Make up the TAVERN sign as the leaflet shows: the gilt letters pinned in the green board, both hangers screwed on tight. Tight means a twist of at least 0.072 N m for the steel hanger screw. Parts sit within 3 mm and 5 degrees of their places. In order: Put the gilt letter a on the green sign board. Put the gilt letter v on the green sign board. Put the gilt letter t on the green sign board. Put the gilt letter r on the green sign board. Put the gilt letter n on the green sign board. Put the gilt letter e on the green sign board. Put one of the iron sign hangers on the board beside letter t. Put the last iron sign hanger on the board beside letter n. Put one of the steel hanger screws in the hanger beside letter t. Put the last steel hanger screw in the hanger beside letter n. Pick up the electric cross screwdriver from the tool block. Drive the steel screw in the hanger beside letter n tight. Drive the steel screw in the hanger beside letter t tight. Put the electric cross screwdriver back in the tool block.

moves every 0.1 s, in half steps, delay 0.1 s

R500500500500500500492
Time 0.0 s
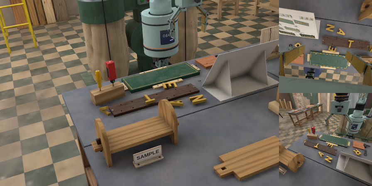C530 R554652654500600500408500462176e541505753

R495506491498502501500
R485514475496506501477
R474530456494512502500
R463544441492516501469
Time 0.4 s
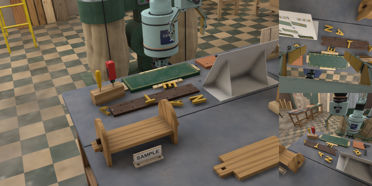C530 R551656649499600498406498466153e540508750

R456556428488520502500
R450564422486522503475
R451570418484522501500
R451574418484520501479
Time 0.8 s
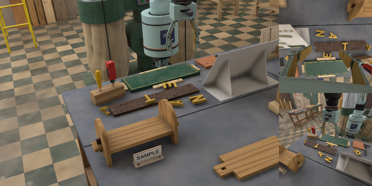C530 R541669632497600491402496482118e536519737

R456568426484518501500
R461564435484518503491
R466550450486514503500
R477538464488510502500
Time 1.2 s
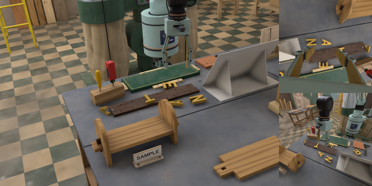C530 R533683618495599485400495495100e533531727

R487522479
R497510492494502500500
hold
R500498500
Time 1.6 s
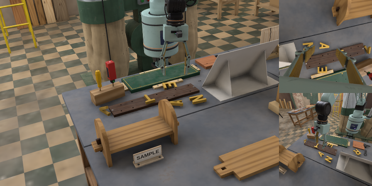C530 R531686615495598482400494498100e532533726

hold
R500504500
R500514500e501514502
R500530500e501530502
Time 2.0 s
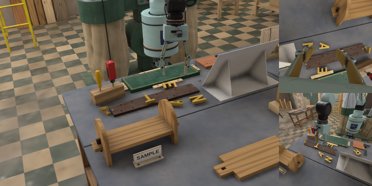C530 R531687615495598481400494498100e532534726

R500544500e500542500
R500550500e501546497
R500548500e501544497
R500544500e502540499
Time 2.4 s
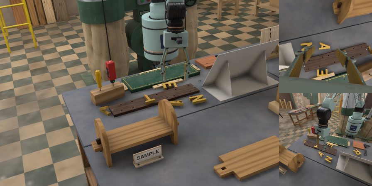C530 R531698615495598481400494498100e532544726

R500538500e501538502
R500540500e501540502
R500540500e501540502
R500540500e501540502
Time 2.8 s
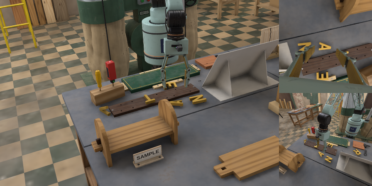C530 R531707615495598481400494498100e532553726

R500540500e500540500
R500540500e500540500
R500536500e501538502
R499526498e501532504
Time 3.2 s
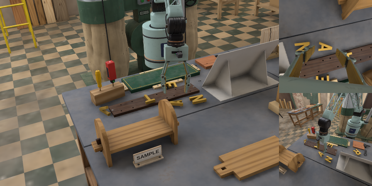C530 R531716615495598481400494498100e532562726

R500512500e501516504
hold
R500500500
hold
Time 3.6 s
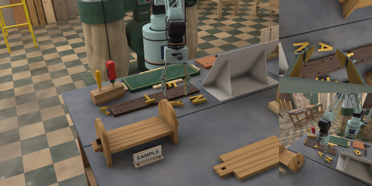C530 R531717615495598481400494498100e532563726

hold
R499516496500500500497
R498532494500500500494
R497544492
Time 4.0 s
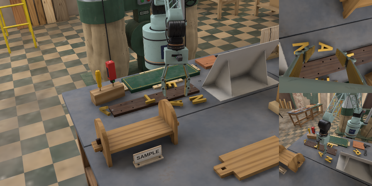C530 R531721615495598481400494498095e532566725

R497542491
R497540491
R498532494
R497514499
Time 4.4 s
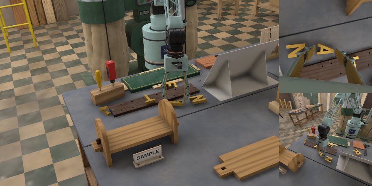C530 R530729613495598482400494498094e532572721

hold
R500500500
R500500500498500501460
R500502500498500501460
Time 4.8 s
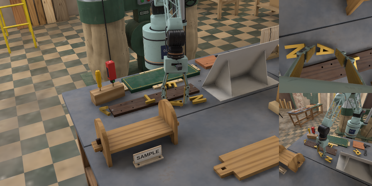C530 R530729613495598481400494498092e532572721

R500500500500498500460
R500500500501498502460
R500500500500500500490
R501502502500502500490
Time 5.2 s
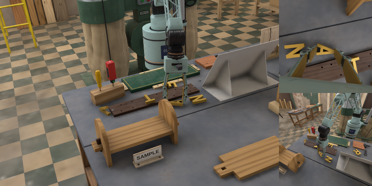C530 R530729613494598481400494498078e532572721

R500502500500500500490
hold
R500500500
hold
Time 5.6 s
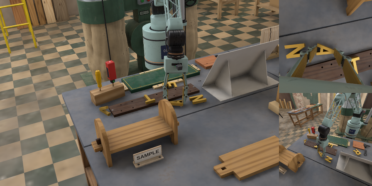C530 R530729613495598481400494498078e532572721

hold
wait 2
R500478500
R499454504500498500500
R501434527503486503500
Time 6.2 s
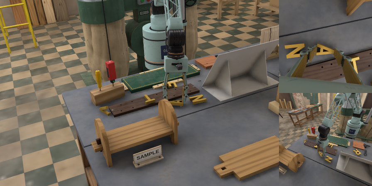C530 R530726613494598480400494497078e532569723

R503436552506472504500
R506456587509454508500
R507486612513440508500
R509502624514434510500
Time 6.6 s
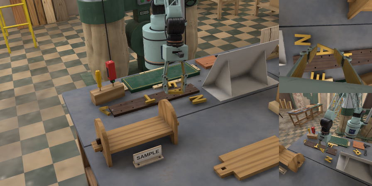C530 R531715627495598481405489470078e532554734

R507500626516432509500
R509500626517432507500
R509502626517432507500
R507502626516432505500
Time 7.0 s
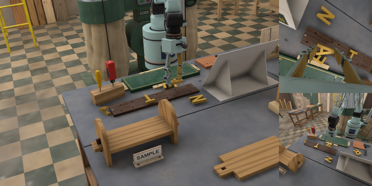C530 R532715655496599486434487426078e532541746

R507500626516432505500
R507502625516432503500
R509502626514432504500
R507502625513432502500
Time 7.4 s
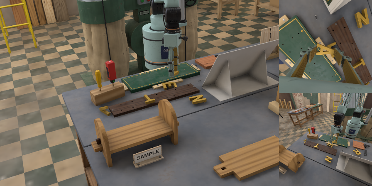C530 R534715682498600491481491402078e533532757

R506502623515434501500
R507506612515440499500
R507512593513448500500
R503524558508468499500
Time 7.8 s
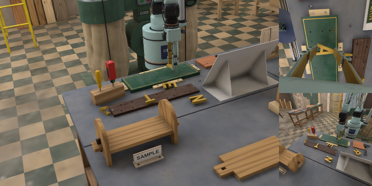C530 R536716708499600496529497404078e533526765

R500532525506488500500
R499526504
R501514502502498499500
R500504500500498500500
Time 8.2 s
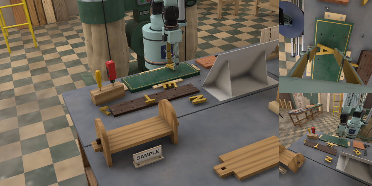C530 R536722713499600500538500408078e533529761

hold
R500500500
hold
hold
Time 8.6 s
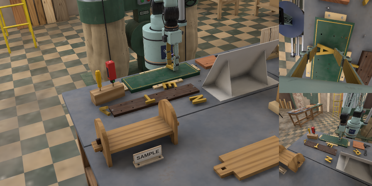C530 R536722713499600500539500408078e533529761

R502504499502500499500
R503508501
R502512499
R500512500499500498500
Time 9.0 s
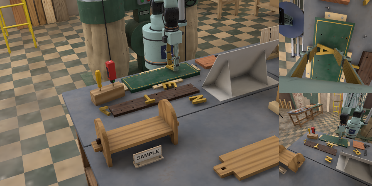C530 R536723713500600501539501408078e533530759

R500512500
R501512502
R500508500
hold
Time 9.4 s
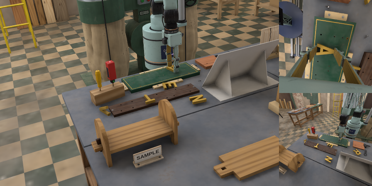C530 R536725713500600500539500408078e533531758

hold
hold
R500502500500500500513
hold
hold
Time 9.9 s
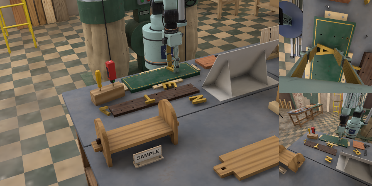C530 R536725713500600500539500408078e533532758

hold
hold
hold
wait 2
R500478500
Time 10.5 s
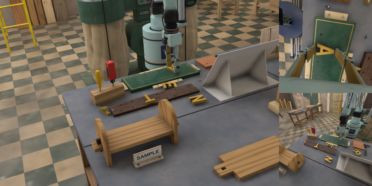C530 R536726713500600500539500408092e533532757

R499452498500502500500
R494428489500508500500
R487424468502516499500
R470444436503532497500
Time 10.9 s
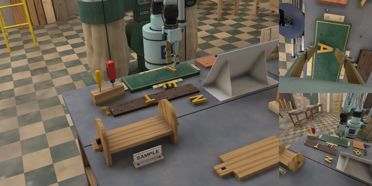C530 R535714711500600500535500406092e532524768

R457474405502550493500
R449496389502558493500
R446498387500558494500
R448502387500558494500
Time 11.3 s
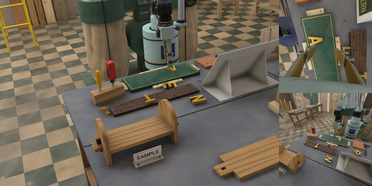C530 R526708691505600501498501400092e523530759

R446502387499560496503
R445502388499560496500
R439502390500562494500
R432504394500562494500
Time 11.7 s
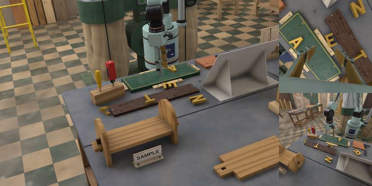C530 R514708667509600501454505411095e514541747

R428504400500562494500
R421502405500562494500
R416502408502562493500
R409502415504564492500
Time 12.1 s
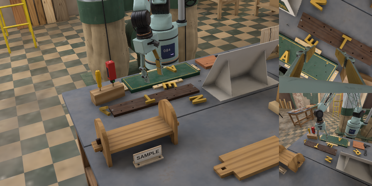C530 R498707645515599500419512442095e502554736

R403504421504564492503
R397504428504562494500
R395504435504560494500
R391504440506560492500
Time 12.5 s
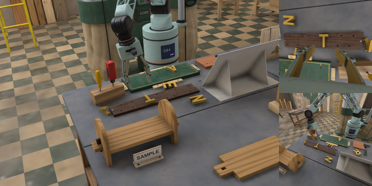C530 R477707628519598499403519486098e488569728

R387504448506560492500
R385504449508560493500
R388504452508558493500
R396508455508552493500
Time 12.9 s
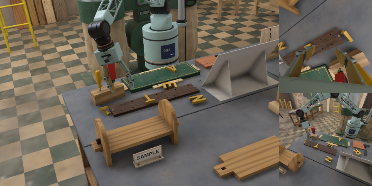C530 R452707617524597497408524532098e472588722

R403506459506548494500
R417510463506542494503
R433516470504534494503
R444524473505528496503
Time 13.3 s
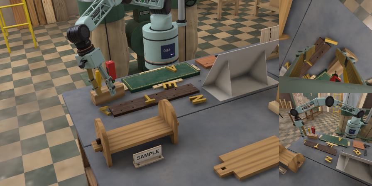C530 R433708609527596495426524562098e459612718

R460528482503520497503
R480540490499510498500
R494532496
R499518496
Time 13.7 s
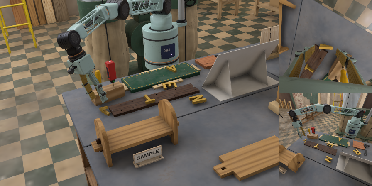C530 R426714606529596494434524571101e455626716

R497508499
hold
hold
hold
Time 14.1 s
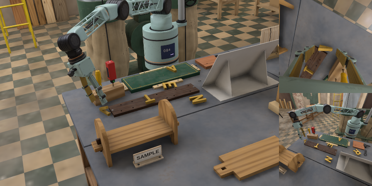C530 R425716605529596494434524571101e455626716

hold
R504520501502504499493
R509540501502508499500
R511546501
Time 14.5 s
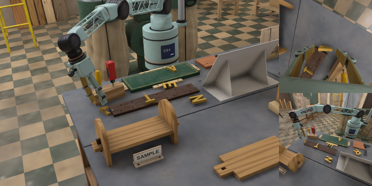C530 R426718606529596494436524573095e455626716

R510534499
R509530497
R509528497
R504516499
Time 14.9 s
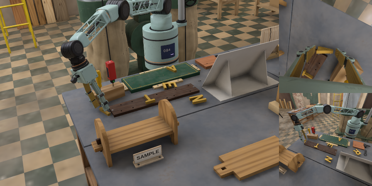C530 R428727605529596494437524574094e456626715

hold
R500500500
R502500499500502500460
R500500500500502500460
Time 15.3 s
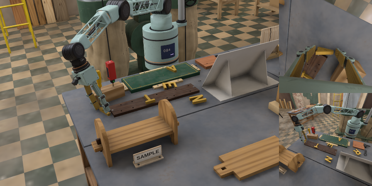C530 R429728605529596493437524574094e456626715

R500500500500500500460
R500500500500498500460
R500500500500500500490
R500500500500500500490
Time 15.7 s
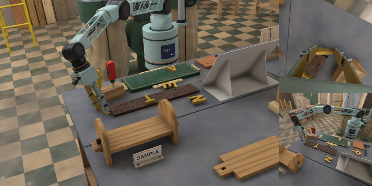C530 R429728605529596493437524574078e456626715

R500500500500500500490
hold
hold
hold
hold
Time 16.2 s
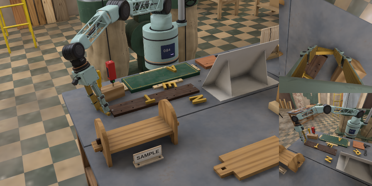C530 R429728605529596493437524574078e456626715

R500478500
R498456501496494499500
R493448498482474496500
R488462496469456490500
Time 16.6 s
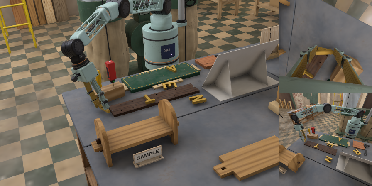C530 R428720605530595490431528567078e456620717

R486480496462450488500
R484492495458450489500
R484500495454450490500
R484502495453452493500
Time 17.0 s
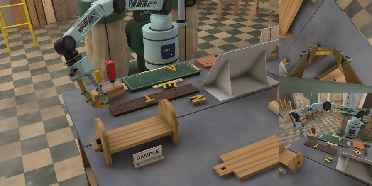C530 R425718604543588478415547524078e448617722

R484500497452452495500
R484500497451456498500
R484502495449458499500
R484500497449460500500
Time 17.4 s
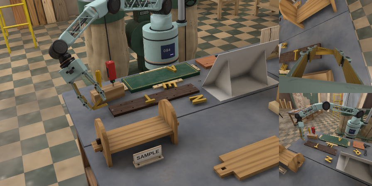C530 R422717603554577465416548476078e440619727

R485502494446460504500
R484500495444462504500
R484502495442464505500
R484510497443468507500
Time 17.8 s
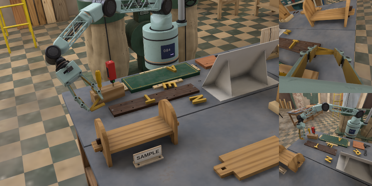C530 R419717602563563454428526436078e432625730

R486518496447472506500
R490530497461480503500
R495542498475490502500
R496540501
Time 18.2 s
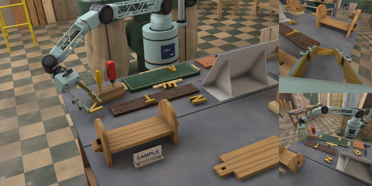C530 R417723601569551448439501421078e427637731

R496528501496500499500
R500514500
hold
hold
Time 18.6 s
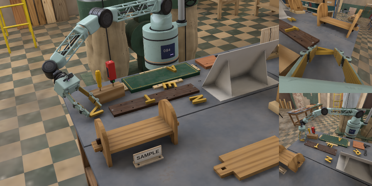C530 R417727601569550447439500421078e427640731

R500500500
hold
hold
R500500500500500500518
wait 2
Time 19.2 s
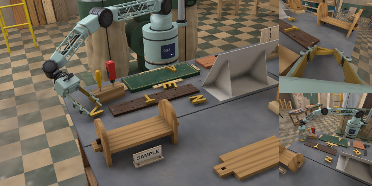C530 R417727601569550447439500421078e427640731

hold
hold
hold
hold
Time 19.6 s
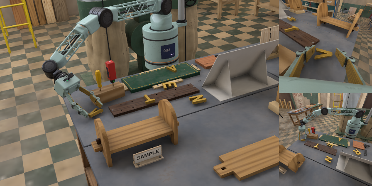C530 R417727601569550447439500421096e427640731

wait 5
R500478500
R500454500503500503500
R501438502512500517500
R501442504522498533503
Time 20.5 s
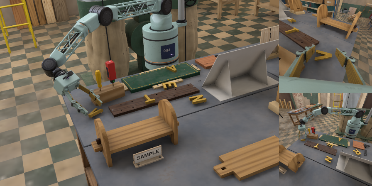C530 R416721601568552448439500421096e429630732

R503458508529498547503
R501488508537498557503
R502500506540496560500
R501502504540496560500
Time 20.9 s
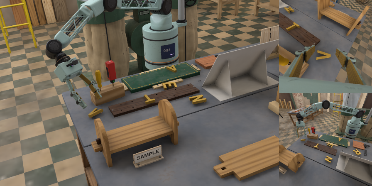C530 R417714603546580462441496420099e443610727

R499502504536498555500
R501510502527498541500
R498518501518500528500
R500518500510500516500
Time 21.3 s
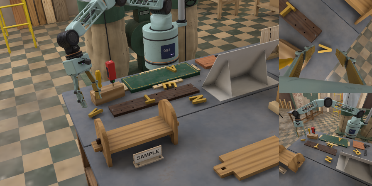C530 R417715604518597481444495418099e456608721

R503508501505500509500
hold
hold
hold
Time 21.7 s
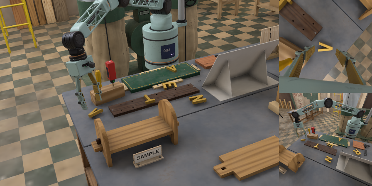C530 R417717604513598484444494417099e458608720

hold
hold
R501516497500500500497
R502532495
R504546492501500502495
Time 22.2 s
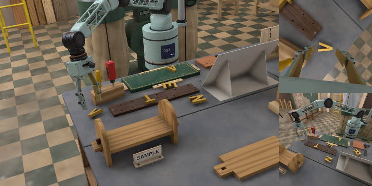C530 R417719604513598485444495417096e458610719

R504542492
R504538494
R505532496
R503516497
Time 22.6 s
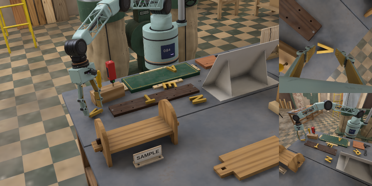C530 R418728602512598485444495417094e458616717

hold
hold
R500498500500500500460
R500500500500500500460
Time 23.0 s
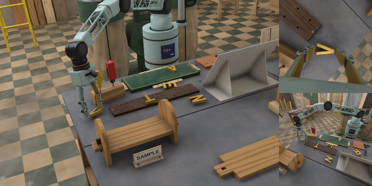C530 R418729602512598485444494417094e458616717

R500500500500500500460
R500500500500500500460
R500500500500500500490
R500500500500500500490
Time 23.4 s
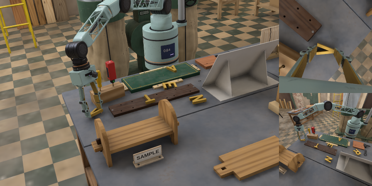C530 R418729602512598485444494417079e458616717

R500500500500500500490
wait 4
R500476500
R503452501500502500500
R517428511502508499500
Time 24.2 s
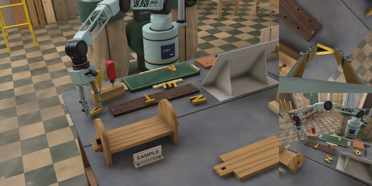C530 R418724602512598485443494418078e459612718

R535430522504516499500
R558448539508526497500
R573474551509534497500
R585492557511540496500
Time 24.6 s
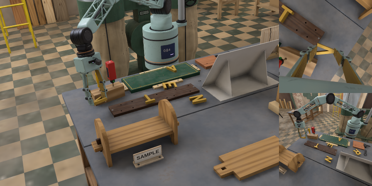C530 R430714610511598485428497430078e467590724

R596490564511546496500
R602492569513548495500
R602492571513548495500
R599492572515548495500
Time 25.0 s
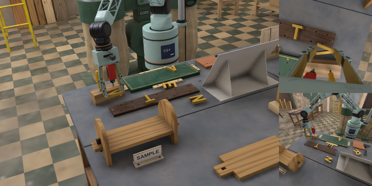C530 R451712624507599486408502461078e480568731

R599494574514550493500
R596494577513550494500
R593496580511550496500
R588496584511550496500
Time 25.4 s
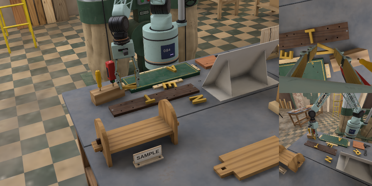C530 R472711642506599489400506500078e493553739

R585496587513550495500
R582496592513550495500
R579498594512550498500
R575500595510550499500
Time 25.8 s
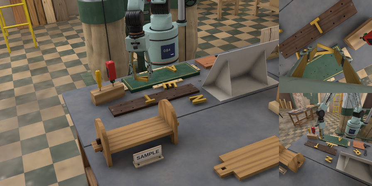C530 R490710662503600492408506539078e504541749

R572500598510550499500
R569498601510550499500
R567500602510548499500
R567500602510548499500
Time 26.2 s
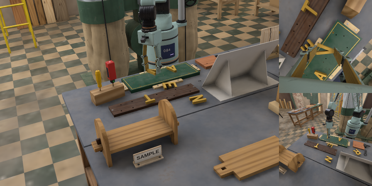C530 R505710684501600495430504571078e514531759

R567500602510550499500
R558512590510544499500
R546536571508536499500
R530550545508522497500
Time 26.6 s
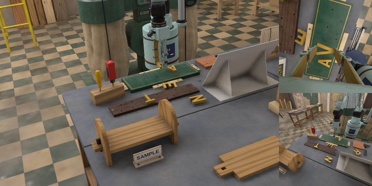C530 R518714704499600498457501590078e522527764

R513546519506510498500
R503534501
R499520498
hold
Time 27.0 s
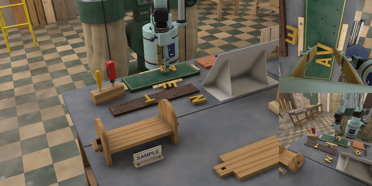C530 R520721707500600501462499592078e523531758

R500502500
hold
hold
hold
hold
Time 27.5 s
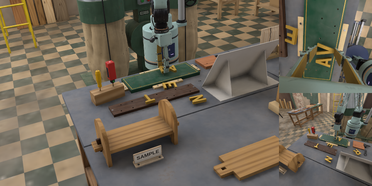C530 R520722707500600501461499592078e523531758

R502502499497500499500
R504504499
R504504499
R502506499
R500506500
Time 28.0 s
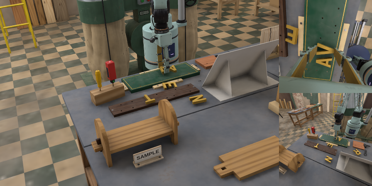C530 R520722707500600500461500592078e523531758

R500506500
R501506502
R501508502
R500512500
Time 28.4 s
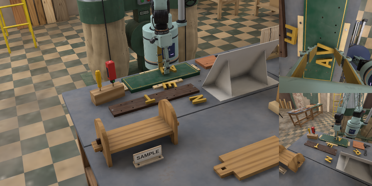C530 R521724707500600500461500592078e523532756

R500512500
R500508500
hold
hold
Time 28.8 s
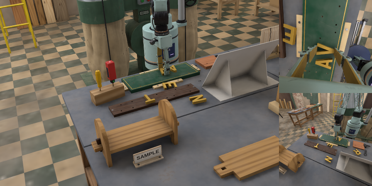C530 R520726707500600500461500592078e523533755

R500502500498500501513
hold
hold
hold
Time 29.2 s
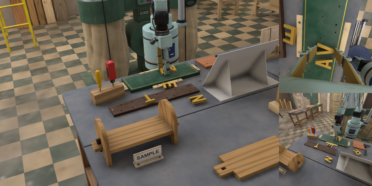C530 R521726707500600499461501592091e523533755

R500500500
hold
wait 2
R500478500
R499454496
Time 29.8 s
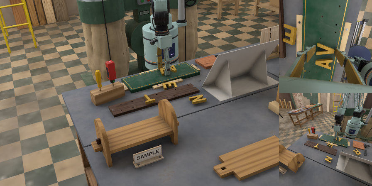C530 R521726707500600499461501592092e523532757

R493434479
R484436455502500499503
R473458422
R466486393
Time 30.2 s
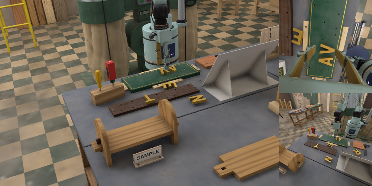C530 R518712700500600499461501592092e521528762

R459502381
R457502381
R459502381
R460504383
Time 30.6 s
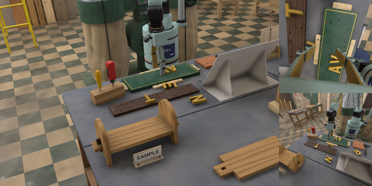C530 R510711675501600501461499592095e516539749

R458502383496500501503
R459504381496500501504
R459504381
R460504385
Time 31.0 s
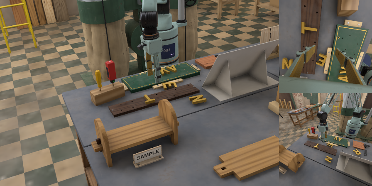C530 R501711649501600503461498592099e511553736

R464504394
R468506407
R479512438
R488520466
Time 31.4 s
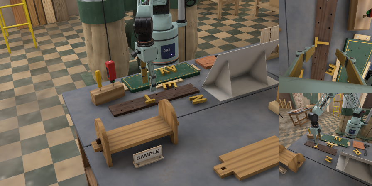C530 R494712628501600503461498592099e508567725

R495518485
R497510492
R499502496
hold
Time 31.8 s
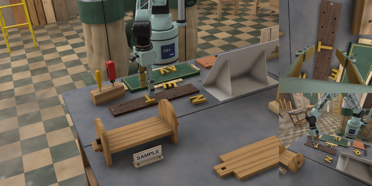C530 R493715625500600501461499592099e507569724

hold
hold
hold
R503524501500500500495
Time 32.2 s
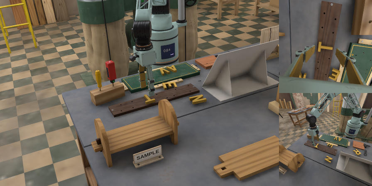C530 R493715625500600500461500592099e508568724

R503544503
R503552501
R501538502
R501522502
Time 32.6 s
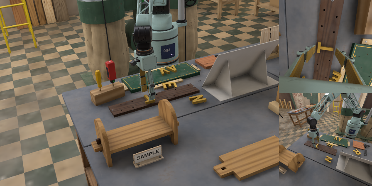C530 R493723625500600501461499592094e507573721

R501508502
R500498500
R499500498498500501460
R500500500500500500460
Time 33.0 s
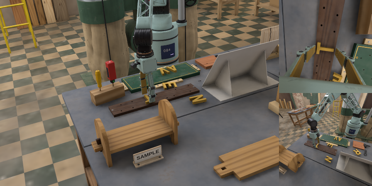C530 R493725625500600500461500592094e507573721

R500498500500500500460
R500500500500500500460
R500500500500500500490
R500500500500500500490
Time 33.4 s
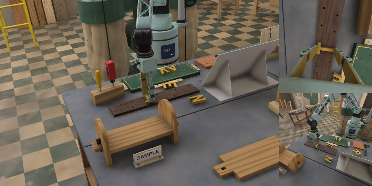C530 R493725626500600500461500592078e507573721

R500500500500500500490
hold
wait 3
R500478500
R504458505
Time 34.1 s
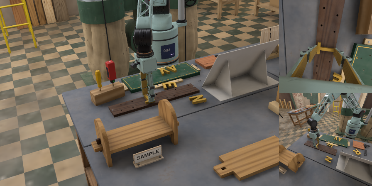C530 R493724625500600500461500592078e507572722

R519450530
R536462555
R551476582
R558492594
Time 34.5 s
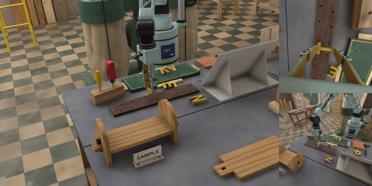C530 R500715636500600498461502592078e512558731

R562500601
R565500603
R565500603
R564500601
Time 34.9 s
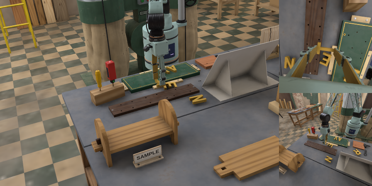C530 R514715659499600497461502592078e520545742

R562500601
R563500603
R563500603
R564500601
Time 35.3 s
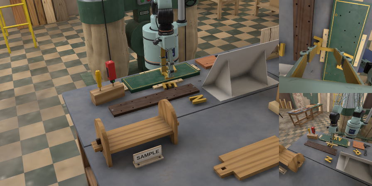C530 R528715681499600498461502592078e528535753

R564502601
R564500601
R564500599
R562502599
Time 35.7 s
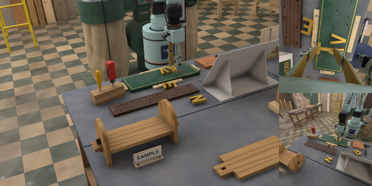C530 R542715704499600498461502592078e537528763

R555510587
R546516571
R527526541
R510530518
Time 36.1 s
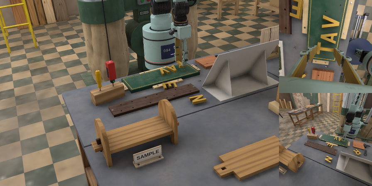C530 R552718719499600498461501592078e544526767

R501526502
R500514500
hold
hold
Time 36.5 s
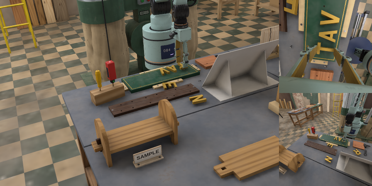C530 R552721720500600500461500592078e544527764

hold
hold
hold
R502504499501502502500
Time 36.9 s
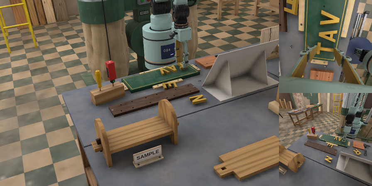C530 R552721720500600500461500592078e544528764

hold
R504504501501500502500
hold
R503506501
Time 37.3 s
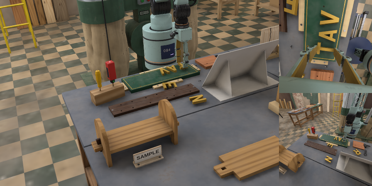C530 R552721720499600500462499593078e545527764

R502510499
R502514499
R502516499504500501500
R500520500
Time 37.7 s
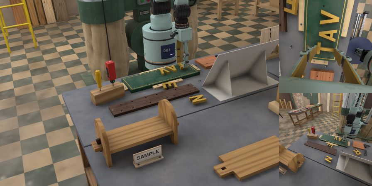C530 R552722720499600500462499593078e545528764

R499524498
R499522498
hold
hold
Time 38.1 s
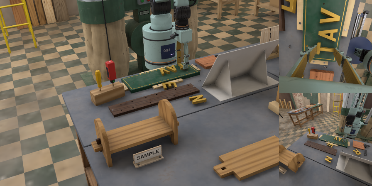C530 R553724720499600502462498592078e545530761

hold
R499506498497500503513
hold
hold
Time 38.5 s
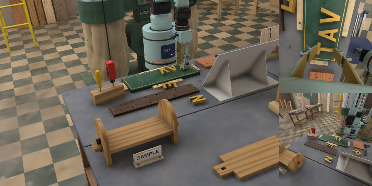C530 R553724720498600501462498592079e546530762

hold
R500502500500500500500
hold
hold
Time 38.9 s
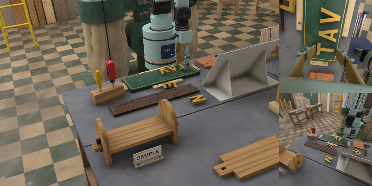C530 R552725720498600501462498592092e546530761

hold
R500478500
R506456498500498500500
R530448490501490497500
R558458478504478494503
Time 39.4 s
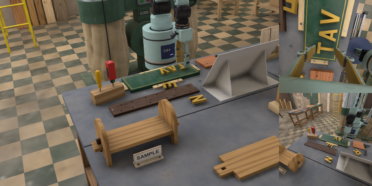C530 R554718720499600501460499592092e546526767

R587476470508468493500
R607492466508460491504
R617504460506456487500
R618502462506456485500
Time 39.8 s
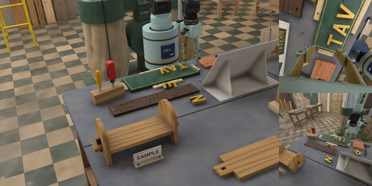C530 R573714713502600506438497578096e556529765

R618502462505458484500
R614502463504460482503
R602502465502464482500
R590504471501468485500
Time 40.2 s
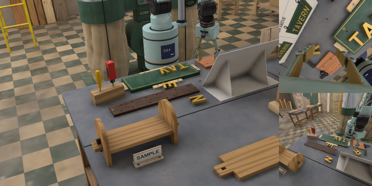C530 R598714705508599511417500555099e567536760

R561510481500478487500
R532518489499490490500
R514516493499496492500
R508510497
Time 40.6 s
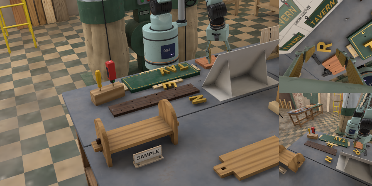C530 R609716701511598514410504543099e571540756

hold
hold
R500500500499500498500
hold
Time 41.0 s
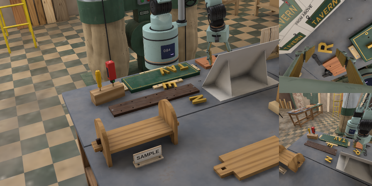C530 R610717701513598514410506542099e571540756

hold
R503516501500500500497
R506532504500500500495
R506542506
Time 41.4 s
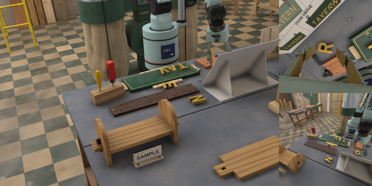C530 R610720701513598514410506542099e572542754

R506540506
R504536505
R504530505
R503514503
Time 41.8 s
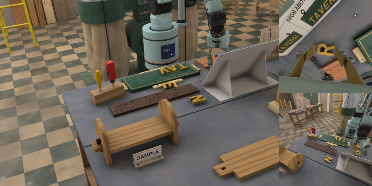C530 R611728702513598514410506542094e574547750

hold
hold
R500500500499500498460
R500500500499500498460
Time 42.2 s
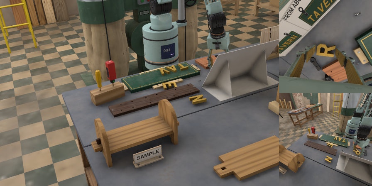C530 R612729703513598514410506542094e574547750

R498500501500500500460
R500500500500500500460
R500500500500500500490
R500500500500500500490
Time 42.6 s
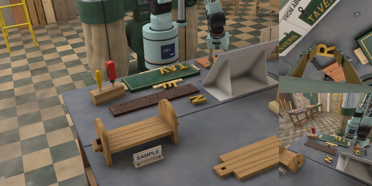C530 R611729703514598514410507542079e574547750

R500500500500500500490
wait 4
R500478500
R497456499
R478436499499504503500
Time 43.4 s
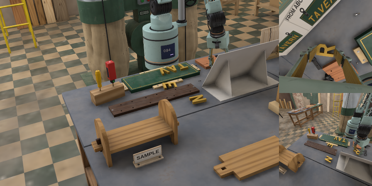C530 R611724703514598513410507542079e573544753

R454436497501508504500
R420456494501514504500
R391486491500518506500
R379500493501520508500
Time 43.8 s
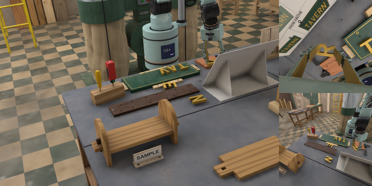C530 R595715701513599511414506551078e562536758

R377500492499520509500
R378502491499520511500
R379502493499520511500
R379502493499520511500
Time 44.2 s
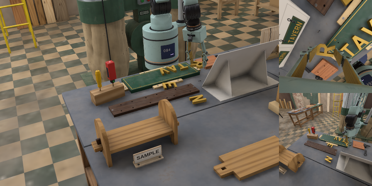C530 R568715699511599509423503564079e546533757

R378500491498520511500
R378500491498522511500
R377502494498522511500
R378502491498520511500
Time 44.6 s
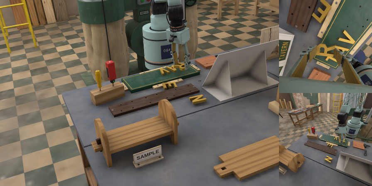C530 R542715698508600506435501576079e532532757

R378500491498520511500
R378500491497522510500
R378500491497522510500
R378502491497520510500
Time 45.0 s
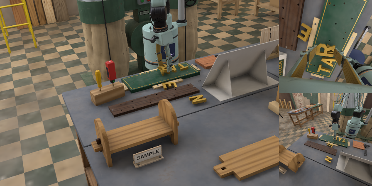C530 R515715695505600503448501585079e517532758

R381502492497520510500
R392506493497518510500
R411514493497514510500
R447524495498510507500
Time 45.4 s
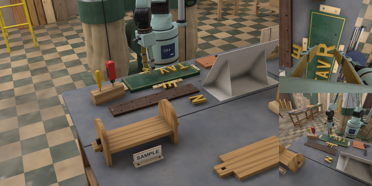C530 R492717694502600500460501591078e505534757

R478530499
R494524500
R499514498
hold
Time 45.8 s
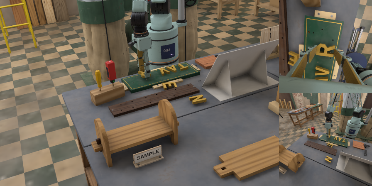C530 R489721693500600500461500592078e503536754

R500502500
hold
hold
hold
R498506501
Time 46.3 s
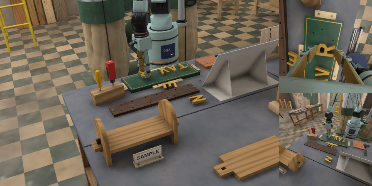C530 R489722693500600500461500592078e503536754

R499512503499502503500
R499512503
R501510502
R500512500
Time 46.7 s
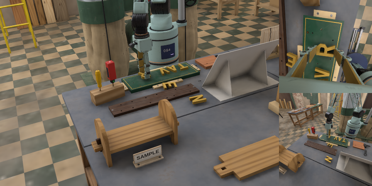C530 R489724694499600499462501592079e503537753

R500516500
hold
hold
R498504501500500500513
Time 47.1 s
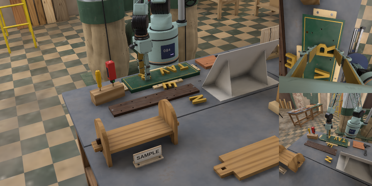C530 R489725694500600499462500592079e503539752

hold
R500502500
hold
hold
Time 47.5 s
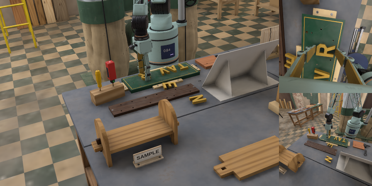C530 R489726694500600499462501592092e503539752

hold
R500478500
R501458497500498500500
R514442485500490500500
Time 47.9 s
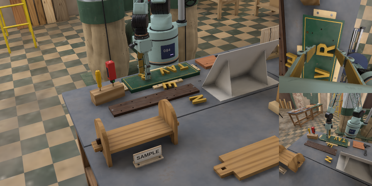C530 R489721694500600499461501592092e503536755

R533446466502482499500
R554464443503470501500
R571488425501460502503
R581504415502456499500
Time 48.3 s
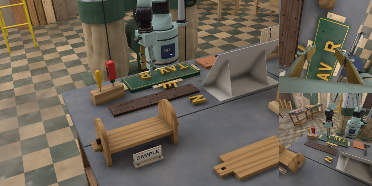C530 R500713682499600500442500582094e512535754

R581502415499454498500
R580502413499454498500
R581500415497454499500
R581502415497454497500
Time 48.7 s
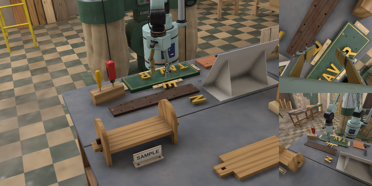C530 R517713664498600501418498557095e522543744

R579502416497454497500
R580504413497454497503
R581504415497456497500
R581502415497456497500
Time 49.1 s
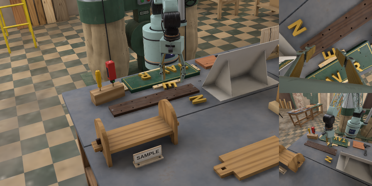C530 R535713646499600502403499526098e532553735

R580502413497454497500
R580504413495454498500
R578504418495456498500
R571502425495460498500
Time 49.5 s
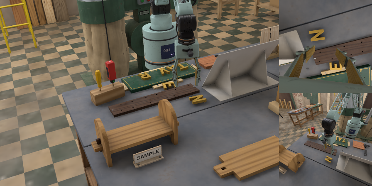C530 R552713628499600502400499491098e542565726

R561504437497468497500
R539514459497478497500
R519522476495488498500
R509516489
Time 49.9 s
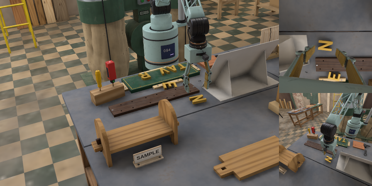C530 R561715618499600501404500474098e547575720

R505508496497498499503
R502504499497498499503
R499502498497500499503
hold
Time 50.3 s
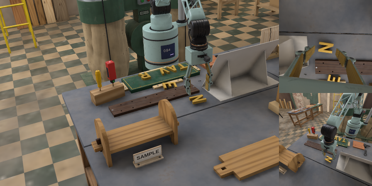C530 R562716617500600500404500473101e547575720

hold
hold
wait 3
R501516502500500500496
R501534502501500502493
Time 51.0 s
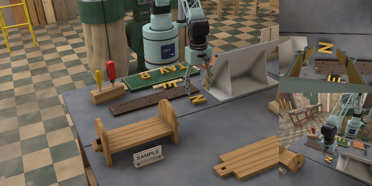C530 R562716617500600500404500473101e547575720

R500546500
R500544500
R498536501
R500530500
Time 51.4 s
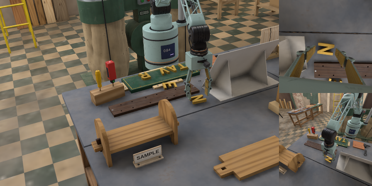C530 R562726617499600500404499473094e548580717

R500518500
hold
hold
R500498500500500500460
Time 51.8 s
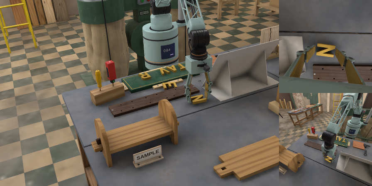C530 R562729617499600500404499473094e548581716

R500500500500500500460
R500500500500500500460
hold
R500500500500500500460
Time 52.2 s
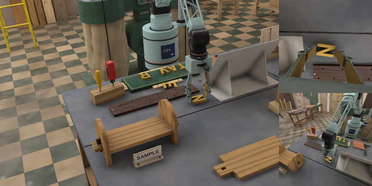C530 R562729617499600500404499473079e548581716

R500500500500500500490
R500500500500500500490
R500500500500500500490
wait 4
R500478500
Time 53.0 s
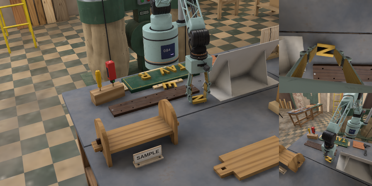C530 R562729617499600500404499473079e548581716

R497454503500502500500
R480436515500510500500
R459440533502520499500
R432458555502532499500
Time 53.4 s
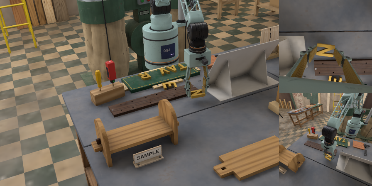C530 R557717621499600499402499481079e545572722

R412484570502540499500
R401500576504544499500
R402498578504546501500
R404498577504546501500
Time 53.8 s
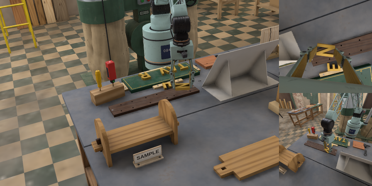C530 R537715637501600499401501514079e533558731

R404500577505544502500
R403500576505544502500
R403498576505544502500
R404498577505544502500
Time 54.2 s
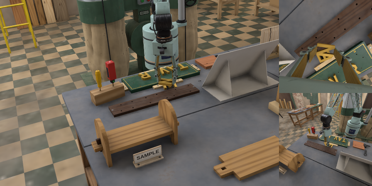C530 R516715654501600499411501546079e520548739

R404500577503546501500
R404500577503546501500
R402498578503544503500
R403500576505544502500
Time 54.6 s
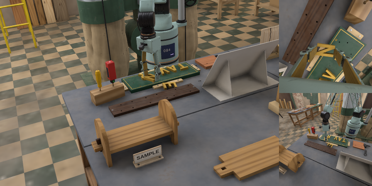C530 R494715671501600498433502574079e507541748

R405500575505544502500
R413506568505540502500
R428512556503532503500
R457522534503520503500
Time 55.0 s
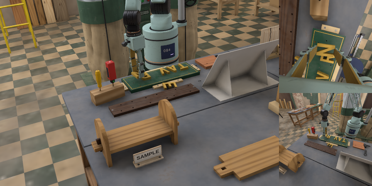C530 R476716685501600499458501591079e496538755

R483528512503508503500
R496524499503502503500
R498514501
R500506500
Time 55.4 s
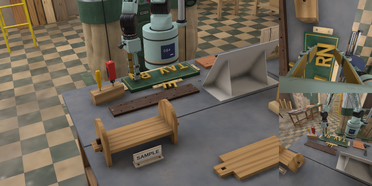C530 R473721687500600501461499592079e494540752

R502502499498500501500
hold
hold
hold
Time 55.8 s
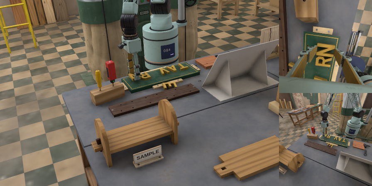C530 R473721687500600500461500592079e494540753

R499506498
R499512496
R501516496501500502500
R501512497
R500512500
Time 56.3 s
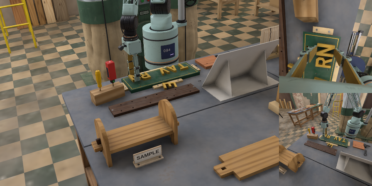C530 R473724687499600501462499592079e494542750

R500512500
R500508500
R500502500
hold
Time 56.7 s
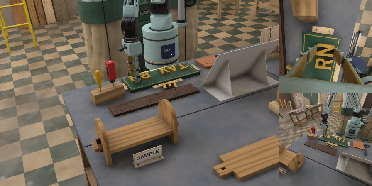C530 R473725687499600500461499592079e494543749

R500502500500500500500
R500502500500500500513
hold
hold
hold
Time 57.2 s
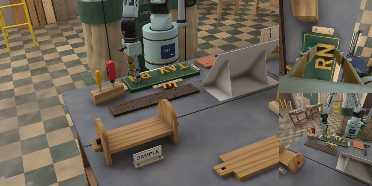C530 R473726687499600501461499592085e494543749

hold
hold
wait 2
R500478500
R504454499500498500500
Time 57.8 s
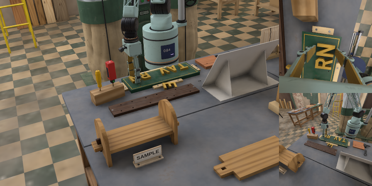C530 R473725687499600501461499592092e494542750

R524438490500484500500
R547444477502464499503
R576466463502444499500
R598490454502428499503
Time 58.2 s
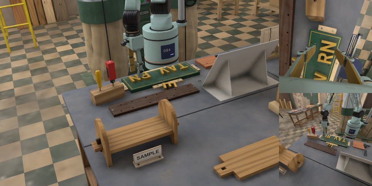C530 R480713684499600500445499583095e502536755

R611504447502420499500
R611502449499418498500
R611500449499420496500
R608500450499422496503
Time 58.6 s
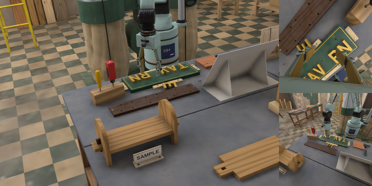C530 R504713673498600501407498536096e517540748

R598502454499428496500
R582504461499440496500
R556512472499460496500
R529518486499480496500
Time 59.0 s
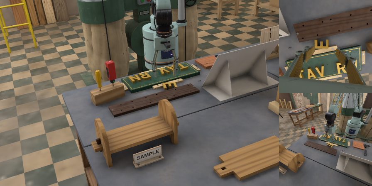C530 R524713664498600501401498487099e527543744

R513516494499492496500
R506510498499496496500
hold
hold
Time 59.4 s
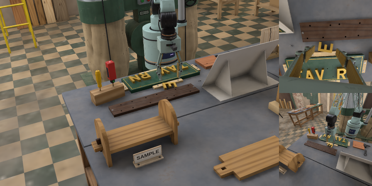C530 R527716662499600501402499479099e528545742

hold
hold
hold
R503506497506500504500
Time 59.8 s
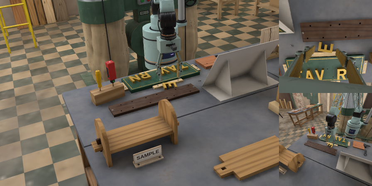C530 R527716662500600501402500480099e527545742

R504512494511502509496
R508522491517502513500
R506524492518502517495
R502534493516500516500
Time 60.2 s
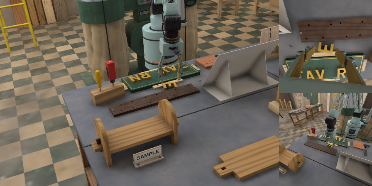C530 R528720661491599512402494481094e532553735

R498538501510500511500
R497540503
R498534505
R497520503
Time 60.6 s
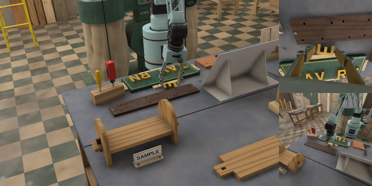C530 R527728661486598517402490480093e534560729

hold
hold
R499500503500500500460
R499500503500500500460
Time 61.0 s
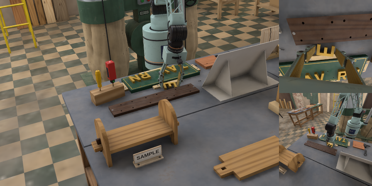C530 R527729661486598516402490480092e534560729

R500500500500500500460
R500500500500500500460
R500502500500500500490
R500500500500500500490
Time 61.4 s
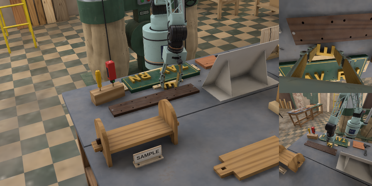C530 R527729661486598516402490480078e534560729

R500500500500500500490
hold
R500500500
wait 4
R500478500
R499456503500504500500
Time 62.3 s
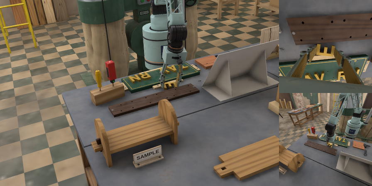C530 R527728662486598516402490480078e534559730

R489438518496518501500
R479440537492536501500
R467458558487556500500
R457484572485572501500
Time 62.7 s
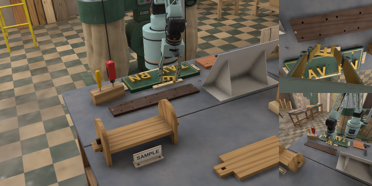C530 R524716667488599513401488501078e530547741

R453500579485578501500
R454498581487578498500
R455498579489578498500
R455500577490578497500
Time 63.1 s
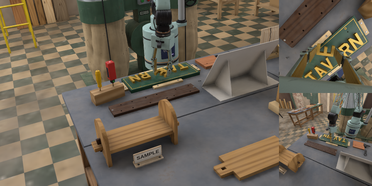C530 R514715684495600505419493558078e521535753

R459506571492572496500
R465512563494562496500
R477522538499538496500
R491528516502516499500
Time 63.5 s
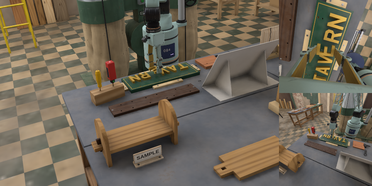C530 R505717699500600499458501591078e513531759

R499524503
R500512500
R500502500500500500500
R500502500
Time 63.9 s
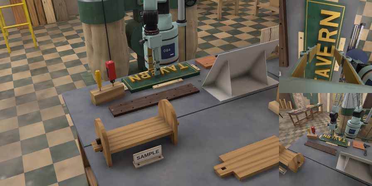C530 R505722700500600500462500592078e513533756

hold
hold
hold
R500506500
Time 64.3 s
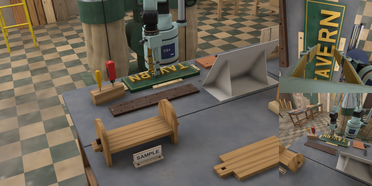C530 R505722700500600500462500592078e513533756

R498512501
R498512501
R500510500
R500512500
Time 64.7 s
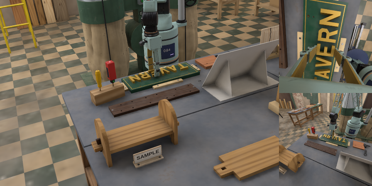C530 R504724700500600500462500592078e512535754

R500514500
R500506500
R500504500498500501500
hold
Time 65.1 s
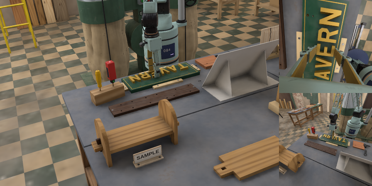C530 R504725700500600501462500592078e512536753

hold
R500504500498500501513
hold
hold
hold
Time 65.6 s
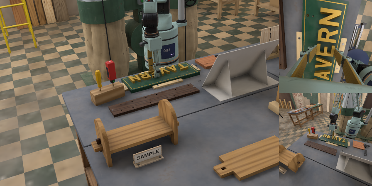C530 R504725700500600500462500592083e512536753

hold
hold
R500500500
hold
hold
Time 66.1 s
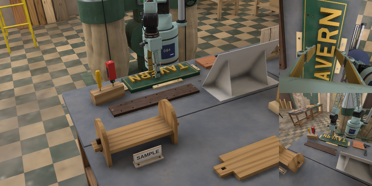C530 R504726700500600499462500592092e512536753

R500478500
R505454502500500500497
R525440512
R550446523501500502493
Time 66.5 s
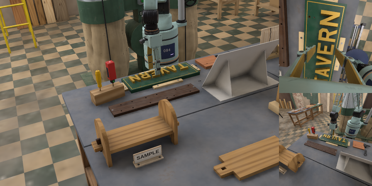C530 R507718701500600499462501592092e515530760

R579466538
R601490548499498503496
R611502553499498504500
R612500555501498502495
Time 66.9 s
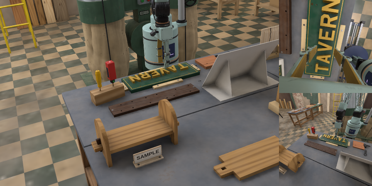C530 R527713711496600497461501592081e529524768

R611502553503498501500
R611502551502498499496
R612500555500498500500
R610500555500500500495
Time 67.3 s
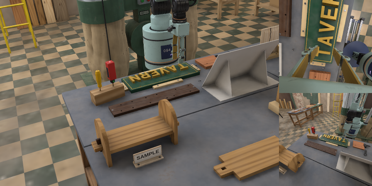C530 R551713723492600496460500592071e546521774

R611502553502500499500
R611504553502498499496
R612504555502498499500
R612502555502498499495
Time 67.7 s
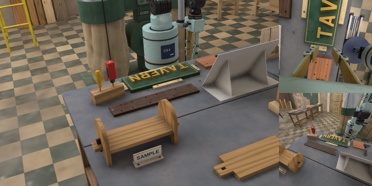C530 R575713734489599495459500591062e564521781

R612502555
R612502555504500499496
R611504553502500499500
R612504555502498499495
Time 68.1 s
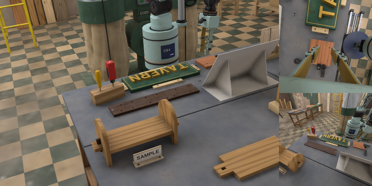C530 R600713746486599494459500591053e581522790

R609504553
R609502552504498499497
R601502548502498499500
R588504542
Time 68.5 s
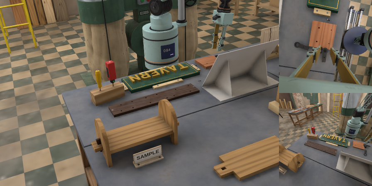C530 R623713757484598493458500591045e596524799

R558512529503500497500
R530520515
R515518506503500497500
R507510502
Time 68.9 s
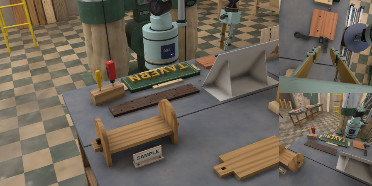C530 R631716762484598493458499591045e603527800

hold
hold
hold
hold
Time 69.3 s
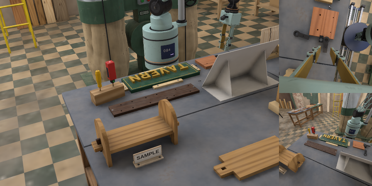C530 R632716762484599494458499591045e602528800

hold
R498516501501500497496
R497532499503498497493
R494542496
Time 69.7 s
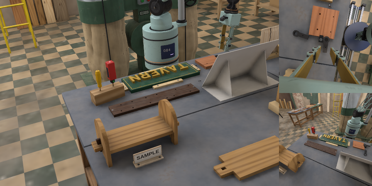C530 R631720762486599495457499590041e604529797

R492542496501500497500
R493538498
R496528499
R498514501
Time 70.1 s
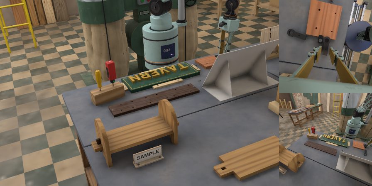C530 R630728761487599496457498590038e608534792

R500504500
hold
R500500500500498500462
R500500500
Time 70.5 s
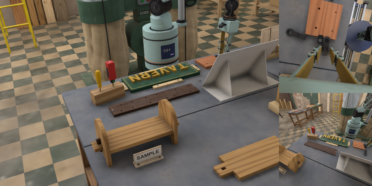C530 R630729761487599495456498590038e608535792

hold
hold
hold
hold
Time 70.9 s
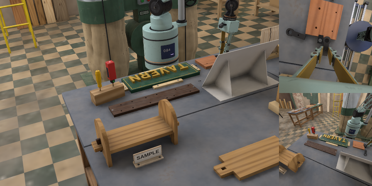C530 R630729761487599495456498590023e608535792

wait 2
R500478500
R497456497
R482440485502490499500
R466442467504478499500
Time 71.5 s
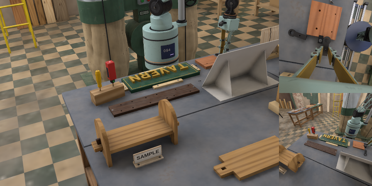C530 R629722761487599495455499589023e602529795

R441462451506466498500
R427488436506456500500
R420502428506452500500
R418500429504452501500
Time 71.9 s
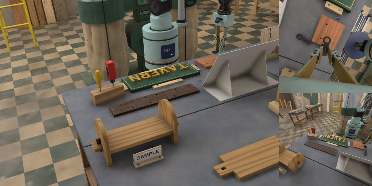C530 R616716749491600497431496573023e587525788

R421500430503452501500
R422500432503452501500
R423500431503452501500
R423500431500454500500
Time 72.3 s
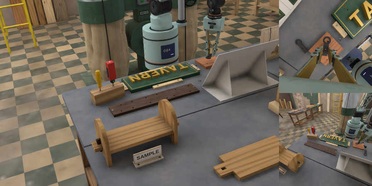C530 R599716734494600499410495542023e574526778

R424500433500454500500
R422500432500452500500
R422500432500452500500
R422500432500452500500
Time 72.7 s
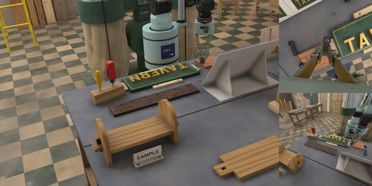C530 R582716718498600500400498507023e561527769

R421502430500452500500
R424506433500454500500
R431510439500458500500
R449518456498470501500
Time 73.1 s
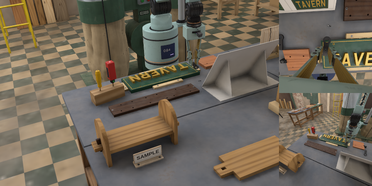C530 R566716704501600501404501472023e549531761

R476530479496486501500
R494528494
R499518498497498503500
hold
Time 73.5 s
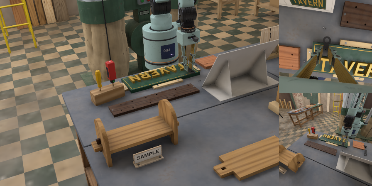C530 R560722699501600500408501462023e548534756

R502502499
hold
hold
hold
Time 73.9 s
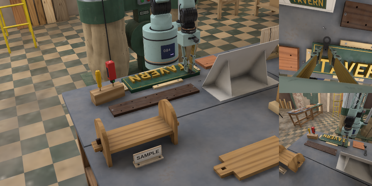C530 R560722699500600500408500461023e549535756

hold
R498504501
R498510501
R499512498
R500512500
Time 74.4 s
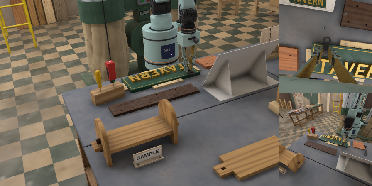C530 R560724699500600500408500461023e549536754

R500512500
R500512500
hold
R500502500
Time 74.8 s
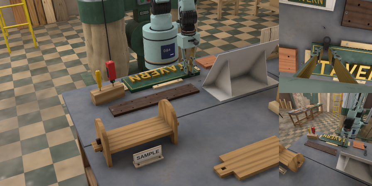C530 R560726699500600500408500461023e549537753

hold
hold
R500502500500500500513
hold
hold
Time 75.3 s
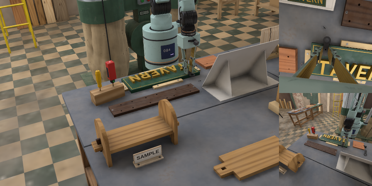C530 R560726699500600500408500461029e549537753

hold
hold
hold
R500480500
R505456502
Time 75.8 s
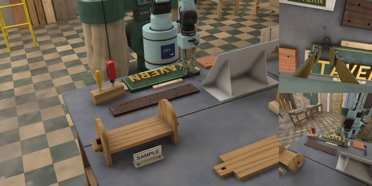C530 R560726699500600500408500461036e549536754

R530444513503502501500
R560450520504504501503
R591470530504506501503
R610490536506506500500
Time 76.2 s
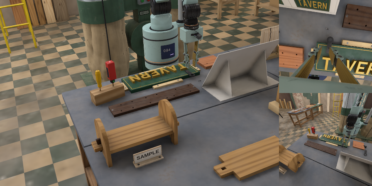C530 R569715702500600501407500464038e555530763

R619502539506506500500
R618502542506506500500
R619500544508506497500
R620502541507508496503
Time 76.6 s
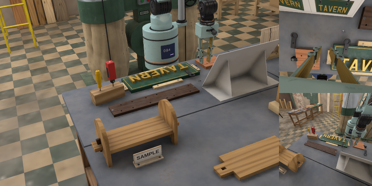C530 R594714711497600505405499468039e571532767

R620500541507508496500
R618500542507506496504
R607502535507506496500
R591504532507506496500
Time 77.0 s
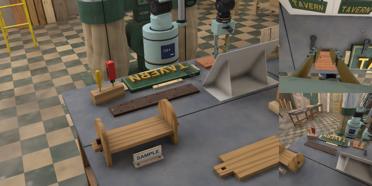C530 R620714720497600508404500473043e586535771

R562510521
R536516511
R515516506502502495500
R508512504
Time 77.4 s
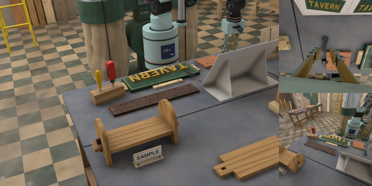C530 R632717724498599511403501475043e592538771

hold
hold
hold
hold
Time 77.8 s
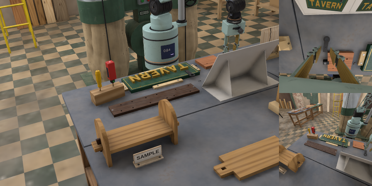C530 R632718724499599511403502476043e591538771

hold
R500516500500500500497
R501532502501500502495
R501542504
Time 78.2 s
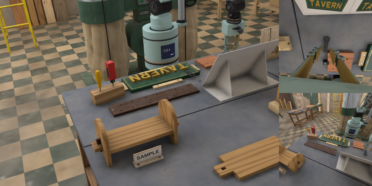C530 R632720725499599511403502476043e593540769

R499542504
R499540503
R501530504
R501514502
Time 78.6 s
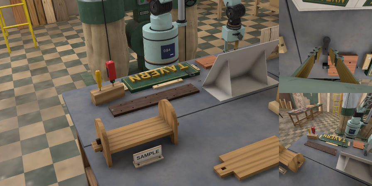C530 R632729725498599512403501476038e596545765

hold
hold
R500500500500500500461
hold
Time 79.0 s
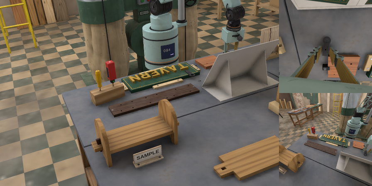C530 R632730726499599512403502476038e596545765

hold
hold
hold
hold
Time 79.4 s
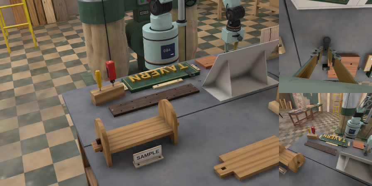C530 R632730726499599512403502476023e596545765

hold
hold
R500478500
R497454499
R480436492497498499500
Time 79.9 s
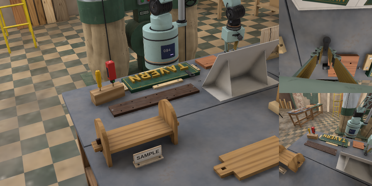C530 R632725726499599511403502476023e594542768

R458436483
R425456473500498500500
R400484460
R388500456501498502500
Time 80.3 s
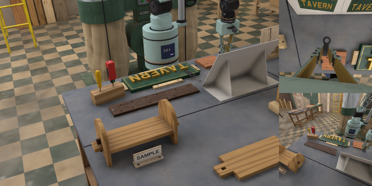C530 R617716719500599510403503474023e581535769

R386500457499496503500
R388502456495496504500
R388502456495496504500
R388500456
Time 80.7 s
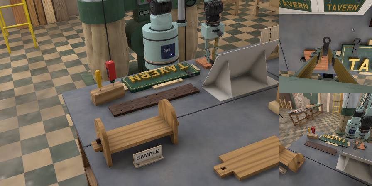C530 R593716710501600509404504472023e566533763

R386500457496498506500
R386500457496496506500
R386500457495496504500
R388502456
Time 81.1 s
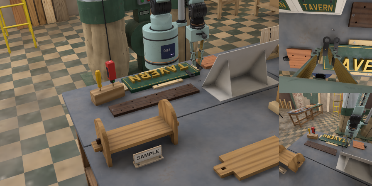C530 R568715700501600507405503469023e551533758

R388502456497498503500
R387500454496496506500
R386500457496496506500
R388502456495496504500
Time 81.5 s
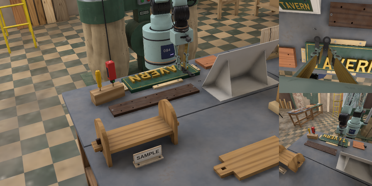C530 R543715690501600505406503467023e536535754

R387502454
R385500455497498503500
R385500455495496504500
R388502456
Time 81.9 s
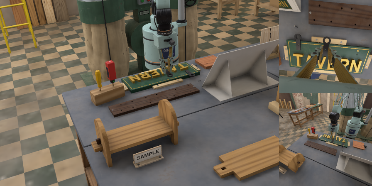C530 R518715680502600504407503465023e521538750

R388502456496498506500
R388500456496496506500
R390502455495496504500
R400508460
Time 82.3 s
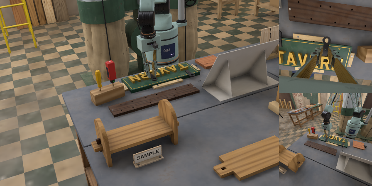C530 R494715671501600502407502462023e507542747

R417514467497498503500
R451524481
R480530490
R495524498
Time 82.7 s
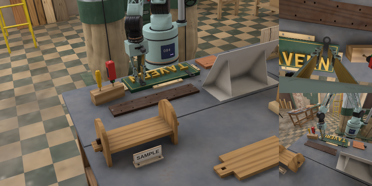C530 R482720666501600501408501462023e500548743

R499514498
R500506500
R500502500
hold
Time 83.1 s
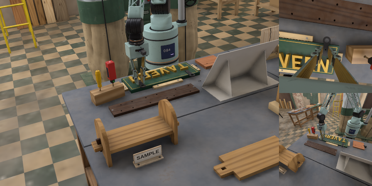C530 R482722666500600501408500462023e500549742

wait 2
R500506500498500501500
R501514502
R501516502
R500512500
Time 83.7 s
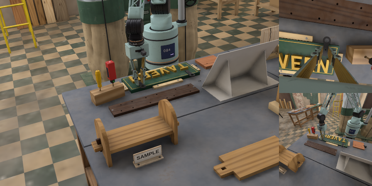C530 R482724666500600500408500462023e500550741

R500510500
R500512500
R500508500
hold
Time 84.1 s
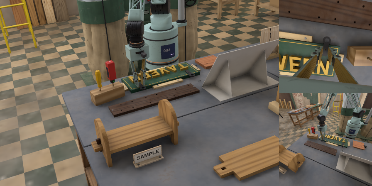C530 R482726666499600500408499462023e500551740

hold
R500504500500500500513
hold
hold
hold
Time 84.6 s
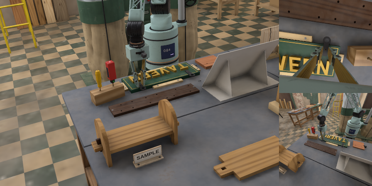C530 R482726666499600500408499462032e500551740

R500502500
hold
hold
hold
R503480501
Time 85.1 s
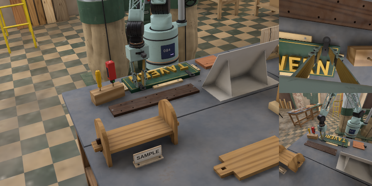C530 R482726666499600500408499462036e500551740

R509460501501498502500
R535454505501486508500
R568468506501476516497
R594484510502468525500
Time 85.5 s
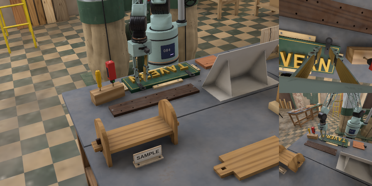C530 R489718667494600499412494453034e508545744

R606494512503462528500
R610500513506462530500
R610500513508462529500
R608500512510464528500
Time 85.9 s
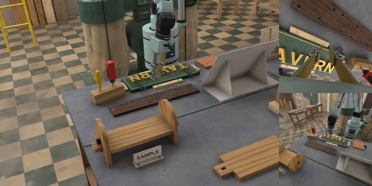C530 R513717670473596498432479430033e532543745

R608500512512464528500
R610502513514464529500
R610502513516464528500
R612502512519466530497
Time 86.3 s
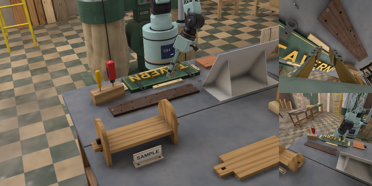C530 R537717673454589496460475412033e558547744

R615500514521466531500
R618502512524466532500
R617500515526468531500
R613502514525470529500
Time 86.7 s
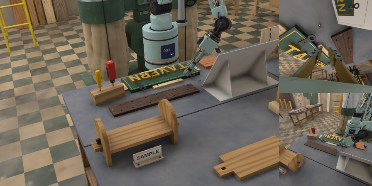C530 R562717676436576495489485402030e585558744

R602502514524474528500
R582506510520480523500
R549516507513488514500
R522520503507494508500
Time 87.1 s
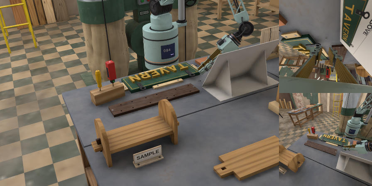C530 R580718678425565494506499400030e603570744

R509516501
hold
R500502500500500500500
hold
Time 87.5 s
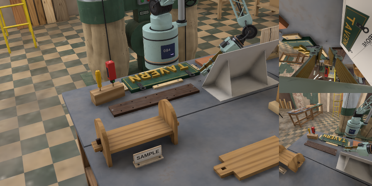C530 R582720678423564494507500400030e605573744

hold
hold
hold
R492518501499496504493
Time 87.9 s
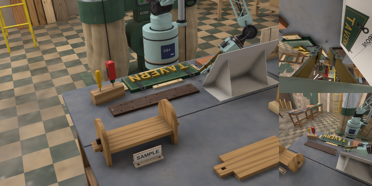C530 R582720678423564494507500400030e605573744

R485536499499492509489
R482546498499492509500
R485540501500494506500
R494528500499496504500
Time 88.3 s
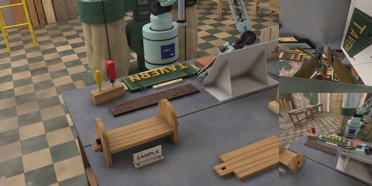C530 R578729678420559491512500401019e608580741

R500518500
R500508500
hold
R500500500
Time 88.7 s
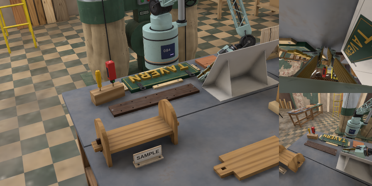C530 R578731678420558490513500401019e609583740

R500500500499500498481
hold
R500500500
hold
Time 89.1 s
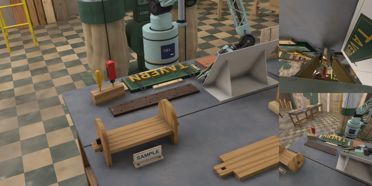C530 R578731678420559489513500401008e609582740

hold
hold
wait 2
R500478500
R499456503495504498500
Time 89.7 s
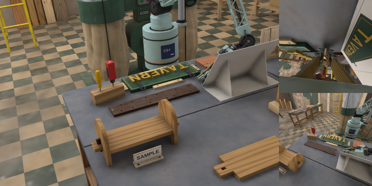C530 R578731678420559490513500401007e609581741

R495452510476518491500
R491462516456534483500
R488474519447544480500
R486482522443548477500
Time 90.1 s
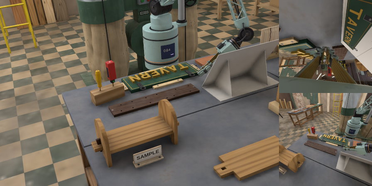C530 R577721681423563488495475403007e603569746

R486488522445550476500
R487488524447552476500
R486488522447554476500
R486488522449556475500
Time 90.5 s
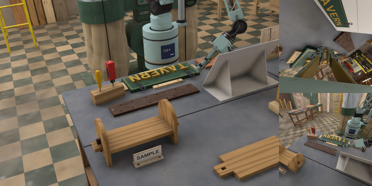C530 R574719685431571487455443432007e596558751

R489490523451556475500
R488492521453556474500
R486494522453558474500
R486494522455560473500
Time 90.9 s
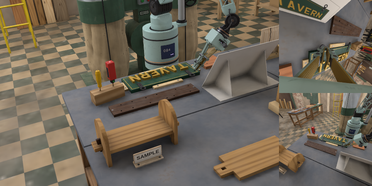C530 R571717690439578485424437482007e589549756

R489494523457562473500
R487494524459562474500
R486496522461562473500
R486498522463564473500
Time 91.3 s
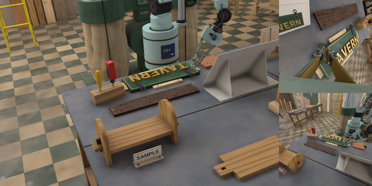C530 R568716695448584484419457539007e582541760

R488498521466564474500
R488500521468562475500
R489506517473552477500
R493518511485532486500
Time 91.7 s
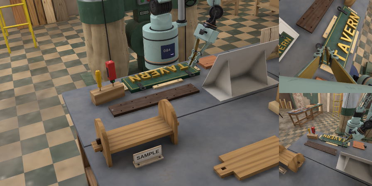C530 R565716700457589483443488581007e575536764

R498526505496514493500
R501520502499506498500
R498510501
R500502500
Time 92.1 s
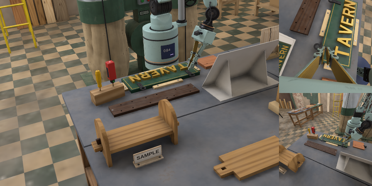C530 R565720701460590484452494587007e575538761

R500500500499500498500
hold
hold
hold
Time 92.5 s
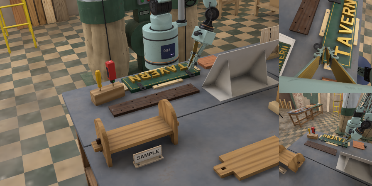C530 R565720701461590483452495587007e575537761

R500508500498500501500
R502516499496500499500
R502518499496500499500
R500512500496500499500
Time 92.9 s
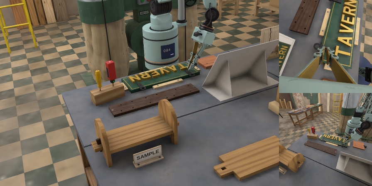C530 R565722701461590482452497588007e576539760

R500508500
R500508500
R502508499
R502508499
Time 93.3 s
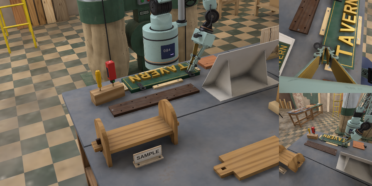C530 R565724701461590480452498588007e577540759

R500504500
hold
hold
hold
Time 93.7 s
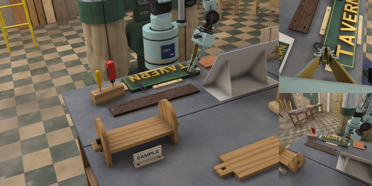C530 R565725701461590480452498588007e577540759

R500500500500500500513
hold
hold
hold
hold
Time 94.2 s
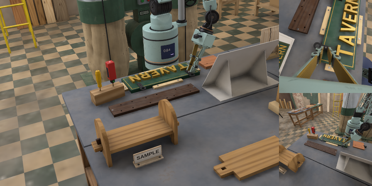C530 R565725701461590480452498588020e577540759

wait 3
R501478502
R503456508501500497504
R514454540506504485500
R526470569511508475509
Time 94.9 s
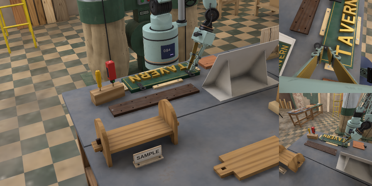C530 R566719702463591481452499588021e574534765

R531484584511510471500
R532496586514512468500
R529502585514512468504
R528502575516510471500
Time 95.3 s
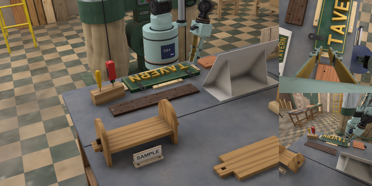C530 R572716720481598489459502591032e566525775

R525502566515508476500
R518508553514506478500
R513514538511504483500
R509518520509504489500
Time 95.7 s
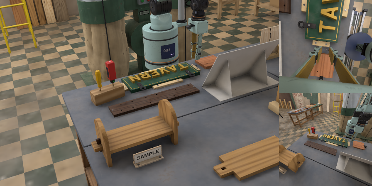C530 R577717734496600497464502593033e563523776

R505514513
R501506508
hold
R500502500501500497500
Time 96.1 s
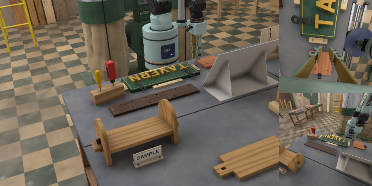C530 R578719736499600500465500594033e562524775

hold
hold
hold
R500520500500500500496
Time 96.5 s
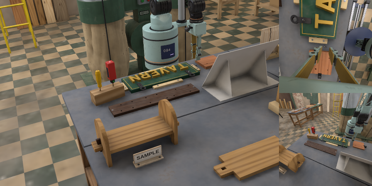C530 R578719736500600500465500594033e562524774

R500542500501498502492
R500550500
R500542500
R500530500
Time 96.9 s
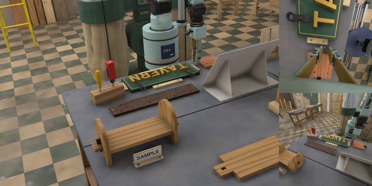C530 R578728736500600501464499593025e566531766

R500522500
hold
R500502500
hold
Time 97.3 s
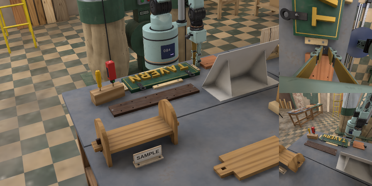C530 R578732736500600500464499593025e567533764

R502500499500498500474
hold
hold
hold
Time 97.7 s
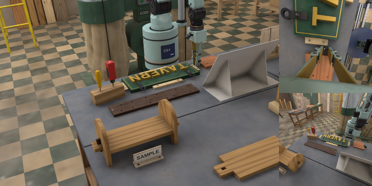C530 R578732736500600500463499593018e567533764

hold
hold
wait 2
R499478498
R504456492500492500500
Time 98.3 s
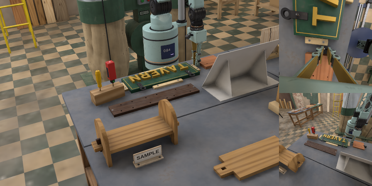C530 R578731736500600500463499593017e566532765

R517454475500466500500
R531472454500440500500
R539488440503426501500
R542498437500422500500
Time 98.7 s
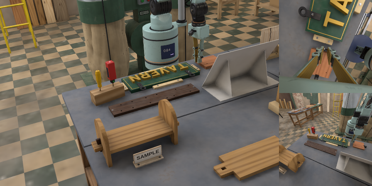C530 R583723729499600500436499577017e566529768

R544502436499420498500
R541500440497420497500
R541504440497422497500
R539508442497426497500
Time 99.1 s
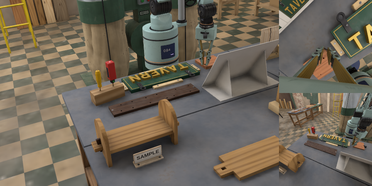C530 R592723715499600501403499525017e571534763

R531522454497442499500
R519534470497462499500
R510540486497480497500
R503532497
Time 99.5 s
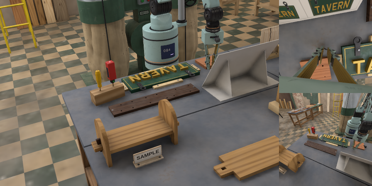C530 R598728706499600501401499486017e575541757

R500518500497500499500
hold
hold
hold
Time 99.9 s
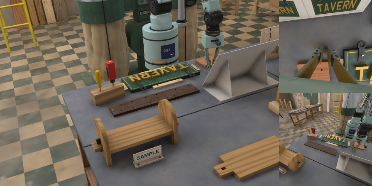C530 R598732706500600500401500485017e575542756

R500500500500500500510
R500500500500500500509
hold
hold
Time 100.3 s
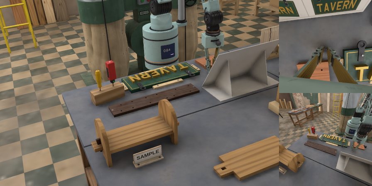C530 R598732706500600500401500485026e575542755

hold
hold
R500480500
R500460500501498502500
R503442501501486510500
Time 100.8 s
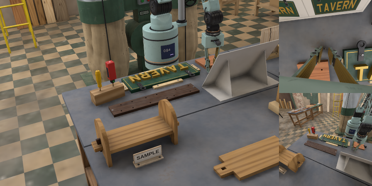C530 R598729706500600500401500485026e574540758

R506442500505472520500
R510458499509456531500
R511482496514444542500
R513500495520440546500
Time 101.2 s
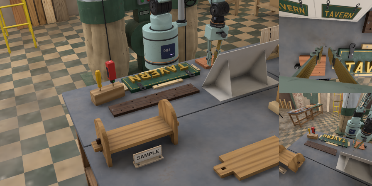C530 R600718706484599502409486460026e582539763

R513500495523440547503
R513502495528442545500
R514504497533444546500
R512502498536448545500
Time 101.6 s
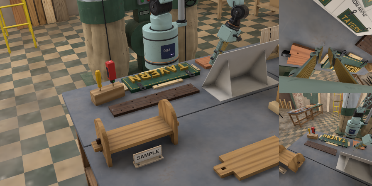C530 R603718705452588506443474422029e602554759

R514502497540450543500
R511502496541456541500
R510504499538464538500
R506512500526476527500
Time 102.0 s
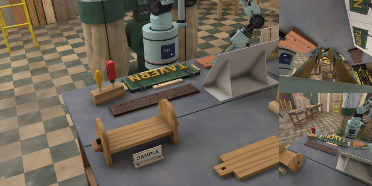C530 R605717704427568508480490403029e618572755

R504520501514486516500
R500516500508492510500
R500510500
hold
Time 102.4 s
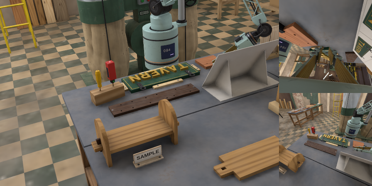C530 R606721704420559508490500401029e623580753

R500502500500500500500
hold
R500500500
hold
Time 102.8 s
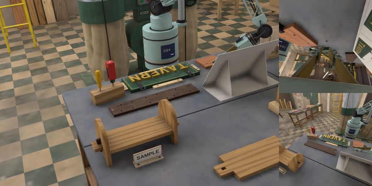C530 R606721704420559508490500401029e623580753

hold
hold
R490518501500498500494
R482534502500498500490
R480540503500498500500
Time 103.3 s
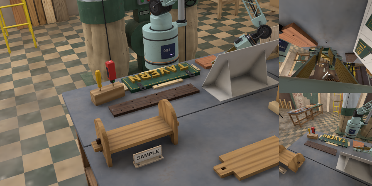C530 R604725705419559507491500400019e623581752

R484536503500498500500
R492528501500498500500
R498520501
hold
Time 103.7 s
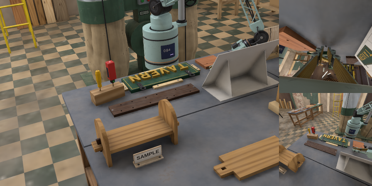C530 R602731705419558507492500400019e624585750

R502502499
hold
R500500500500500500481
hold
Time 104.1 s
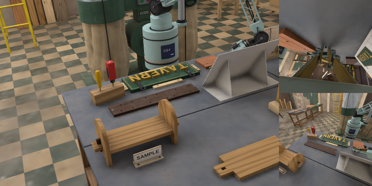C530 R602731705419558507492500400017e624585750

hold
hold
hold
hold
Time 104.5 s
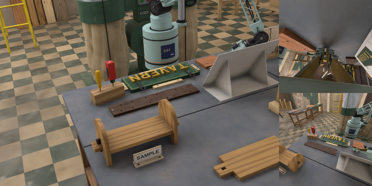C530 R602731705419558507492500400007e624585750

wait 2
R500480500
R493460498496502499500
R467452490482512496500
R438460479466524493500
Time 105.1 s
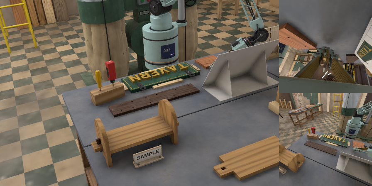C530 R599724704420560505489493401007e621578752

R412472471452536491500
R398484467444542490500
R391488466439544489500
R391486466439546489500
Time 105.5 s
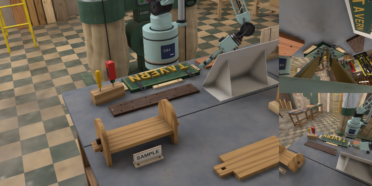C530 R577720697426567503458458420007e602565749

R391486466440546487500
R391488466442548486500
R389488466444550485500
R390490464446550485500
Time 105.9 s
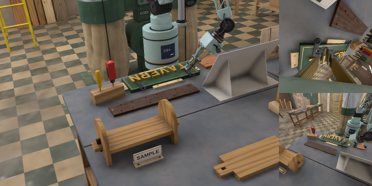C530 R553718689434575499429438465007e581553747

R390492464446552485500
R391492466445552483500
R389494466447554482500
R391494466451556481500
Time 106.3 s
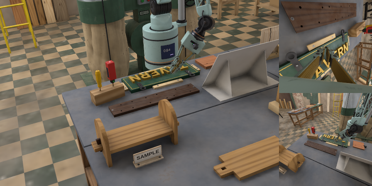C530 R529716681443582493419446522007e560546746

R390496464453556480500
R390494464453558480500
R390496464455558480500
R393498465459558478500
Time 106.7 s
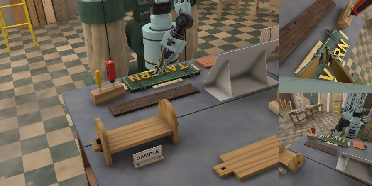C530 R505715673453587488434474571007e538542746

R402498468464552481500
R417502474469544483500
R450514483480528492500
R478524491490512497500
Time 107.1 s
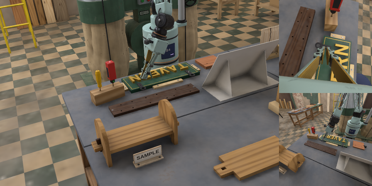C530 R487717668461591484460499592007e523541746

R494522496
R497512499
hold
R500502500500500500500
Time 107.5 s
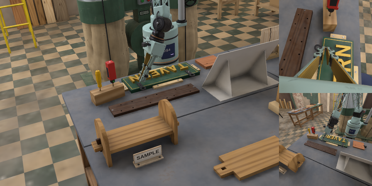C530 R487720668460590483461500592007e523543744

hold
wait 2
R500508500
R501518502
R501520502
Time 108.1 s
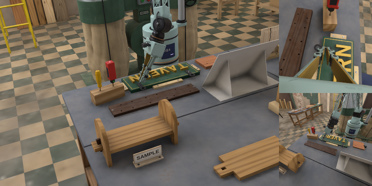C530 R487722668460590483462500592007e523544743

R501514502
R500510500
R500508500
R500506500
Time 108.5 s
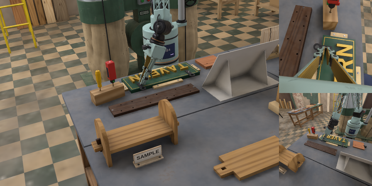C530 R487724668460590483461500592007e523546741

R500506500
hold
hold
hold
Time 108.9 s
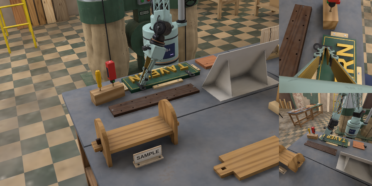C530 R487725668460590483461500592007e523547741

R500500500500500500512
hold
hold
hold
hold
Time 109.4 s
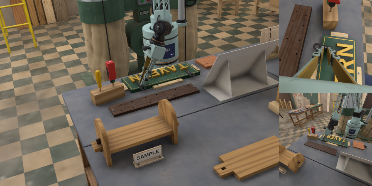C530 R487725668460590483461500592020e523546741

hold
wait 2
R500478500
R499454496500502500503
R494432481499512496500
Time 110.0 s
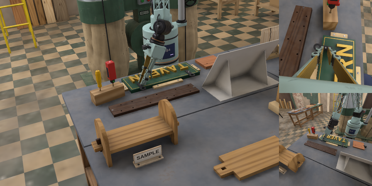C530 R487720668460590483462500592020e523544744

R488424460499522492508
R484416440501532491500
R481414426501540489505
R479416421501544491500
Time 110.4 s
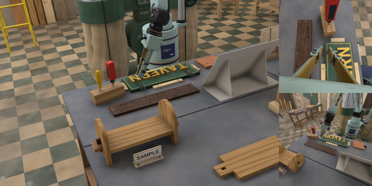C530 R484702656463593492484502599033e520541747

R473414422499546492506
R466412427500550494500
R453414438501556496508
R435420459502564499500
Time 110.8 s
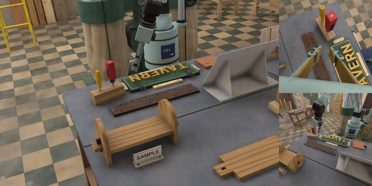C530 R477682640469595506522501597047e514548740

R416430484503570501508
R403448512505570502500
R396468536506566506505
R402480546508558510500
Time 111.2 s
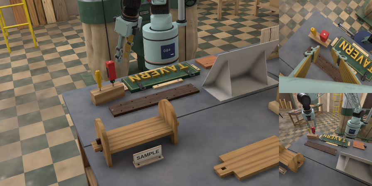C530 R457670642477594524568499573060e501558733

R418486543508548510500
R443500530507534508500
R466510518506520506500
R484510510506510506500
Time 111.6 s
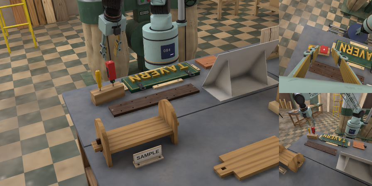C530 R444669648481593533585499552060e492563732

R491508505
hold
R498500501501500502500
hold
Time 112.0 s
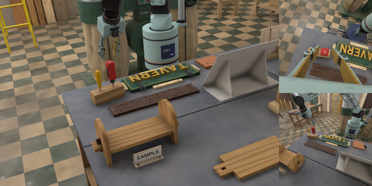C530 R443670649480592534586500551060e491565731

R500500500
hold
hold
R498522501500500500497
R498546501500500500496
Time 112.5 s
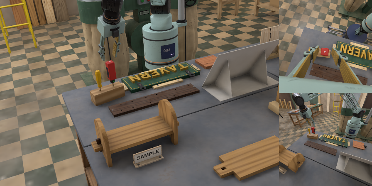C530 R443671649479592534586500551060e491565730

R498566501
R500572500
R500564500
R500544500
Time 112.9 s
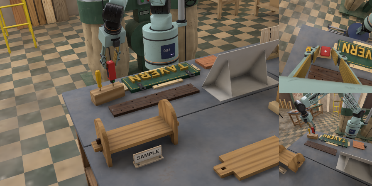C530 R443686649479591536586500551056e490570727

R500520500
hold
R500500500499500498500
R500500500499500498460
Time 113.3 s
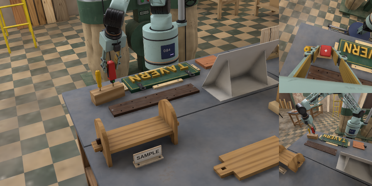C530 R443688649480591535586500551056e490571726

R500502500500500500460
R500498500500500500460
R500500500500500500460
R498500501500500500460
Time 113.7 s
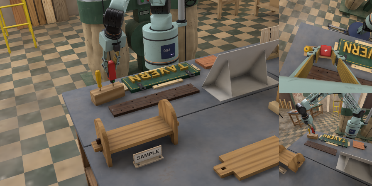C530 R443689649480592535586499551041e490571726

R500500500500500500490
R500500500500500500490
R500500500500500500490
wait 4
R500490500
R500478500
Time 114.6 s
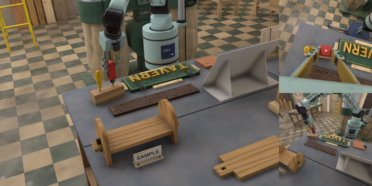C530 R443689649480592535586499551041e490571727

R500462500
R500448500
R500426500
R505410502500498500500
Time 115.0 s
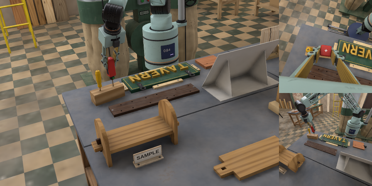C530 R442679649480592535586499551041e491567729

R525408511500494500500
R550424521501488502500
R581464532501478502500
R602506539501472502500
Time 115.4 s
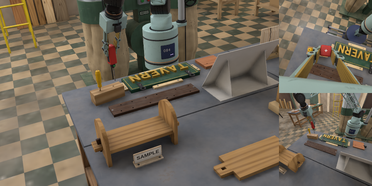C530 R450662652478592532582500557041e499553738

R610530545503470501500
R608534543502472499500
R595536537501478496500
R578536530502482495500
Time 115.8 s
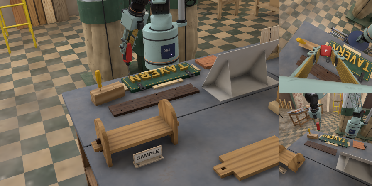C530 R473669662468591526567503574041e515541747

R547534520502490495500
R520532508502496495500
R504522501
R502512499
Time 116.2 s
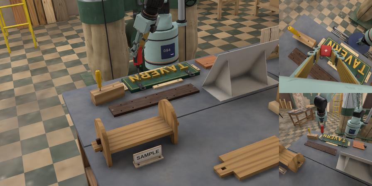C530 R482677666467591525561500579041e518541747

hold
R500498500498500501500
hold
hold
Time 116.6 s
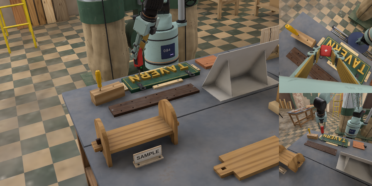C530 R482678666468591525561500579041e518541747

hold
R499504498
R497508499
R497508499
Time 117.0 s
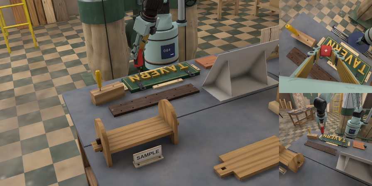C530 R482679665468591525561500579041e518541746

R497506499
R499508498
R500508500
R500506500
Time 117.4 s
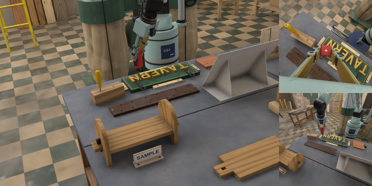C530 R482681665468591525561500579041e518542745

R500506500
R500508500
R500512500
R500516500500500500500
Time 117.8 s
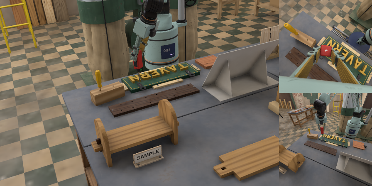C530 R482681665468591525561500579041e518543745

R500518500
R500520500
hold
R497520499
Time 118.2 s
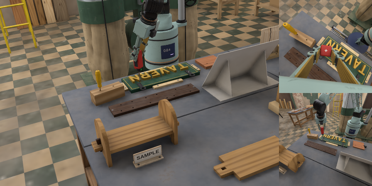C530 R482681665469592526561499579041e517543744

R496522499
hold
R500522500
hold
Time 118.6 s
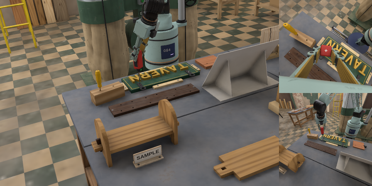C530 R482681665469591527561498579041e517544744

R496522501
hold
R499524498
hold
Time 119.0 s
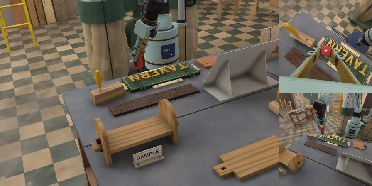C530 R482682665468591527561498579041e518544743

hold
R499524503
hold
R497524499
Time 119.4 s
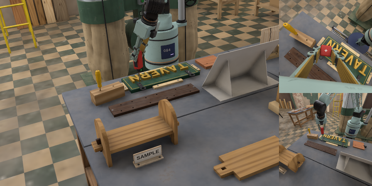C530 R482682665468591527561498579041e518544743

hold
hold
hold
hold
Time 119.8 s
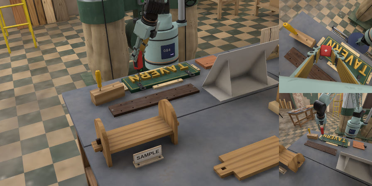C530 R482682665468591527561498579041e518544743

hold
hold
hold
hold
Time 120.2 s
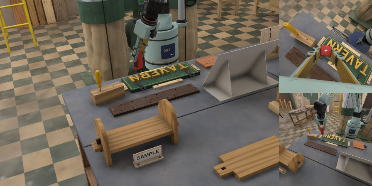C530 R482682665468591525561500579041e518543744

hold
hold
R499522503
hold
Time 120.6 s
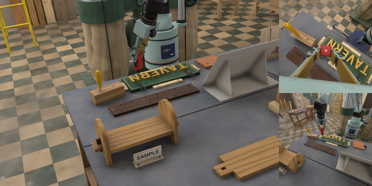C530 R482682665467591524561501579041e518543745

hold
hold
hold
hold
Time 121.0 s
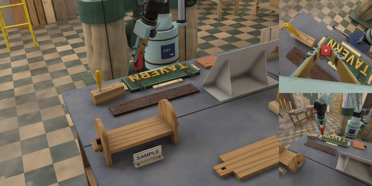C530 R482682665467591524561501579041e518543744

hold
hold
hold
hold
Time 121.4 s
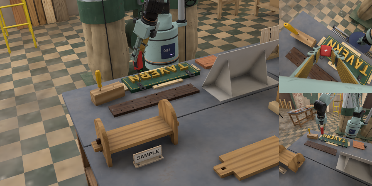C530 R482682665467591524561501579041e518543744

hold
hold
hold
hold
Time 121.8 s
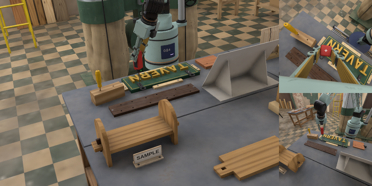C530 R482682665467591524561501579041e518543744

hold
hold
hold
hold
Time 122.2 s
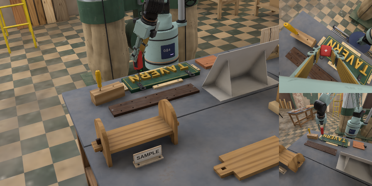C530 R482682665467591524561501579041e518543744

hold
hold
hold
hold
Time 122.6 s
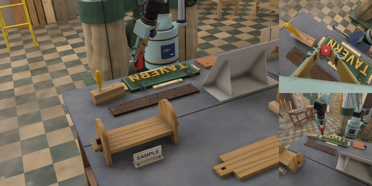C530 R482682665467591524561501579041e518543744

hold
hold
hold
hold
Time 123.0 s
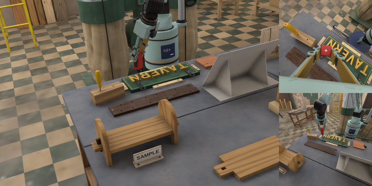C530 R482682665467591524561501579041e518543744

hold
hold
hold
hold
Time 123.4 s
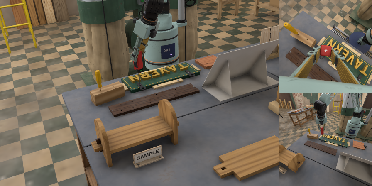C530 R482682665467591524561501579041e518543744

hold
hold
hold
hold
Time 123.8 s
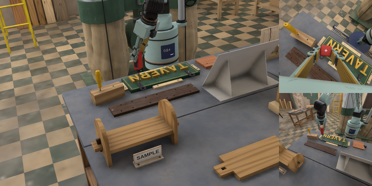C530 R482682665467591524561501579041e518543744

hold
hold
hold
hold
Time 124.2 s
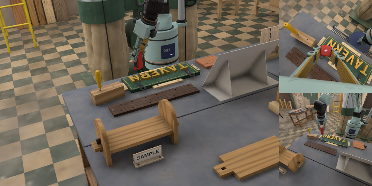C530 R482682665467591524561501579041e518543744

hold
hold
hold
hold
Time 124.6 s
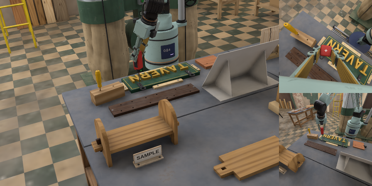C530 R482682665467591524561501579041e518543744

hold
hold
hold
hold
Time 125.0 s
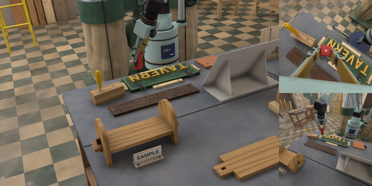C530 R482682665467591524561501579041e518543744

hold
hold
hold
hold
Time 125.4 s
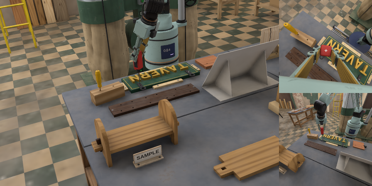C530 R482682665467591524561501579041e518543744

hold
hold
hold
hold
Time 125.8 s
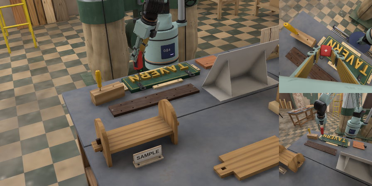C530 R482682665467591524561501579041e518543744

hold
hold
hold
hold
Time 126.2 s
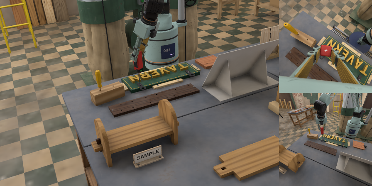C530 R482682665467591524561501579041e518543744

hold
hold
hold
hold
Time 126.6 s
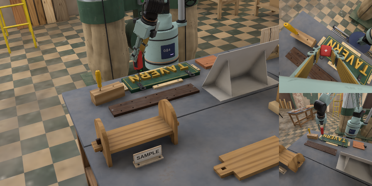C530 R482682665467591524561501579041e518543744

hold
hold
hold
hold
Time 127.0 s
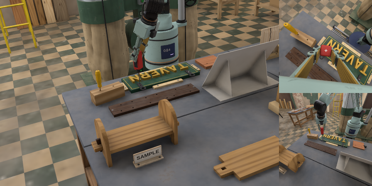C530 R482682665467591524561501579041e518543744

hold
hold
hold
hold
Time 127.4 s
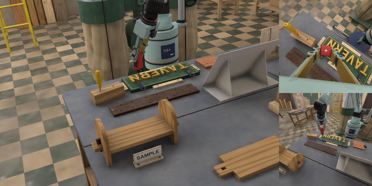C530 R482682665467591524561501579041e518543744

hold
hold
hold
hold
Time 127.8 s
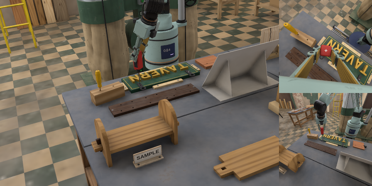C530 R482682665467591524561501579041e518543744

hold
hold
hold
hold
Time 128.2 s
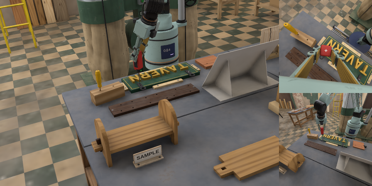C530 R482682665467591524561501579041e518543744

hold
hold
hold
hold
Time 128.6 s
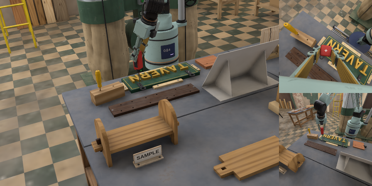C530 R482682665467591524561501579041e518543744

hold
hold
hold
hold
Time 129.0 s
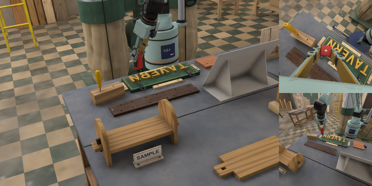C530 R482682665467591524561501579041e518543744

hold
hold
hold
hold
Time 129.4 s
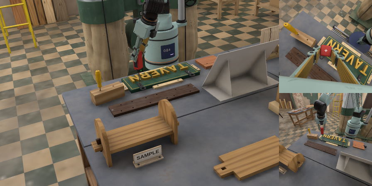C530 R482682665467591524561501579041e518543744

hold
hold
hold
hold
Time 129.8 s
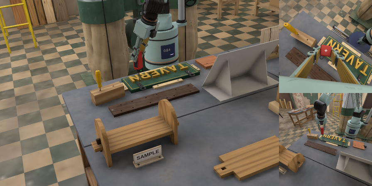C530 R482682665467591524561501579041e518543744

hold
hold
hold
hold
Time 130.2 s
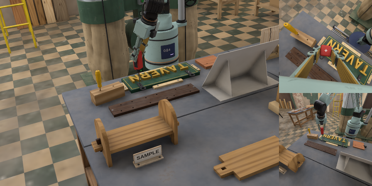C530 R482682665467591524561501579041e518543744

hold
hold
hold
hold
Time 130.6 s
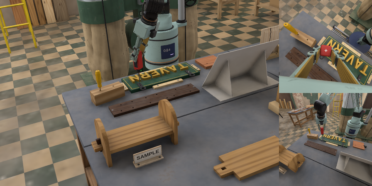C530 R482682665467591524561501579041e518543744

hold
hold
hold
hold
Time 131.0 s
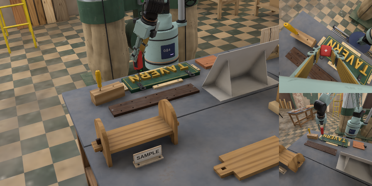C530 R482682665467591524561501579041e518543744

hold
hold
hold
hold
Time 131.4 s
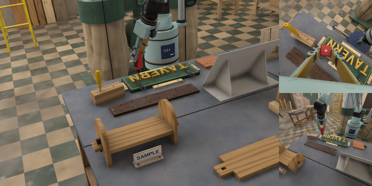C530 R482682665467591524561501579041e518543744

hold
hold
R499516503
R499508503
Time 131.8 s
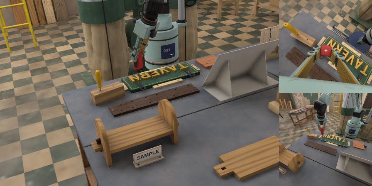C530 R482682665467591524561501579041e518543745

R499500503
R499494503
R501490502
R501488502
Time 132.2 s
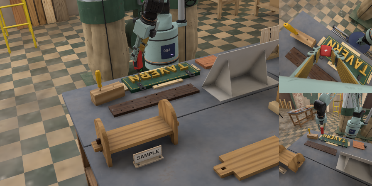C530 R482681665468591525561500579041e518542745

R500492500
R500496500
R502498499
hold
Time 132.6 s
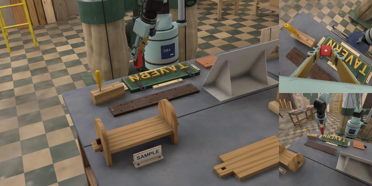C530 R482680665468591525561500579041e518542746

hold
R500498500
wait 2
R500502500
R503504501501500502500
R503504501
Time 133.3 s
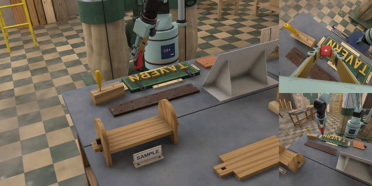C530 R482681666468591525561500579041e518542745

R503504501
R500504500
R500504500
R500504500
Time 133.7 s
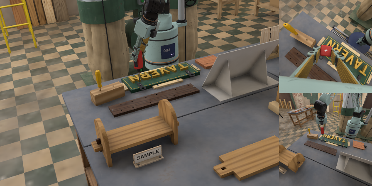C530 R482682666467591525561500579041e518543745

R500504500
R500504500
R500504500
R500508500
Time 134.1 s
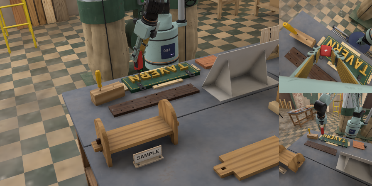C530 R482683666467591525561500579041e518543745

R500510500
R500512500
R500514500
hold
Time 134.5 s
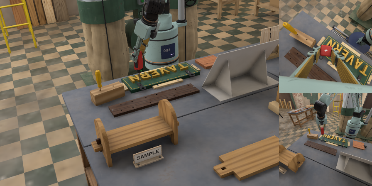C530 R482683665467591525561500579041e518543744

R499514503
hold
hold
hold
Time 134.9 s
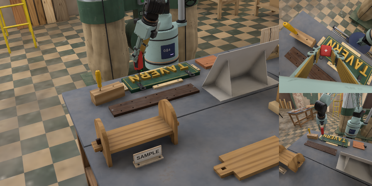C530 R482683666467591525560501580041e518543744

hold
hold
hold
R498514501
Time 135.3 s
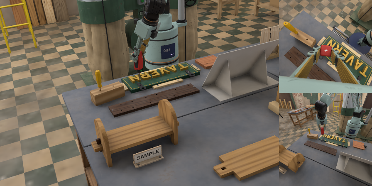C530 R482683666466591524560501580041e519543745

hold
hold
hold
hold
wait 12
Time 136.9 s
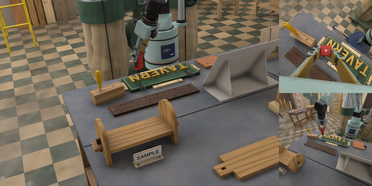C530 R482683666467591525560501580041e518543744

hold
R498514501500496500500
R498512501500488500500
R500510500500486500500
R500508500500488500500
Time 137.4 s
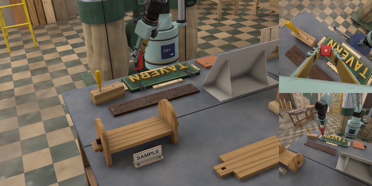C530 R482683666465591522555501584041e519542746

R498502501
R498498501
R498490501
R500480500
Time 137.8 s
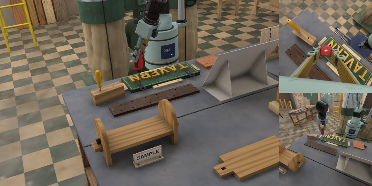C530 R482682666465591522553500585041e519541747

R500464500
R507456502500498500500
R534460514500494500500
R566472526500490500500
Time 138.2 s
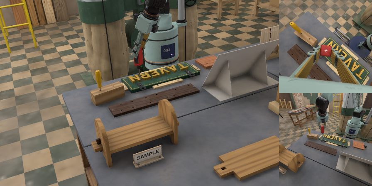C530 R485675667465591520551500586041e521537751

R591484538500488500500
R606494544502486499500
R610498545503484497500
R610498543503484497500
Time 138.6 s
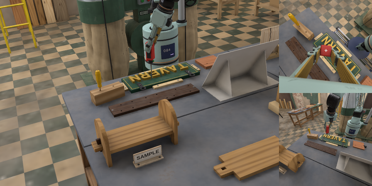C530 R507673676461591515540502592041e534529761

R608498543503486497500
R610498545502486495500
R609500545502486495500
R609498545503484497500
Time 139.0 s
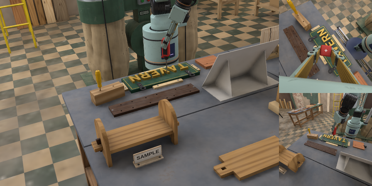C530 R531673686460591510529502596041e546524769

R610500545503484497500
R608500543503486497500
R596500539501488497500
R581504532503490497500
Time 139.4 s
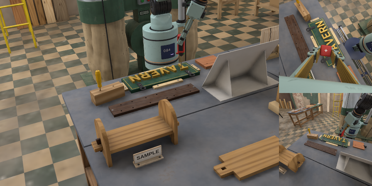C530 R554673696458591505517502599041e557521777

R551516519503494497500
R521526506
R506522500
R502512499501500497500
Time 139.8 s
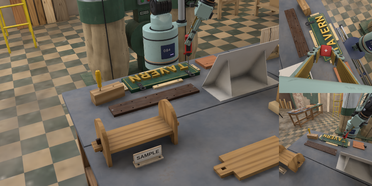C530 R561677698459591505514501599041e561523776

hold
hold
hold
hold
hold
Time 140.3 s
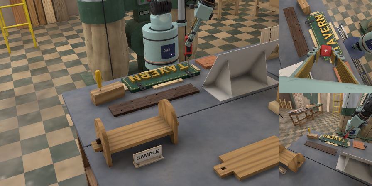C530 R561678698459591505514500599041e561523776

R503504501
R503512501
R500514500
R500510500
R500506500
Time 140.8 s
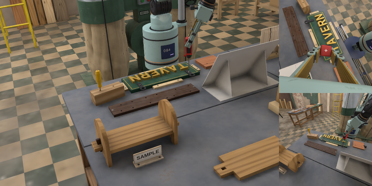C530 R561680698459591505514500599041e562524775

R500506500
R500506500
R500506500
R500510500
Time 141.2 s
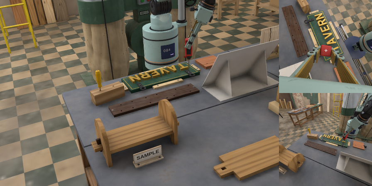C530 R561682698459591506514500599041e562525774

R500512500
R500514500
hold
R500516500
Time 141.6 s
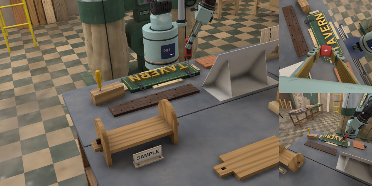C530 R561682698459591506514500599041e562525774

hold
hold
R498516501
hold
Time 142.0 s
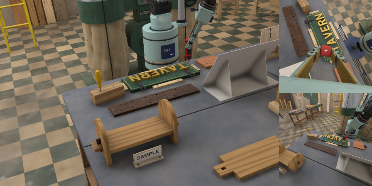C530 R561682698458591506514500599041e563525773

R498518501
hold
hold
R498518501
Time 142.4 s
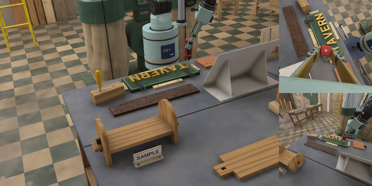C530 R561682698458591505513500599041e563525773

hold
R498518501
hold
R498520501
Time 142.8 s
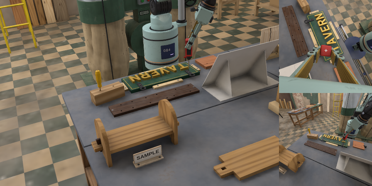C530 R561682698458591505513500599041e563525773

hold
hold
hold
hold
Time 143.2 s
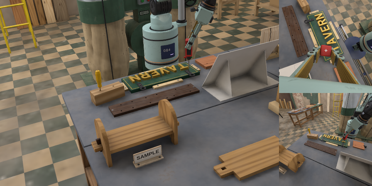C530 R561682698458591505513500599041e563525773

hold
hold
hold
hold
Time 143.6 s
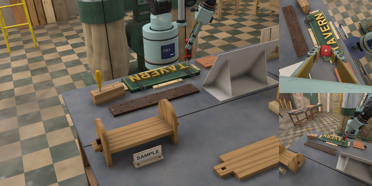C530 R561683698458591505513500599041e563525773

hold
hold
hold
hold
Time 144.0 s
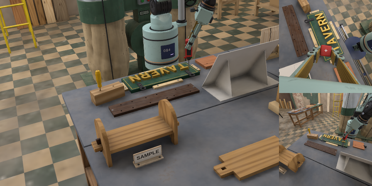C530 R561683698458591505512501599041e563525773

hold
hold
hold
hold
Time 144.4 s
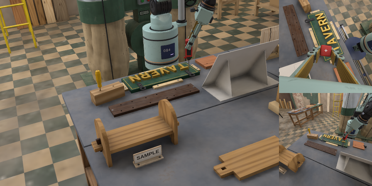C530 R561683698458591504512501599041e563525774

hold
hold
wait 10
R500514500499496498500
R500514500499490498500
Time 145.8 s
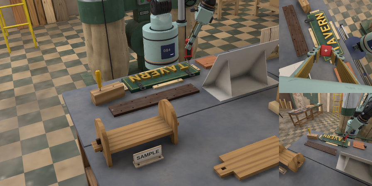C530 R561683698458591504512501599041e563525774

R499512498501486497500
R499508498501488497500
R498504501
R498498501499498498500
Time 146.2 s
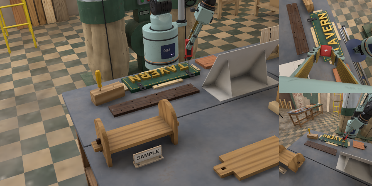C530 R561683698458591501504500600041e563524776

R499490498
R500480500
R500464500
R497450499
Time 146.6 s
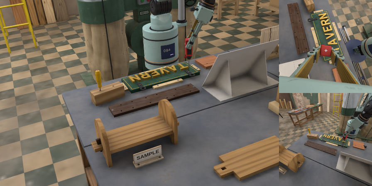C530 R561680698459591501503500600041e561522778

R488432496500504500500
R470428487500508500500
R433452472499516498500
R401486458499524498500
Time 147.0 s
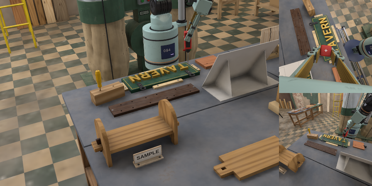C530 R556666696460592502507501600041e554518782

R384502451499528498500
R384500451497528499500
R384498453496526501500
R384498453496526501500
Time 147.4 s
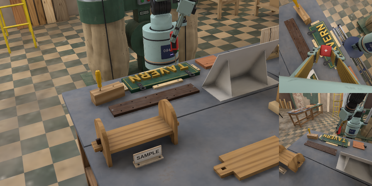C530 R531666686465593511529499596041e541522772

R384500453497526503500
R384500453499528503500
R384500453499528504500
R384500451499526504500
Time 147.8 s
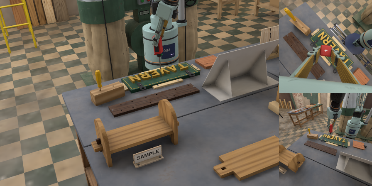C530 R506665675470594518549499587041e528529761

R386500452499526504500
R384500453499526504500
R384500453500526506500
R384500453500528506500
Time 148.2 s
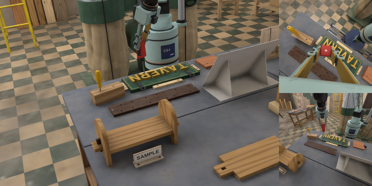C530 R481665665474593526566497575041e513540749

R386502450500526506500
R386502452501526508500
R397502457501524508500
R411502463501520508500
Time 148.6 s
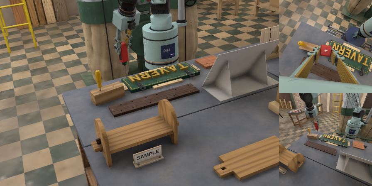C530 R456665654479592533581498559041e498556736

R438508475500512506500
R468516486500506506500
R487512492
R496506495499500504500
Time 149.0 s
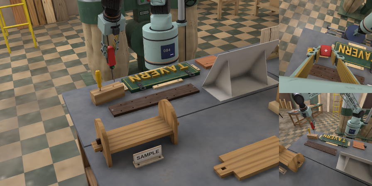C530 R443668650480591536586499551041e492564731

hold
hold
hold
hold
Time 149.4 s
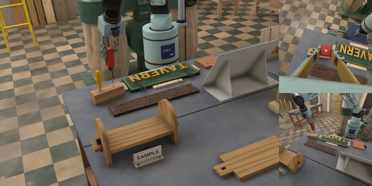C530 R443668649478591535586501551041e492564730

hold
R499512498
R499526496
R499532498
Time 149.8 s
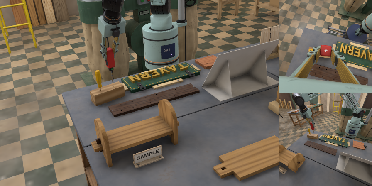C530 R443671649479591535586501551041e492566730

R502528499
R502536499
R500548500
R500552500499500498500
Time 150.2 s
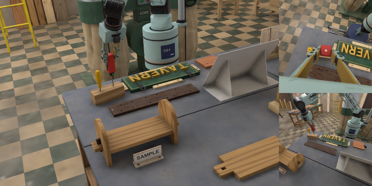C530 R443680649478591536586501551041e492568728

R500546500
R500534500
R500520500
R500508500
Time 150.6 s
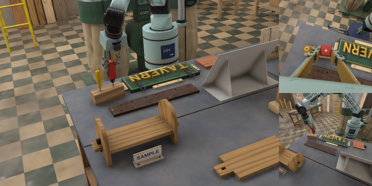C530 R443688649479591535586500551041e491571726

R500500500
hold
hold
R500500500500500500515
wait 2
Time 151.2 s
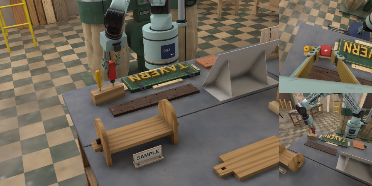C530 R443689649479591535586500551041e491571726

hold
hold
hold
R500492500
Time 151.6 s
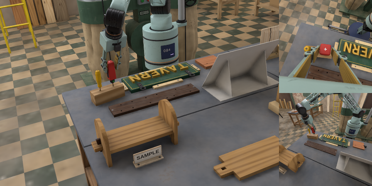C530 R443689649479591535586500551056e491571726

R500476500
R502454499
R502438499
R500426500
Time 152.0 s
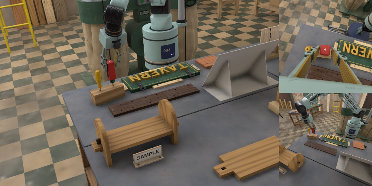C530 R443682649479591535586500551056e491568728

R498416501
R500418500
R501428502
R501444502
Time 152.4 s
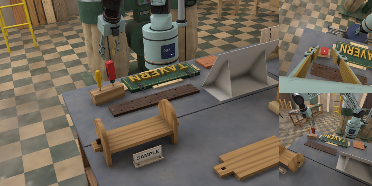C530 R443664649479592534586501551056e492563732

R500460500
R500478500
hold
R500500500
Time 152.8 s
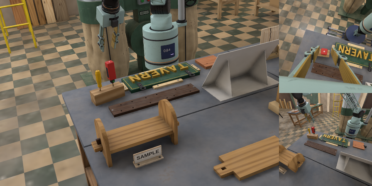C530 R443656649479592534586500551056e492562732

hold
hold
hold
hold
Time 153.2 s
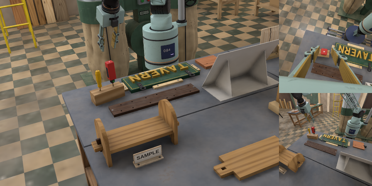C530 R443656649479591535586500551056e492562732

hold
hold
hold
hold
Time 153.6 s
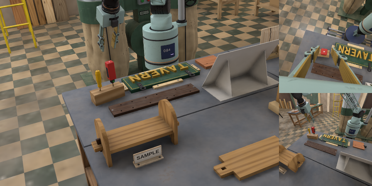C530 R443656649479591535586500551056e492562732

hold
hold
hold
hold
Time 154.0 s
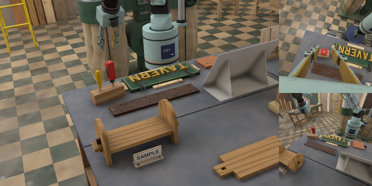C530 R443656649479591535586500551056e492562732

done
